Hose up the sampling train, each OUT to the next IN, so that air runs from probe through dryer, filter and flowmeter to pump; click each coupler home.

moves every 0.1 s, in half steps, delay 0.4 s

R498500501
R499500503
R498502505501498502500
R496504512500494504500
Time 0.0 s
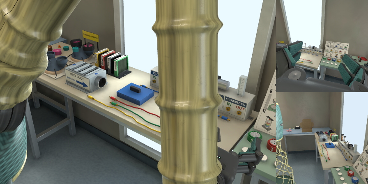C531 R541597375543507590587523456112e501481364

R495510519498488507500
R491514525497484510500e507504506
R486518531498482512500e506504504
R484522536497478514500e510508509
R482528542496474517500e514510514
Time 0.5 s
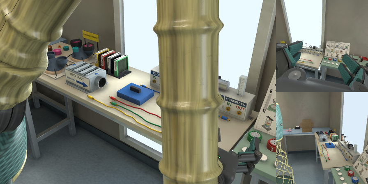C531 R540598376541507591587525458112e502481364

R479530545493470520500e516510518
R473534547491466521500e516512519
R469536547489462521500e517514521
R466540544487460522500e520516522
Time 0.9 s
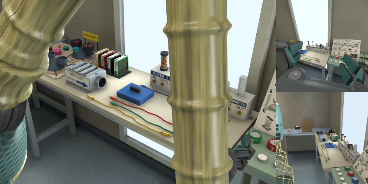C531 R538602382527512596590532470112e504483366

R463542543484458524500e520516524
R462544541481456523500e521516526
R462546534478454520500e521518526
R462550530477452518500e522520528
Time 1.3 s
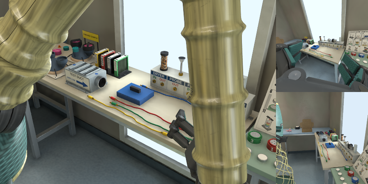C531 R532610393500520598589546491112e508486370

R466552524474452515500e523522530
R473554519470450510500e523522532
R480554514470450505500e523522530
R487556511470450501500e523526530
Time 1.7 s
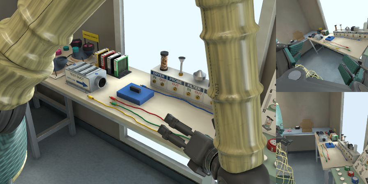C531 R524620401464529589579560512112e512490375

R498558512468452495500e521526532
R510560513470454488500e520526533
R520560518472454483500e521528531
R533560524475456480500e520528529
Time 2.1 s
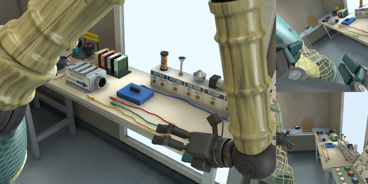C531 R518634406429542557564572527112e519497382

R544560530477458475500e520528529
R552558540482460471500e518528529
R560554554487464467500e515528528
R566552564492466462500e515528526
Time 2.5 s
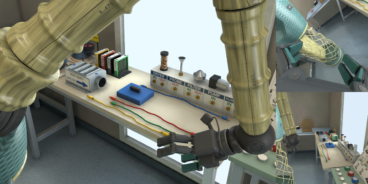C531 R520646409419555523559574532112e523502387

R569548576495468461500e516528524
R571542588502472461500e515526522
R571536597506476461500e513526521
R567528605511480461500e513526521
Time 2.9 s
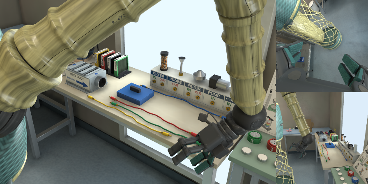C531 R531659418430571490563567540112e528509393

R564520612515482462500e512524519
R559512617518484465500e511524517
R555506618519486467500e510524515
R549498618521488470500e510524513
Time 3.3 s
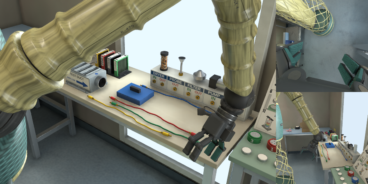C531 R547669436457587477569548554112e532516399

R541492615522490474500e507520512
R537486610523490476500e506518510
R530482604523492476500e507518508
R525480596522494480500e507516506
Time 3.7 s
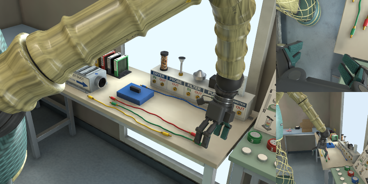C531 R562672465486598486570520569112e535523404

R521480586521494483500e505514507
R517480577520494486500e505514507
R514478568517496489500e504512505
R511480556513498490500e504510505
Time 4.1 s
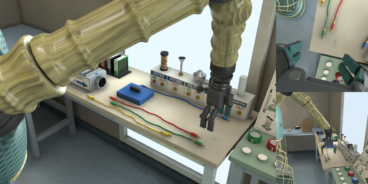C531 R569670486503600499567499574112e536527406

R507484545512498491500e503508503
R504488533510498494500e501504502
R502490523507498497500e500502500
R501492513e500502500
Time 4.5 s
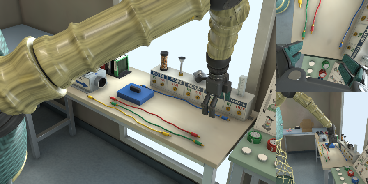C531 R574665506514598515563480575112e538531409

R500496504502500499500
hold
hold
R500500500
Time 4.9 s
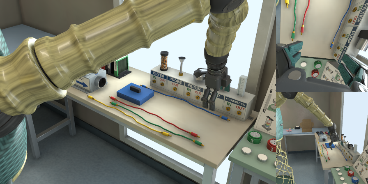C531 R575662512517596521561473574112e538532409

hold
R506510509499500498460
R517530521499500498460
R527552537500500500460e513556538
R537566545500500500460e515574548
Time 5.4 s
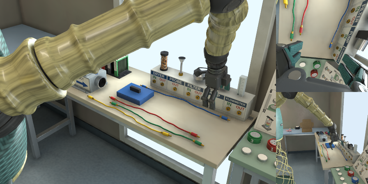C531 R575662513517596522561472574112e538532409

R542570548499500498460e510578552
R541568548499500498474
R533558541
R523542532
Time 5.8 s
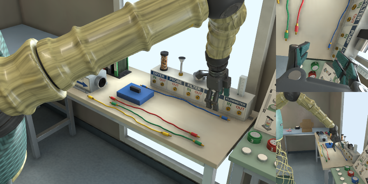C531 R579670519517596521561473574063e540542417

R516524518
R505508507
hold
hold
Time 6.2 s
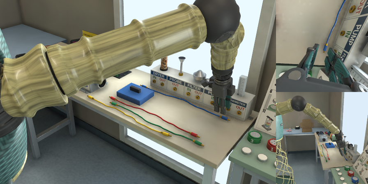C531 R587683527517596520561474575030e541555425

hold
hold
R498500507499500503500
R497502514495500504497
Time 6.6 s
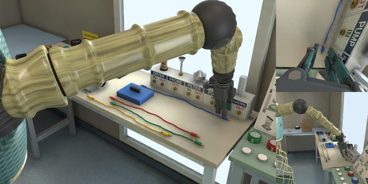C531 R589686529518596521561473574030e540559428

R497508519491500506500
R497512520490500508500
R498520518491500506493
R500528515495500504500e496540523
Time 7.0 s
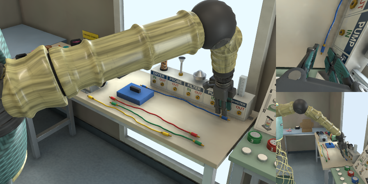C531 R589686530517596520561473574030e540559428

R502534510e499540513
R504536505e499534513
R501528504e497522510
R501518504e498516507
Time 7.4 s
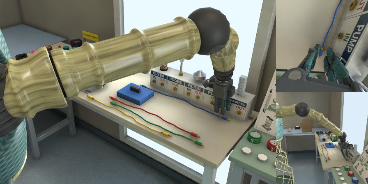C531 R588689534512598514562481576019e539566434

R499510503e499510503
hold
hold
hold
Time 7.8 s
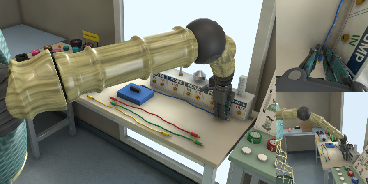C531 R589697536511598513563483576020e538574437

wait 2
R500502500
R500504500
R501506502
R501506502
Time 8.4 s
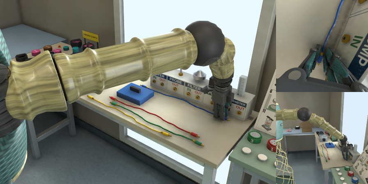C531 R589698536511598513562482576020e538574437

R500500500
hold
hold
hold
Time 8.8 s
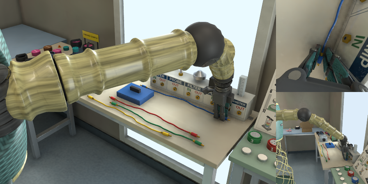C531 R589699536511598514562483576020e538575438

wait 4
R498502501500500500480
hold
hold
R500500500
hold
hold
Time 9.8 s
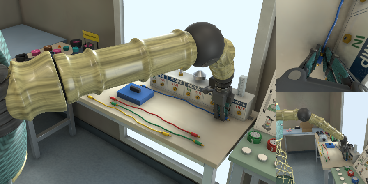C531 R589699536511598514563483576013e538575438

R495474493500498496500
R490452487503492490500
R490444487502470484500
R490456487498448479500e506450467
R493464488496438478500e509462468
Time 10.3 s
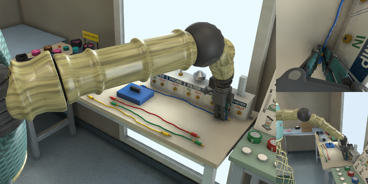C531 R589699536511598513562482576012e538575438

R495472487492436480500e507468469
R495474487489436483500e507478474
R492476484484436487500e507486474
R491482482480438493500e511502472
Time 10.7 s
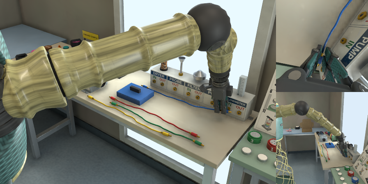C531 R587688533520596519536475590012e539562432

R492488480476438499500e512514476
R495500476474438504500e513530484
R496510480473438508500e510542494
R500524489474438515500e504558511
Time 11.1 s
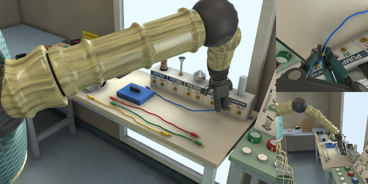C531 R586683529522596520486483597012e541557426

R505530502476442516500e497566531
R510536509484458513500
R511532511490476508500
R506518509
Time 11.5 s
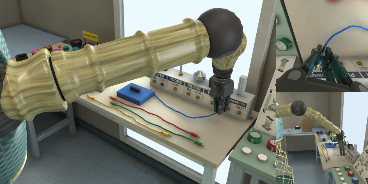C531 R585683525510599509443498582012e543562422

hold
R498498501500500500500
hold
hold
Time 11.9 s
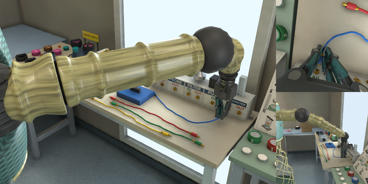C531 R587691527499600500423500564012e542576430

R501500504499498498500
R503498507499496498500
R503498507
R503500507
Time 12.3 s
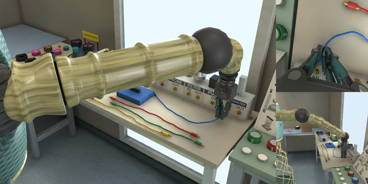C531 R587691527499600500423500564012e542577430

R505500507
R507498508
R507498508
R503498507
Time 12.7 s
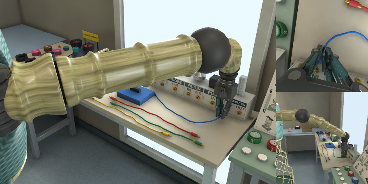C531 R588691528500600499422500563012e541577432

R503498507
R506498509
R506500509
R506500509502500499500
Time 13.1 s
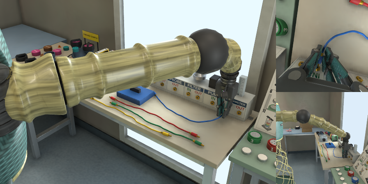C531 R589691530500600499422500563012e540579433

R506498510
R509498512
R510500515
R513500516503500497500
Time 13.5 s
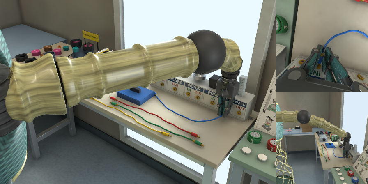C531 R591691531500600500422500563012e539580436

R514500518
R516500519
R513500516
hold
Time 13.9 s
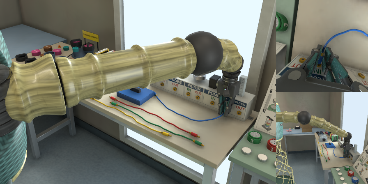C531 R592691533499600499422500563012e539582437

R511500511
R507498506501500497500
R501498502
R497498499502498499500e507498486
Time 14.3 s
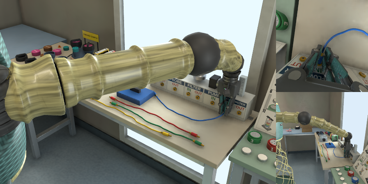C531 R592691533499600499422500563012e538583439

hold
hold
hold
R496498501500500500512
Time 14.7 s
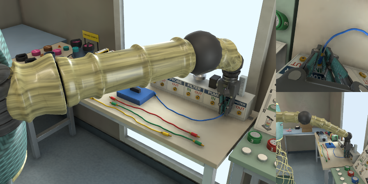C531 R592691533500600499422501563012e538582439

hold
R497498499
hold
R495490493503500497505
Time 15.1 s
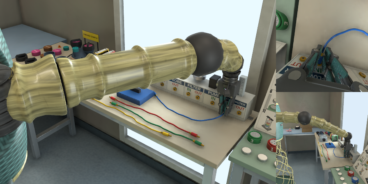C531 R592691533500600499422500563012e539582438

R483472483508504493500
R473460474516512485500
R467466472525522477500
R464476473531530475500
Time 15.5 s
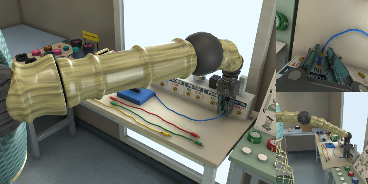C531 R592690533500600500422500563028e539582437

R457484474530536484500
R455490473526542494500
R454492471522548502500
R449496469519556510500
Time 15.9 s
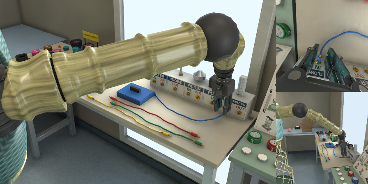C531 R585683527518597516433501574029e543560422

R442498467517564517500
R441500465516566519500e488464498
R441502465516566519500e493472492
R441506465515568522500e494478491
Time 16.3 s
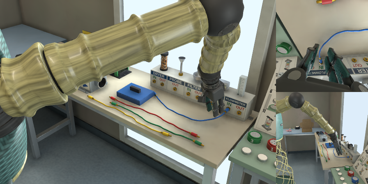C531 R577681521526593524458489590029e540548420

R439512464515566522500e498486490
R437524465512564525500e507504484
R440534468510558526500e511516485
R452540476507542519500e510524494
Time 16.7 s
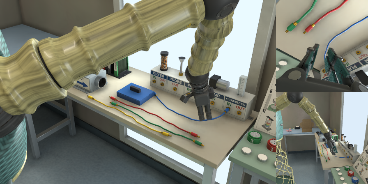C531 R564682514526594523508474596029e537539420

R468536485503524512500
R484522493500510506500
hold
hold
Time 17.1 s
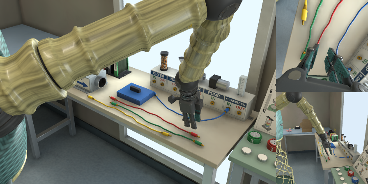C531 R551687506519596522554471579029e538538417

R509508501491500506496
R516520502485500510493
R513530506488500509500
R506530504495500504500
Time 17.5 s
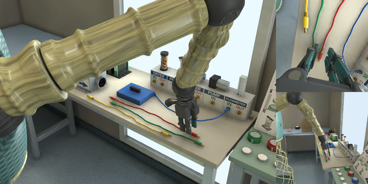C531 R548691505517596521560473575029e539541417

R501522504
R501514502
R501508502
hold
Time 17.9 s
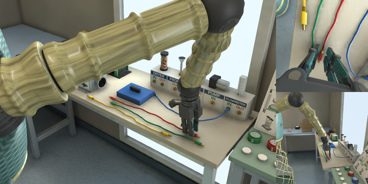C531 R550696506512598514562482576022e540546419

hold
R500506500500500500477
hold
hold
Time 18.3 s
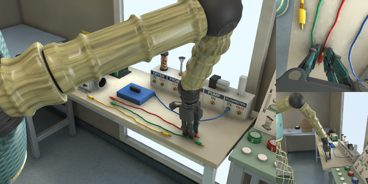C531 R551698506511598513562482577022e540549421

hold
hold
hold
R507478502501500497500e500488489
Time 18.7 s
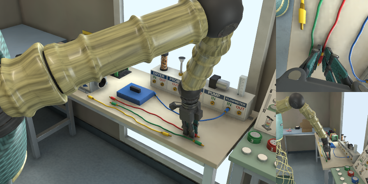C531 R551699506511598513562483577013e541549420

R513454501502496495500
R526432500506478483500
R538428502505458470500e480434488
R551440510499446470500
R562464514490442476500
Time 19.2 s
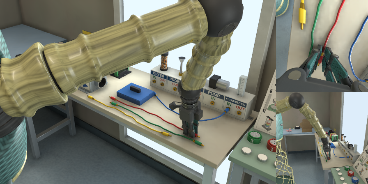C531 R551697506512598514562482577012e540548420

R568484519486440482500e503504497
R565496517484440482500e509520496
R562498516484440482500e512528497
R561496519482440481500e513532495
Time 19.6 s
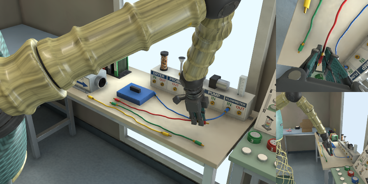C531 R559683507524595521534471590012e538536417

R564498520482438481500
R564502520483440485500
R556506517481450495500e522562485
R546506514478460504500e522572489
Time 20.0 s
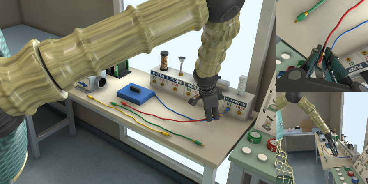C531 R574681510526594522488481597012e539540416

R544512513477462511500e514574509
R540520519471464520500e505588535
R536528520472468526500e495596558
R525534520480478521500e488582563
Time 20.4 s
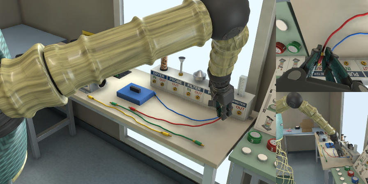C531 R587682515525595520447496584012e543551414

R517532517489488511500
R508518510495494504500
hold
hold
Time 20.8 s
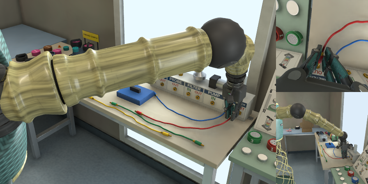C531 R596686518506600505426501568012e544570421

hold
hold
R501498504
R505496507
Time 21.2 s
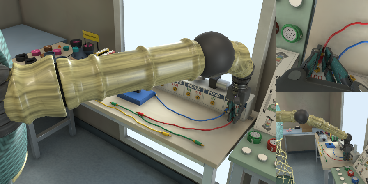C531 R598691520500600500422500563012e543578428

R506498509
R506498510
R506498509
R506498509
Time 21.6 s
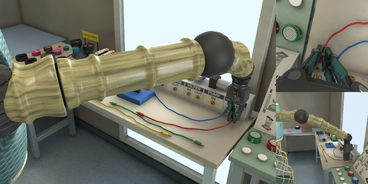C531 R599691521500600500422500563012e542579429

R506500509
R506500509
R508498510
R509498512501500497500
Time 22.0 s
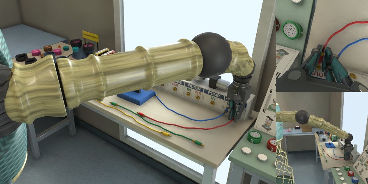C531 R600690522500600500422500563012e542580431

R510498515
R513498516
R516498519503500497500
R517498521
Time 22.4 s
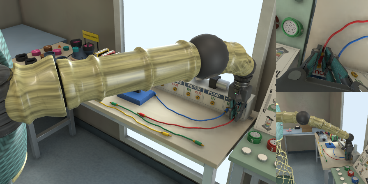C531 R601691524499600500422500563012e541582433

hold
hold
R509498512
R505498507503500497500
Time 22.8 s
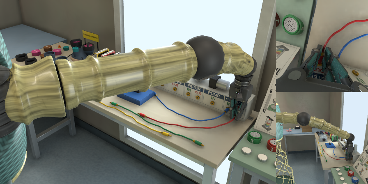C531 R603691525499600499422500563012e539584436

R501498502
R499496498502500499500
R497496499
hold
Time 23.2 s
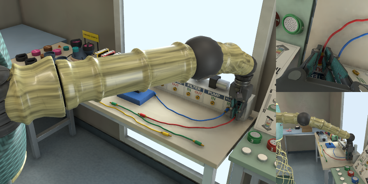C531 R603691526500600499422500563012e539584436

hold
R498498501500500500500
hold
hold
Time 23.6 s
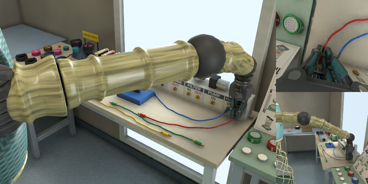C531 R603691526500600499422500563012e540583435

hold
hold
hold
hold
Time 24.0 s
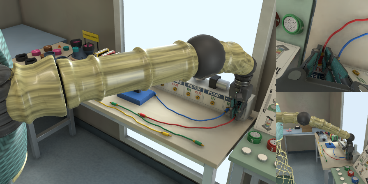C531 R603691526500600499422500563012e539583436

hold
R500498500500500500512
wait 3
R495496498501500497505
R485478489504498494500
R474462482511496489500
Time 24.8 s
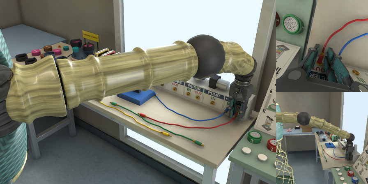C531 R603691525500600499422500563024e539583436

R463462487519490477500
R453472495524486467500e511404435
R436478506522478468506
R410486516514464475500
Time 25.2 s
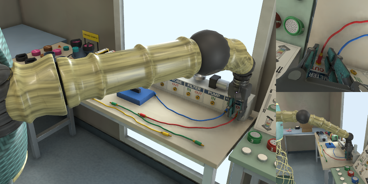C531 R600687523505600503422502562029e542574429

R390492526503450481508e483440511
R383498529494442485500e482458520
R383500529487440488500e483474528
R385500530485436489500
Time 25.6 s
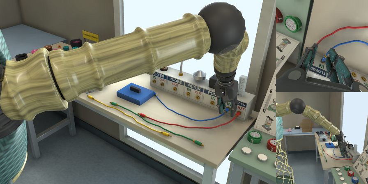C531 R589682524524595519415511552035e543559420

R387502530485436489500
R387500530487436488500e477480539
R387500530487434488503e477484539
R386500528487436488500e473484545
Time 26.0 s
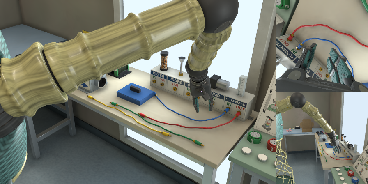C531 R561682531524594526403524503044e538546426

R386504528486440491500e472488548
R391512524482446498500e476504548
R409518519473458508500e495536532
R439520509461472520500e514570518
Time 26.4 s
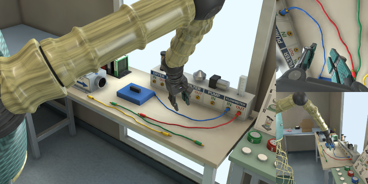C531 R539682536520594527414530460047e534543433

R460520501453482529500e514586520
R465522499449486535500e502594538
R461524498451488534500e489590549
R463524499466490524500e485570545
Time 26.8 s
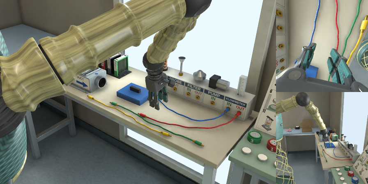C531 R516685541508599512435514425047e530548444

R473522498482492514500
R486512497491496506500
hold
hold
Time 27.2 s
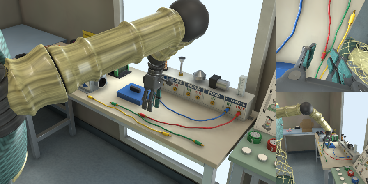C531 R509689541486597481443477421047e530563451

R499504496500500500491
R498510494500500500474
R497516493500498500500
R495520493
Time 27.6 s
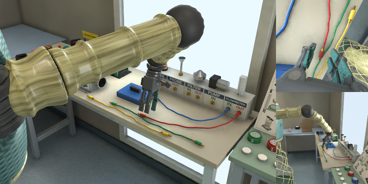C531 R506691540483595475447470421047e528569455

R495522493
R495522493
R498518494
R499512496
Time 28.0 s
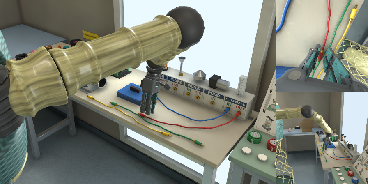C531 R505695539483595475447470421021e528570455

R500506500506500498500
R501506502509500494500
R501506504509500494500
R502504506509500494500
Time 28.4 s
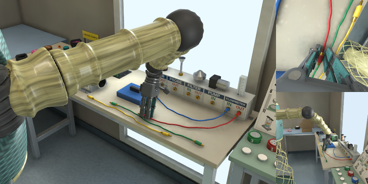C531 R505698538483595475447470421021e528572455

R503504507509500494500
R505504507509500494500
hold
R503504503504500499500
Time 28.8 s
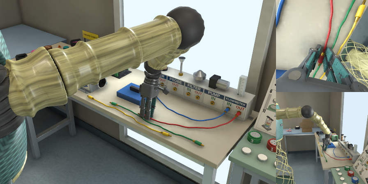C531 R505699538487597481446476419020e528570454

hold
hold
hold
R501506502499500498479
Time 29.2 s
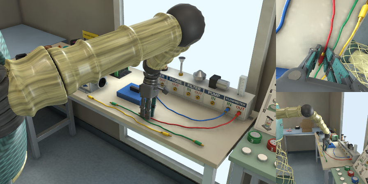C531 R506699539489598485446482418020e528568454

hold
hold
hold
hold
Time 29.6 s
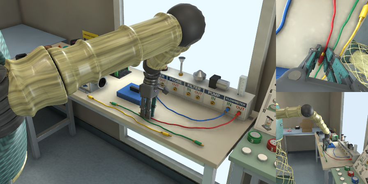C531 R506699540490598486446482418020e528567454

hold
R512484504507502495500e509486484
R522462506515504490500
R529448508533510480500
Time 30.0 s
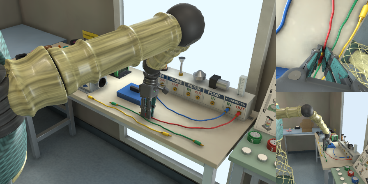C531 R506699540490598485446482418012e528568454

R527448509545518473500e498400467
R527454509544522476500e484400481
R532466505538524483500e468408502
R538472504532528488500e466424507
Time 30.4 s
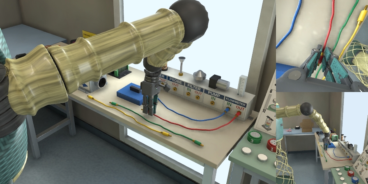C531 R509694541495600494443492418012e529564451

R558474499523544498500e481452497
R580478494514558509500e506484478
R590488493513564516500e524508469
R590498493513566516500e527518470
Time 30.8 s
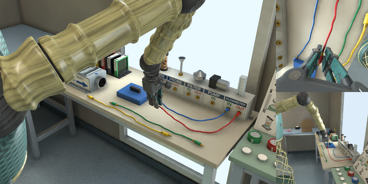C531 R517684542515595527430529435012e524539448

R585500492512566515500e522518474
R581500492512566515500e519520477
R583498493512566515500e518520480
R588500493512564515500e519524482
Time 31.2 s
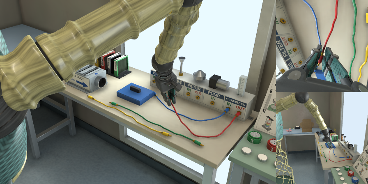C531 R533681541519594529408527471012e526538443

R590504493503562518500e524542480
R586510494492556524500
R572520504479546530500
R557530508470534533500
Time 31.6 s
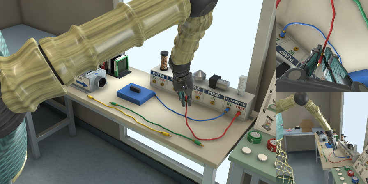C531 R554681539522594526405514528012e532544437

R536536514474522527500
R521534515486512514500
R508520510494504502500
hold
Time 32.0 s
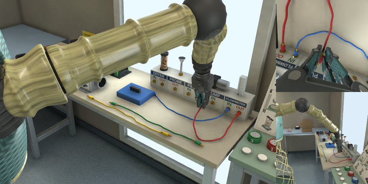C531 R569685539510599510418502557012e536556436

R498498501
R500500500500500500500
hold
hold
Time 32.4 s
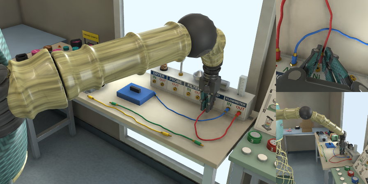C531 R573691541500600500423500563012e534571444

R500498504
R501500508498502501500
R504502509
R506502509500500500500
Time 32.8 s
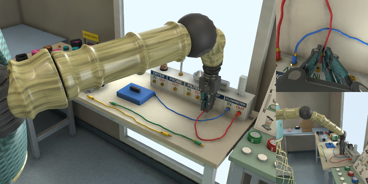C531 R574691541500600500423500563012e534572444

R505500507
R507498506
R505500507e501514502
R505500507
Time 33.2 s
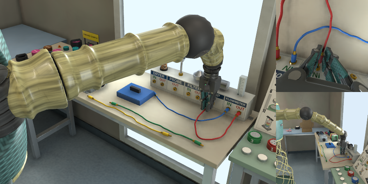C531 R574691543499600499423500564012e534573446

R505500507
R505500507
hold
hold
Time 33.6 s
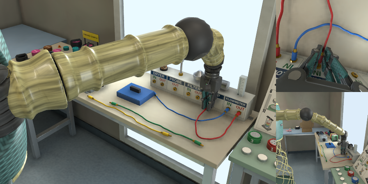C531 R575691544500600499423500564012e533575447

R506502509
R510502513
R512502515503500497500
R513502516
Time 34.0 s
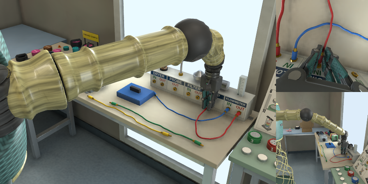C531 R576691544499600499423500564012e533576448

R517502521
R520502524
R520502522
R514502518
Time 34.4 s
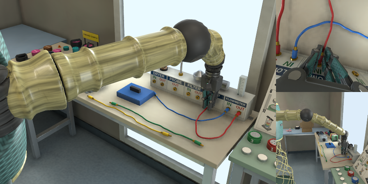C531 R576691545500600499423500564012e532577449

R510502513
R506502509
R501500504504500499500
R499500498
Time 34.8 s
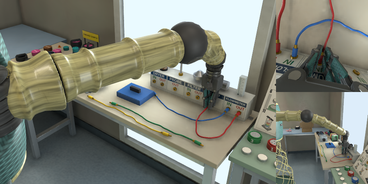C531 R577691546499600498423500564012e531580451

R497500499
hold
hold
R496500501500500500513
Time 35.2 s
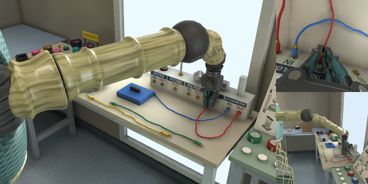C531 R577691546499600499423500564012e532578450

hold
hold
hold
R496490495503500497505
R485472489506498493500
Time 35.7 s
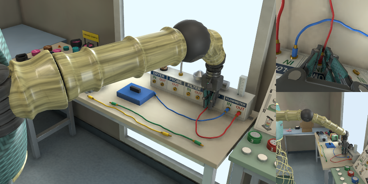C531 R577691546499600499423500564016e532577450

R470460490516494485500
R458460502528488474500e513404452
R442468516532478468500e497402471
R423480535526466473500e477418507
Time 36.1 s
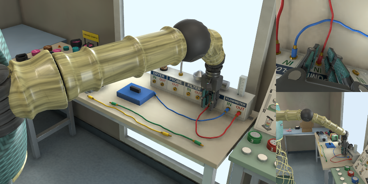C531 R577691546500600500423500564030e532576448

R410490550513456478500e466448535
R405496559500448483500e468480545
R406498561492444486500e472498543
R406500561491444488500e473506545
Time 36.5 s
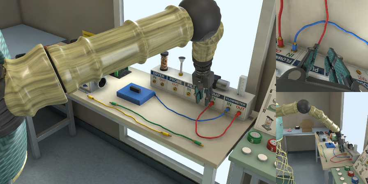C531 R566682547519596521416505554030e532552442

R405508559486446493500e476522544
R412518556480450497500e484546541
R425528549471458507500e486574546
R442534538460470518500e478592554
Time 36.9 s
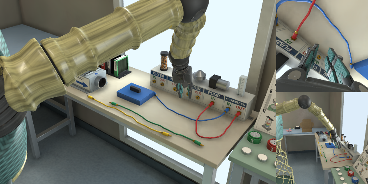C531 R546681560521593530403516517030e525549452

R456536524461480520500e473594556
R466534518474486515500
R477524511488492507500
R491512504
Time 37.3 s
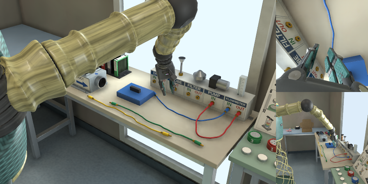C531 R527686571510598517403513480030e521564463

hold
hold
hold
R501508502500492500494
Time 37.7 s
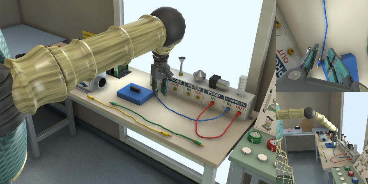C531 R521692575499600500405499470030e517574469

R501520502500484500491
R500528500500486500500
R500528500
R500520500499498498500
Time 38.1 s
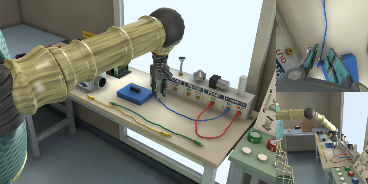C531 R521692575500600501405500470030e517574469

R500512500
R500506500
hold
R499502498500500500486
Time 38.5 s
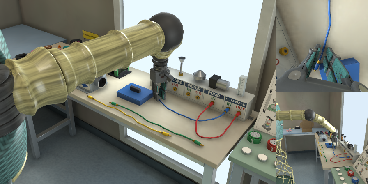C531 R521698575499600501408500461021e516579470

R497500499
hold
R500500500500500500497
R500500500
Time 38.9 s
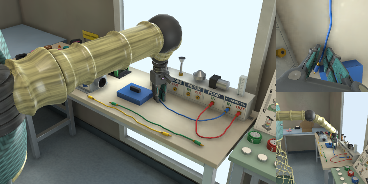C531 R521699575500600500408500461021e516580471

hold
R498498501500500500509
hold
R500500500
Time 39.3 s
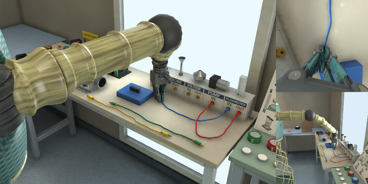C531 R521699575500600500408500461005e516580471

hold
hold
hold
hold
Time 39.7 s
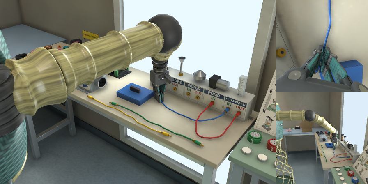C531 R521699575500600500408500461006e516580471

R503498492
R509496484500502500500
R515496473e521490477
R520498464500504500500e526488468
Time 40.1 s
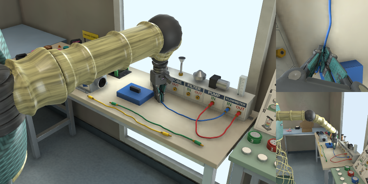C531 R521699575500600500408500461006e516580471

R520500469
R513500478501502502518
R504502488
hold
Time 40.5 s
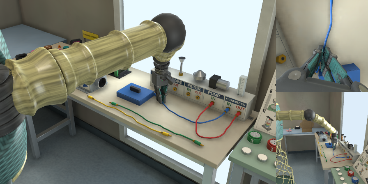C531 R524699569500600500407500463006e520577466

R500500500
hold
hold
R497500503501504497500
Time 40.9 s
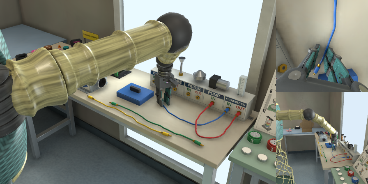C531 R526699566500600501407500464024e522576464

R493498509502508495500
R487498520503512490500
R483498528503516486500
R482496531504516483500
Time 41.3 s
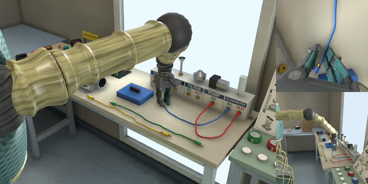C531 R526699566500600501406501465024e521576464

R485496532504512483500
R492500523504506488500
R497504514503502490500e486502514
Re494504507
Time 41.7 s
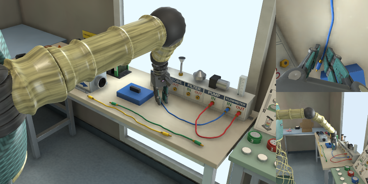C531 R523699572510599503404510475024e515572470

hold
R499506503
hold
R501506502502500499476
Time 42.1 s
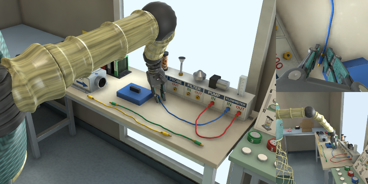C531 R522699575517598504404517478024e512571474

hold
hold
R500502500
hold
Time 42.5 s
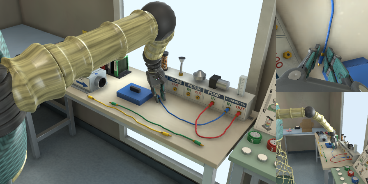C531 R522699575517598504404518478023e511571475

hold
R502480493503500501500
R506456487510502503500
R516434481529510502500e540424443
R523432472545522504500
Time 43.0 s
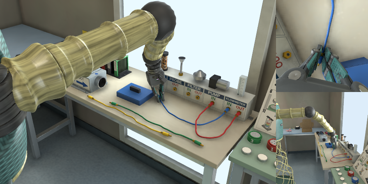C531 R521699575517598504404518478012e511571475

R543440457540536510500
R563456447529548512500
R575478445519556514500e527464448
R579494445508560516500e529490454
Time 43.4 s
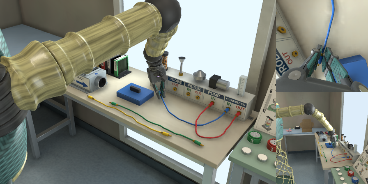C531 R523691573518597514403520484012e515561469

R581504444497558520500e535516458
R578510452485550523500e539544463
R566524470472540528500
R552534484464530529500
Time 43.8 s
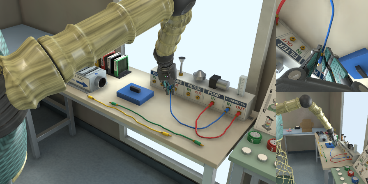C531 R536681563519593531403513522012e522547455

R534538499472518522500
R519534510485508512500
R507520508
hold
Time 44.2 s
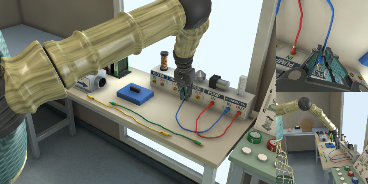C531 R554685552508599511419500559012e530561449

hold
hold
hold
hold
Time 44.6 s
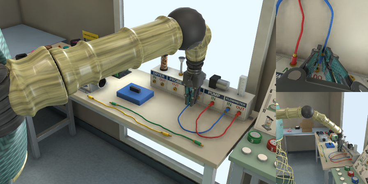C531 R557691553500600500423500563012e529570453

R498498501
R499498503
hold
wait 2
R501500504
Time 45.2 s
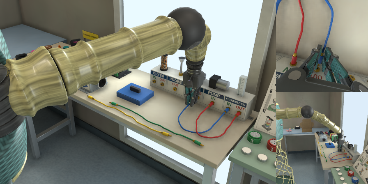C531 R557691553500600501422500563012e529570454

R505500507500502500500
R506500509
R506500509
R505500507
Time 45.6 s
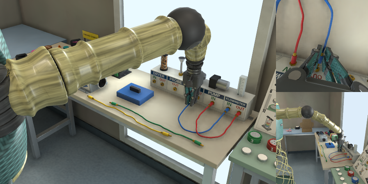C531 R558691554500600501422500563012e529570454

R507498506
R507500506
R506500509
R506500510
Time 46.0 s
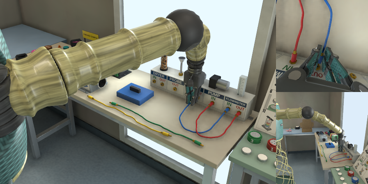C531 R559691556500600501423500564012e528572455

R510500513501500497500
R511500513
R512500515e497516503
R516500519
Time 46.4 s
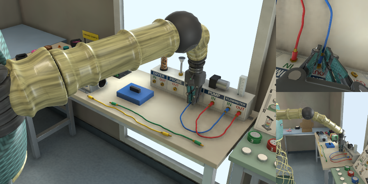C531 R560691557500600500423500564012e527574457

R516500519
R514500518505500496500
R513502516505500496500
R511500511
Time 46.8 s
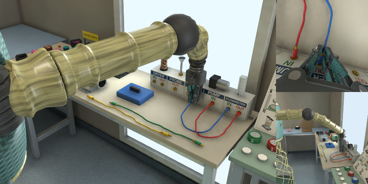C531 R562691558500600500423500564012e526576458

R506500509
R500500504504500499500
R497500499
R497500499502500499500
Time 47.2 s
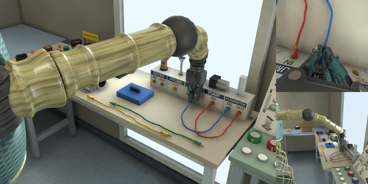C531 R562691558500600499423500564012e526577459

hold
hold
R498500501500500500512
hold
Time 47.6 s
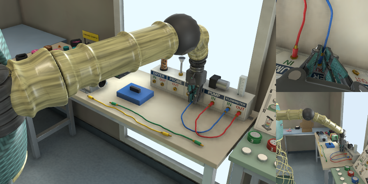C531 R562691558500600500423500564012e527575458

hold
hold
R493488494502498499505
R484472487507498495500
R472462483516494485500
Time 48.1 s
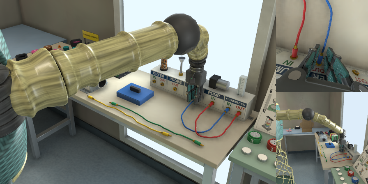C531 R561691558500600500423500564024e526575458

R457464485527486476500e512398454
R441470491532476472505e498394467
R417480496526464474500e475402497
R397488502513454480508e459418521
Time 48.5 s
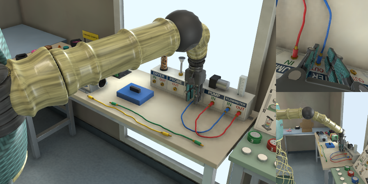C531 R559687557504600504422500563029e528565453

R387496504500444483500e460446529
R388498505490440485500e468468528
R394502503488438485503e472480526
R399500505490438487500e472482526
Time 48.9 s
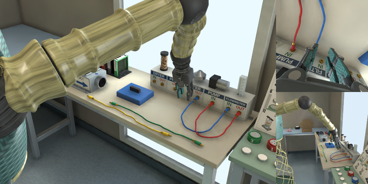C531 R544682555519594527411506545038e524544451

R397500506490438487500e470484527
R397500506490438485500e469486530
R395502505490436485500e465486531
R395500505492438484500e460486535
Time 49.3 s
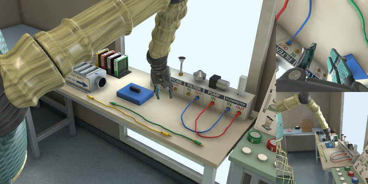C531 R521682556518594531402518500046e516537458

R391504507492440486500
R388514510490442487500
R395530511485450484500
R411542514481462486500e444528561
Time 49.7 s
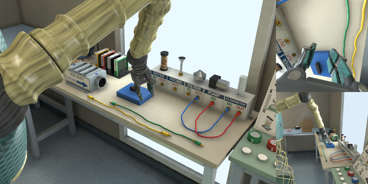C531 R501682557514594531413527459046e510535463

R441540513487478490500e464536544
R471530509494490496500e481528527
R491514504
R498502501
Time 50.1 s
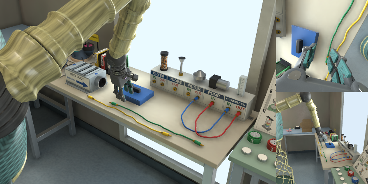C531 R477685559512595529442530424046e498534474

R497498499500500500500
hold
R500500500
hold
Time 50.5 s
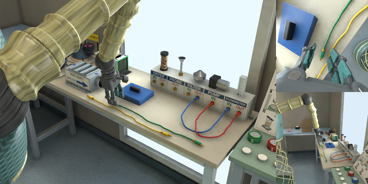C531 R469692561513596524452528417046e493539481

R502500499
R502500499
hold
hold
R502504499494500502492
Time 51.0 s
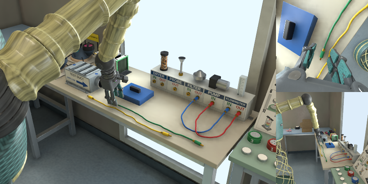C531 R468692561513596524452527417046e493539481

R504510499490500506472
R504518500488500507500
R504522500490502506500
R503524501
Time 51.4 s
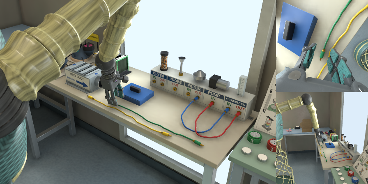C531 R469692561513596524452527416046e493539481

R501524504498500501500
R499520503
R501514502
hold
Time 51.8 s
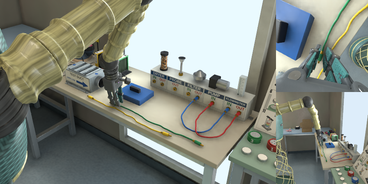C531 R470696561508598515450518415018e498547480

hold
hold
R502504499500500500482
hold
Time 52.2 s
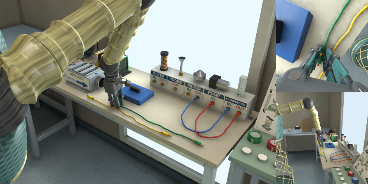C531 R469699561508599515451517415018e498549481

hold
hold
hold
hold
R504476505504502500500
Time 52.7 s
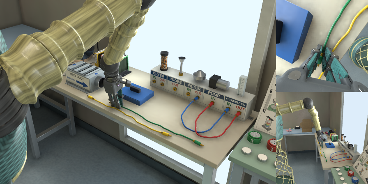C531 R470699561508599515451517415013e498550481

R512448508509506501500e505458481
R521432515519522505500e502438473
R528432521530540510500e489430478
R538446532527554513500e492450484
R545466543517562517500e503486490
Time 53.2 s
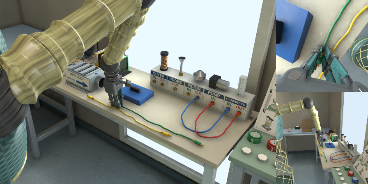C531 R470697561508598516450518415012e498548481

R551484547512566519500e511510496
R551494547510566520500e512522502
R548498546510566520500e507524506
R545498544510566520500e505524507
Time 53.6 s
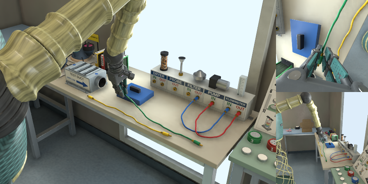C531 R476684566509595531428528436012e497535476

R547498544511564522500e503524507
R550500545511564522500e502528510
R551504547500564522500e513552510
R550506545485560523500e518576512
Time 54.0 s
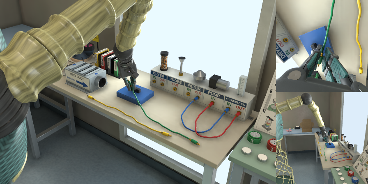C531 R489682578511594533402516488012e500541476

R543516537474550521500e509596522
R536524531467540520500
R527530524468530517500
R516536518478518511500
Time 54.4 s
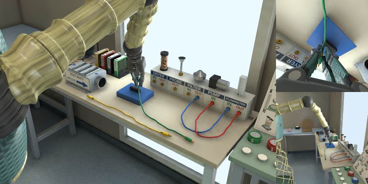C531 R498682586512594531405502531012e502548478

R508534510488510503500
R503518503
R501502502
hold
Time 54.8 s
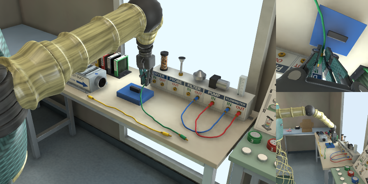C531 R506686593502600505420498560012e500570484

hold
hold
hold
hold
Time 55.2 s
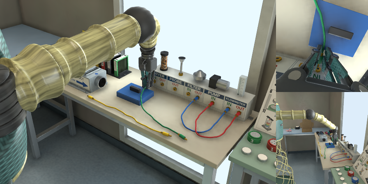C531 R507691595500600500422500563012e497578487

R497498499
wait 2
R500500500
hold
R501500504500502500500
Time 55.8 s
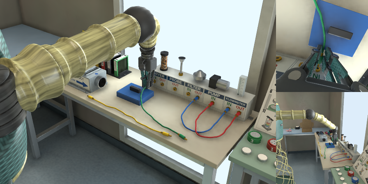C531 R507691595501600500422500563012e497578487

R500500506
R502500506
R504498505
R507498506
R506500509
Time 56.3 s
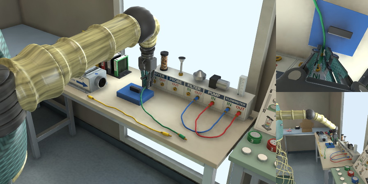C531 R507691595500600500423500564012e496578488

R506500509
R506500509
R507500508
R509500512
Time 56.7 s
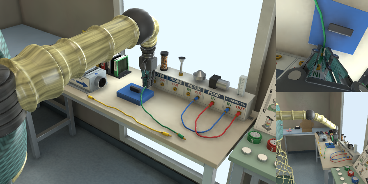C531 R508691596500600500423500564012e495580488

R513500516
R516500519504500499500
R516500519
R520500522
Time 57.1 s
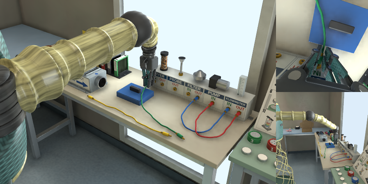C531 R509691598500600500423500564012e494582489

R520500522505500496500
hold
R511500513
R507500506504500499500
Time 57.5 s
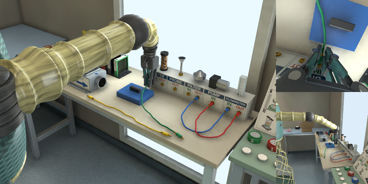C531 R510691599499600499423500564012e492586491

R503500501
R499500498
R497498497
hold
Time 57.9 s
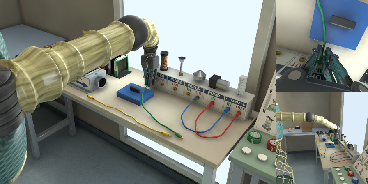C531 R510691600500600499423500564012e492586491

hold
R499498498
hold
hold
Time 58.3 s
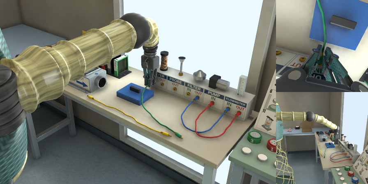C531 R510691599500600500423500564012e493584490

hold
R500498500
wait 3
R499498498500500500512
hold
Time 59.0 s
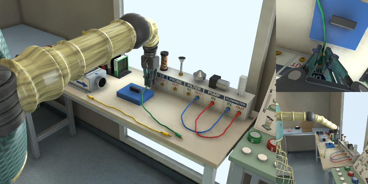C531 R510691599500600500423500564012e493584490

hold
R500500500
R499498498502500499505
R491482488506502498500
R486464475511504496500
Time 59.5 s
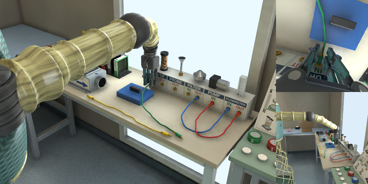C531 R510691599500600500423500564024e493584490

R488462464524508490500
R495470459534514489500
R499476453537518490506
R507482431533530496500e498382467
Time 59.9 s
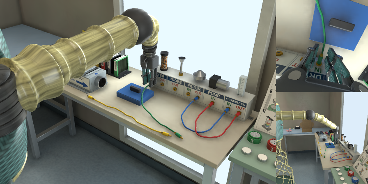C531 R509687597502600505424499565029e497574487

R516488404526546505507
R523494390516556513500
R527498388509562518500
R525500395505566519503
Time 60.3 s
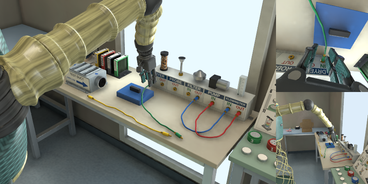C531 R509682588512596527432489572035e501553480

R525502400506566521500
R524502402506566521500
R524502402505566519500
R525502400507566517500
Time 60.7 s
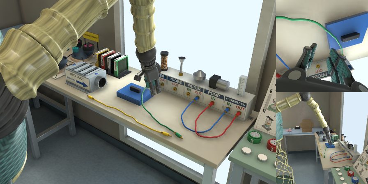C531 R515681561517593532476473593046e490527477

R524502398507564517500
R526504393507564517500
R531510389506564515500
R535526394499558509500
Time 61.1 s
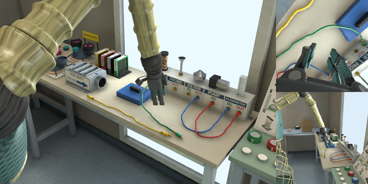C531 R520681542518594529522468592046e486520475

R534540407491548506500
R524542437490530502500
R516534466494516500500
R509520484
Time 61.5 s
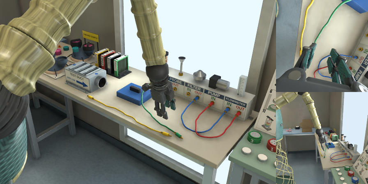C531 R527683518520595525565468568046e486515472

R503506497
hold
hold
R501506502496498506493
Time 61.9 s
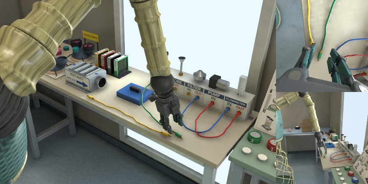C531 R532691506523596516579473555046e487520475

R504510500493498509477
R509516501492498512500e557514465
R507522502494498511500e558520466
R505522502496498506500e536522483
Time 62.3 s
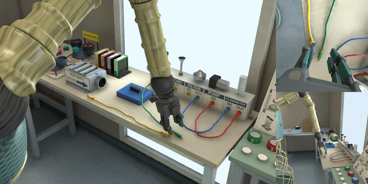C531 R532692506521597514579474556041e489521474

R503522503e515522500
R501518502
R503512501
R503508501
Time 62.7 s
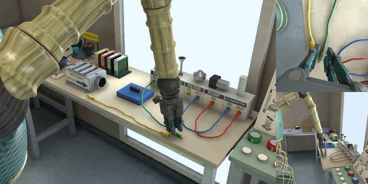C531 R533696506514598510580483558023e499525468

R500504500
hold
hold
R500504500500500500477
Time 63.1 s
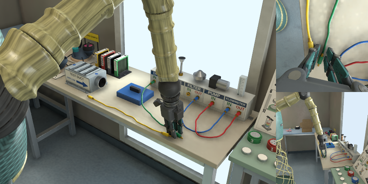C531 R534699506514599510580483558023e501528469

hold
hold
hold
hold
hold
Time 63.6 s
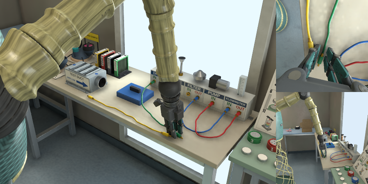C531 R534699506514599510580483558022e501528468

R496478506502500499500
R491452516505496496500
R485428534512478487500
R483422550518456480500
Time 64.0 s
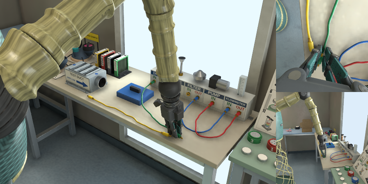C531 R534699506514599510580483558012e501528469

R486440568510444481500
R491468581498438484500
R498490582492438484500
R499498578490438485500
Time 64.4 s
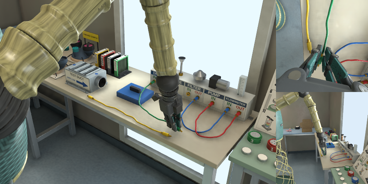C531 R532690510517597515574477563012e495521469

R493498576492438484500
R494498573491436482500e534526493
R496500572491436482500e542532488
R499500574491438482500e548538485
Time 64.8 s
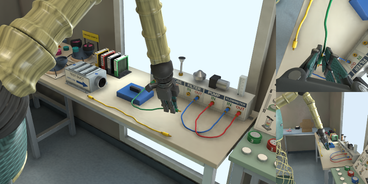C531 R530682526520595525536469588012e489517471

R496500577491438482500e548546485
R495500579490440485500
R497506574484446491500
R501510568478452498500
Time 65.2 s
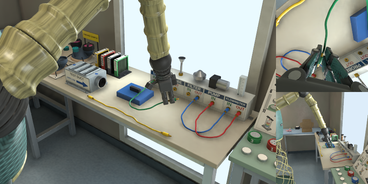C531 R529681543519594528486475596012e497523469

R506520560469458508500
R510528552461464515500
R509534539465474516500
R508536527480486510500
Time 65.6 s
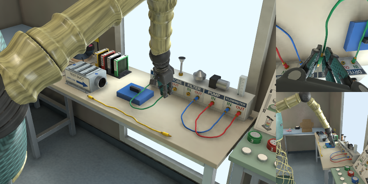C531 R529682562516596524440490579012e514543464

R507526512493494505500
R503510503498498501500
hold
hold
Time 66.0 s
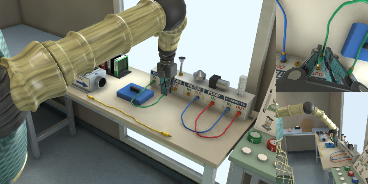C531 R530687571502600503424499565012e516564468

hold
hold
R503498503
R505498507
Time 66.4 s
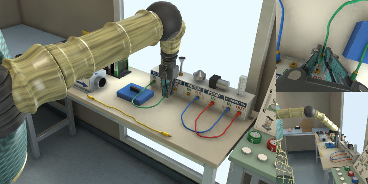C531 R531691573500600500422500563012e515570471

R504500509
R504500509
R505500507500498500500
R507498506
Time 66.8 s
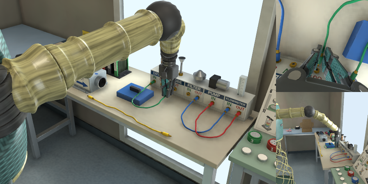C531 R532691573500600500422500563012e515570471

R506498509
R506500509
R506500509
R506500509
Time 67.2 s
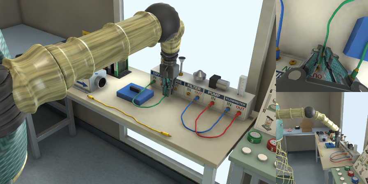C531 R533691575500600500422500562012e514572472

R506500510
R510500513501500497500
R510500515
R513500516504500499500e499514503
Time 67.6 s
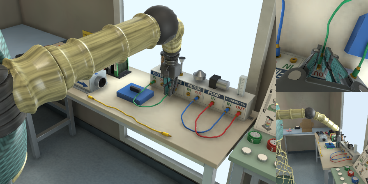C531 R534691577500600500422500563012e513574474

R517500521e501522502
R518500523e495516504
R514500518
hold
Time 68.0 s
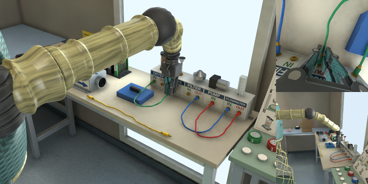C531 R535691578500600499422501563012e512577475

R510500513
R506500509
R501500504503498497500
R498500501
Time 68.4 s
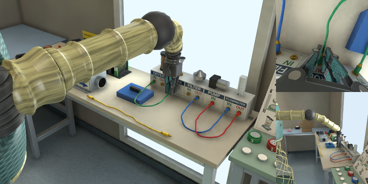C531 R536691579499600499422500563012e511579475

hold
R498498501
hold
hold
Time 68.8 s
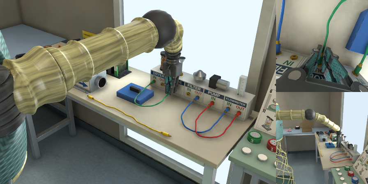C531 R536691579500600499422501563012e512577475

R498498501501500502512
hold
hold
hold
R495490493505500496505
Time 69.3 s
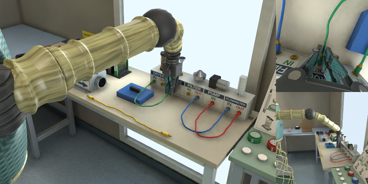C531 R536691579500600499422501563012e512577475

R486472480510502494500
R480460467520508490500
R481464458532516483500e521382451
R480474454540520482500
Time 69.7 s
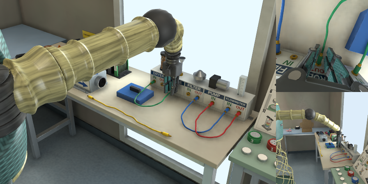C531 R536691579500600500422500563028e513575474

R478482438533532491500
R473488416525544503500
R474492403517554510500
R474496396511562517500
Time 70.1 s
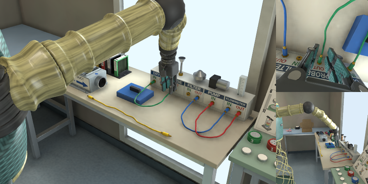C531 R533684572509598514426497568029e516557466

R476500396509568522500
R477504397509568522500
R477504397508568520500
R476504396508568520500
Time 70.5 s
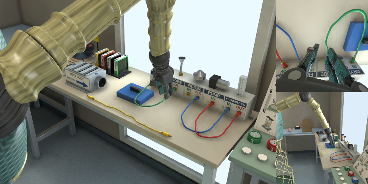C531 R528682555519594530450483585029e504530467

R475514394506566521500
R478532390502560523500e500500500
R484546410501546519500e516516502
R491546444500528511500
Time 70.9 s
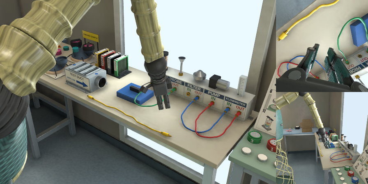C531 R523682532519594528501471596029e485517474

R493534472500514504500
R498514490499504503500
hold
hold
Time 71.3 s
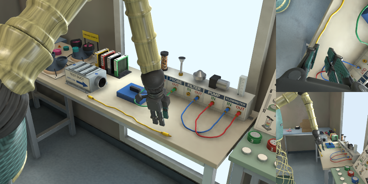C531 R519687509516596524546471584029e482516475

hold
R503512503491500506494
R510522503484500508491
R514528503488500507500
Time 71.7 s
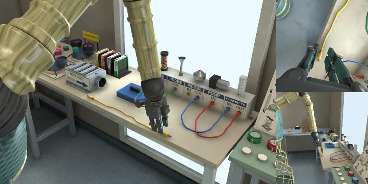C531 R518691505515596523551472581029e484519476

R508530503493500505500
R500524504
R498514505
R501506502
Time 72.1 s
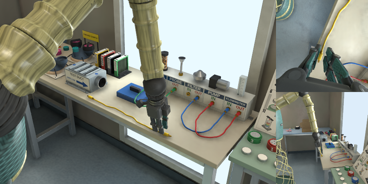C531 R519694506512598517552479583020e492521471

hold
R502504499
hold
R500504500500500500480
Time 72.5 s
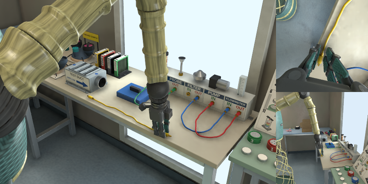C531 R520699506510599514553483583020e498526470

hold
hold
hold
hold
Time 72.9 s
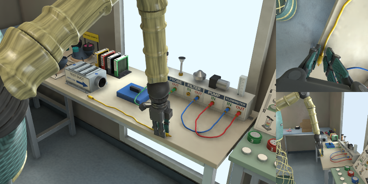C531 R520699506509599514553483583020e498526469

hold
R502476506503498497500
R506446515505494491500
R512422536508474482500
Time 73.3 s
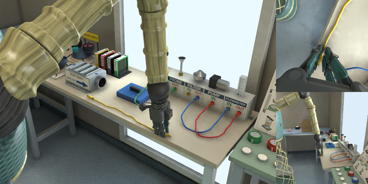C531 R520699506509599514553483583012e498526469

R523416558511454472500
R535444577503442475500
R539476588494436479500
R545498586490432480500
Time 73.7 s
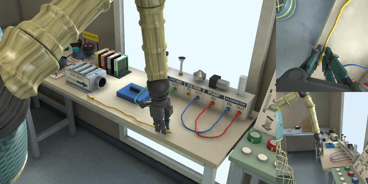C531 R521694508512598516550480584012e494521470

R544500584490432480500e591540453
R538498584490434480500e608554440
R539498583490434480500e601568445
R540504579487442488500
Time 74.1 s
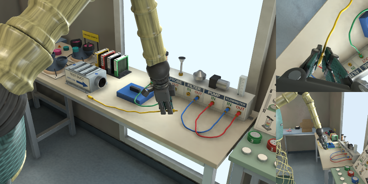C531 R527681524520595525508473596012e488516471

R535508572484450493500e594602450
R533512562478456500500e570608470
R528518549470466510500e545618495
R522526541464474518500
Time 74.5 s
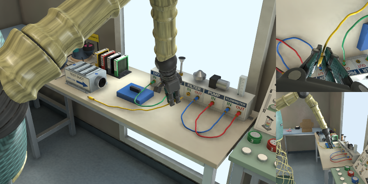C531 R537681544520594526451486586012e515533456

R520534533472480517500
R515536526483488511500
R508524514493494505500
R501508504498498501500
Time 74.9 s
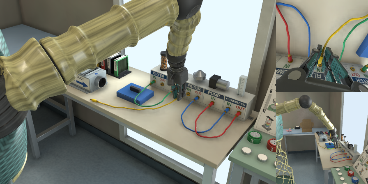C531 R544684557509599511428498569012e526559455

hold
R500498500
hold
R501500504
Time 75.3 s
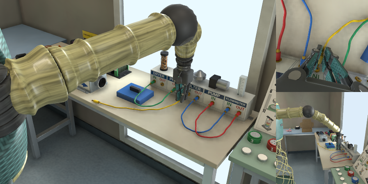C531 R547691561500600500423500563012e524570460

R503500507500498500500
R506500509
R506500509
R506498509
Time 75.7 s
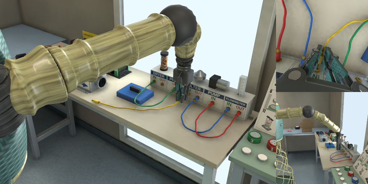C531 R547691561500600500423500563012e524570460

R506498509
R505500507
R505502507
R508500510502500499500
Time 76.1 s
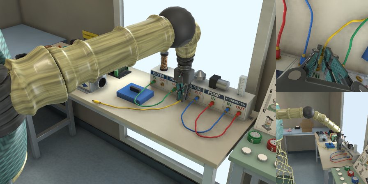C531 R549691563500600500422500563012e523572462

R509498512
R512498515
R514500520503500497500
R514500520
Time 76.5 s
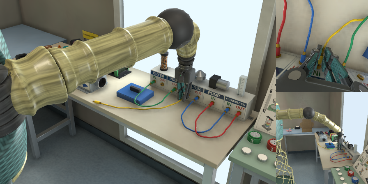C531 R550691564500600500422500563012e522574463

R518500523
R520500522
hold
R509500512
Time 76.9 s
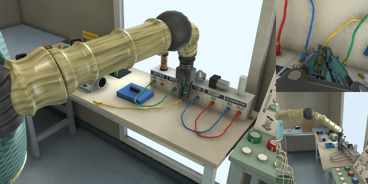C531 R551691566500600500422500563012e521576465

R505500507
R501500502
R497498499504500499500e509492490
R497498499e509500490
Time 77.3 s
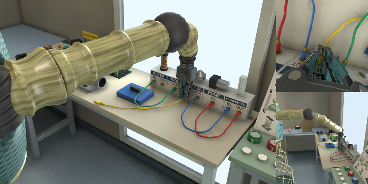C531 R551691567500600499422500563012e520577465

Re505500496
hold
hold
R500498500500500500500
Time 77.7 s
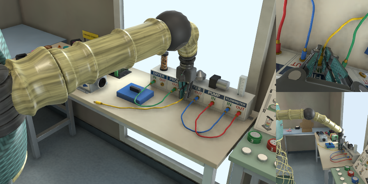C531 R551691566501600500422500563012e521575464

hold
hold
hold
R499498498500500500512
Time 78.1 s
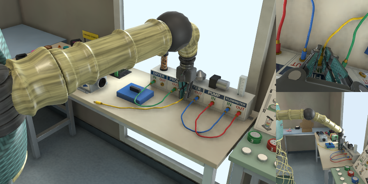C531 R551691566500600500423500563012e522576464

hold
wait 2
R498500501500500500505
R491488495503498497500
R479470485509496494500
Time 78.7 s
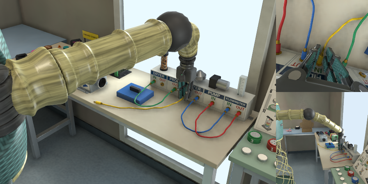C531 R551691566500600500423500563025e522576464

R467460481520492486500
R453464484532486477500
R435472489535476473500e487386477
R408482491523462478500e467402502
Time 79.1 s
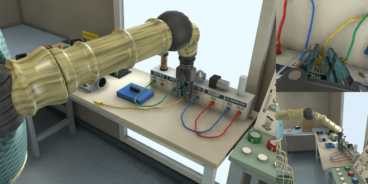C531 R551690566501600501422500563029e522574463

R386490494510448481500e454426525
R379496498498440484500e456450530
R379500498490436485500e462468528
R385502498489436483500e465478527
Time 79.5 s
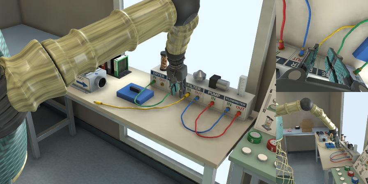C531 R538682562517595525414502551029e520546457

R388502499490434485500e465482527
R390500498490434485500e463482527
R390498500492434484500e460484531
R388500499492434484500e457486532
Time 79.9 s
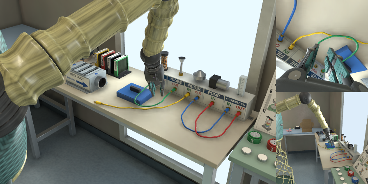C531 R513681561516594531401515507029e511536464

R385502498492434484500e451486534
R380504500494436485500e446488538
R378512501494440485500e440496545
R387530504487448484500e432514557
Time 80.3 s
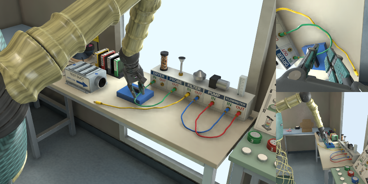C531 R491681561512594532410524463029e504533469

R405542510483460485500e438534557
R435540510489476489500e476548537
R466532507495490493500e508548516
R488514503497496499500e512526504
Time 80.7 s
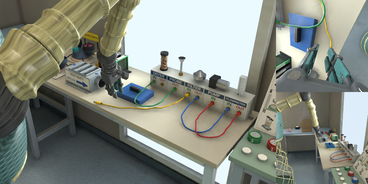C531 R462684561508595531446531421029e488532481

R497504499e506510500
Re504500499
hold
R503502501498500501496
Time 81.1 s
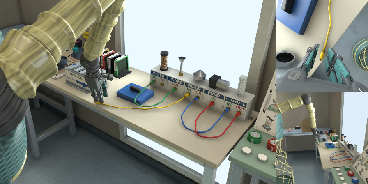C531 R450692563511596525462528412029e486541486

R503514503491498504500
R501524504485498506494
R501530504487498505500
R504528505
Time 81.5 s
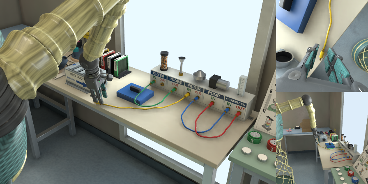C531 R450692563510596525462527412029e486541486

R501522504498500501500
R499514503
hold
hold
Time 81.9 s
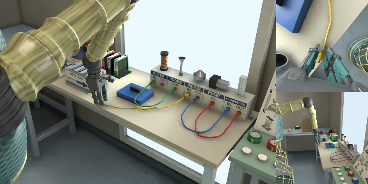C531 R450696564507598517463518409023e489548487

R500506500500500500477
hold
hold
hold
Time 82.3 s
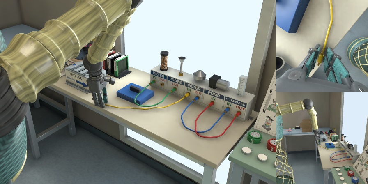C531 R450699564506599516463517409023e490551488

hold
hold
hold
hold
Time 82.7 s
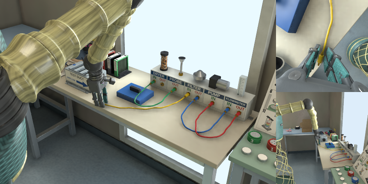C531 R450699564506599516463517409023e490551488

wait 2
R507480497504500500500e508482488
R515454494509504501500e514456475
R529432491519518505500e516430464
R543424489527534509500e539434446
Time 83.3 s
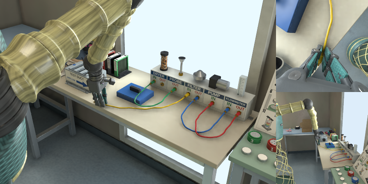C531 R450699564506599516463517409012e490551488

R562440495524548512500e547454445
R581466503515560516500
R587486513507564519500
R583496521505564519500
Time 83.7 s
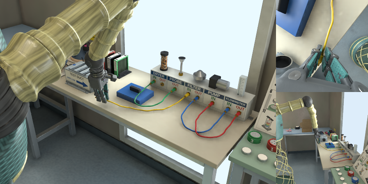C531 R455688563506596526454526415012e495539479

R579500525507564517500e537524479
R577500527507564517500
R575500531509564518500
R572500534509564518500
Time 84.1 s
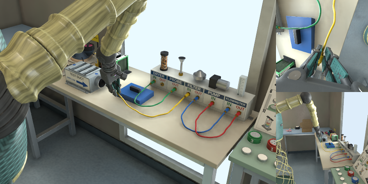C531 R472681564508594532419525447012e504538471

R571498539509564518500e517530495
R576498541509564518500e519534495
R580504539501562519500e519548499
R578508540489556521500e517568506
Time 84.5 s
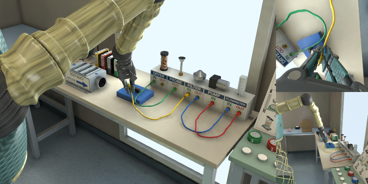C531 R487682569511594532402516488012e509542469

R564518537476546520500e506590521
R549526530465536520500e485600538
R534532525466524518500e470602549
R521534522478514511500
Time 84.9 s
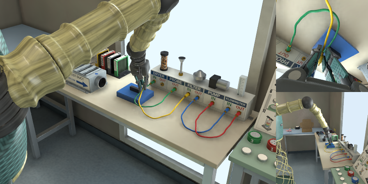C531 R506682579512595528409500541012e514555468

R514526514491506504500
R507512506497502499500
hold
hold
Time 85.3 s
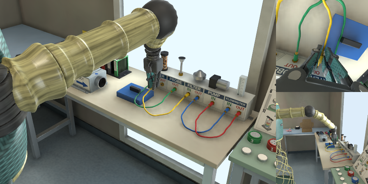C531 R515687585502600505421498561012e511572475

R503500503500500500500
R505500507498502501500
R505500507
R503502507
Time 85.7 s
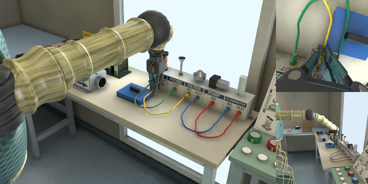C531 R517691587501600501423500563012e508579479

R506500509
R506500509
R506498509502500499500
R506500509
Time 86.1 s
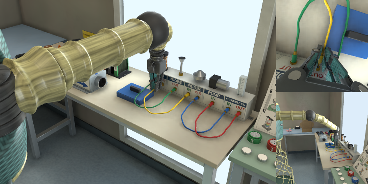C531 R518691588500600500423500564012e506581480

R508500510
R511500513
R513500516503500497500
R513500516
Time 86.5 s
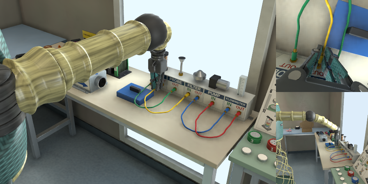C531 R519691590500600500423500564012e505582481

R517500521
R520500522
R519500521
hold
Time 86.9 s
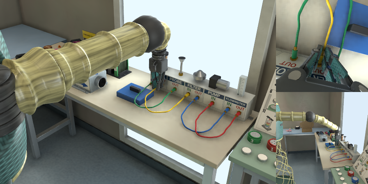C531 R520691591500600500423501564012e503584482

R511500511
R507500506504500499500
R503500501
R499500498
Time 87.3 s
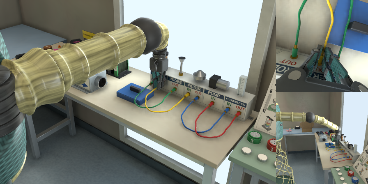C531 R521691592500600499423501564012e502586483

hold
hold
R497500499500500500513
hold
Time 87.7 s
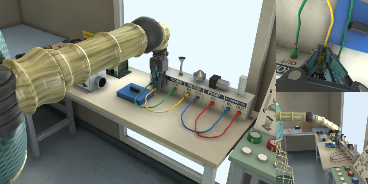C531 R521691592500600499423500564012e503585483

hold
R500498500
R499496498502500499505
R492478490507500497500e525462482
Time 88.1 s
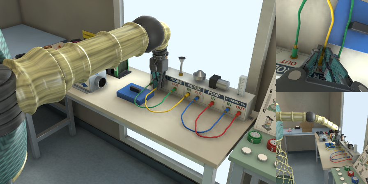C531 R521691592500600500423500564013e503584482

R484458482514500492500e541428462
R484450476525500488500
R481454473536500483500
R477454464537500485525
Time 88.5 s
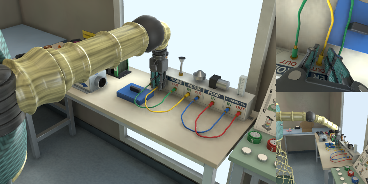C531 R520690591500600501423500564030e506580480

R462444442526500490500e507372452
R455438423515500494540e498376451
R451438414504500500540
R455448419499500503534
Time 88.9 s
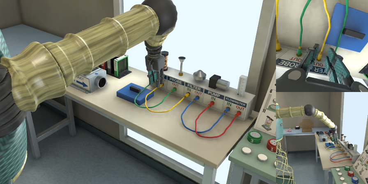C531 R518682587510598519423496564030e512563472

R467464438
R478478461e499468477
R489490483e507492486
R499498496e505502496
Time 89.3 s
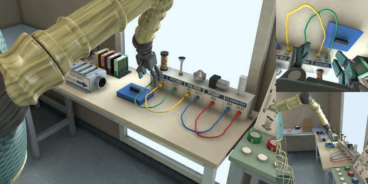C531 R507667569515593533423491563101e511531460

Re503504501
R501500502498500501500
hold
R500500500
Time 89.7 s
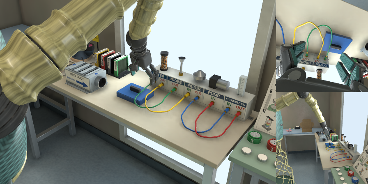C531 R503663562515593532423491563101e511526457

hold
R498500501
hold
hold
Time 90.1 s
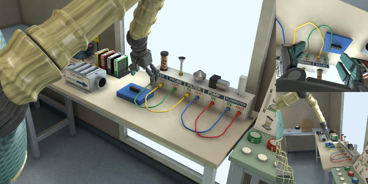C531 R504663562515594531423491563101e511526457

hold
hold
hold
hold
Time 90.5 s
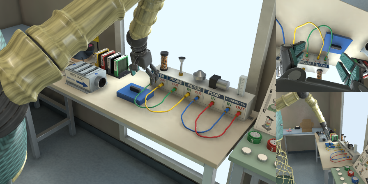C531 R503663562514594531423491563101e511526457

hold
hold
hold
hold
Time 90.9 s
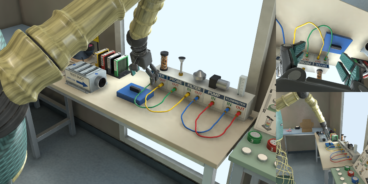C531 R503663562514594531423491563101e511526457

hold
hold
hold
hold
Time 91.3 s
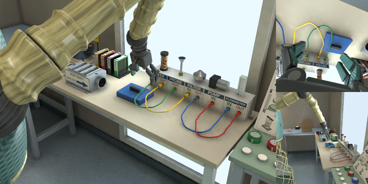C531 R503663562514594531423491563101e511526457

done
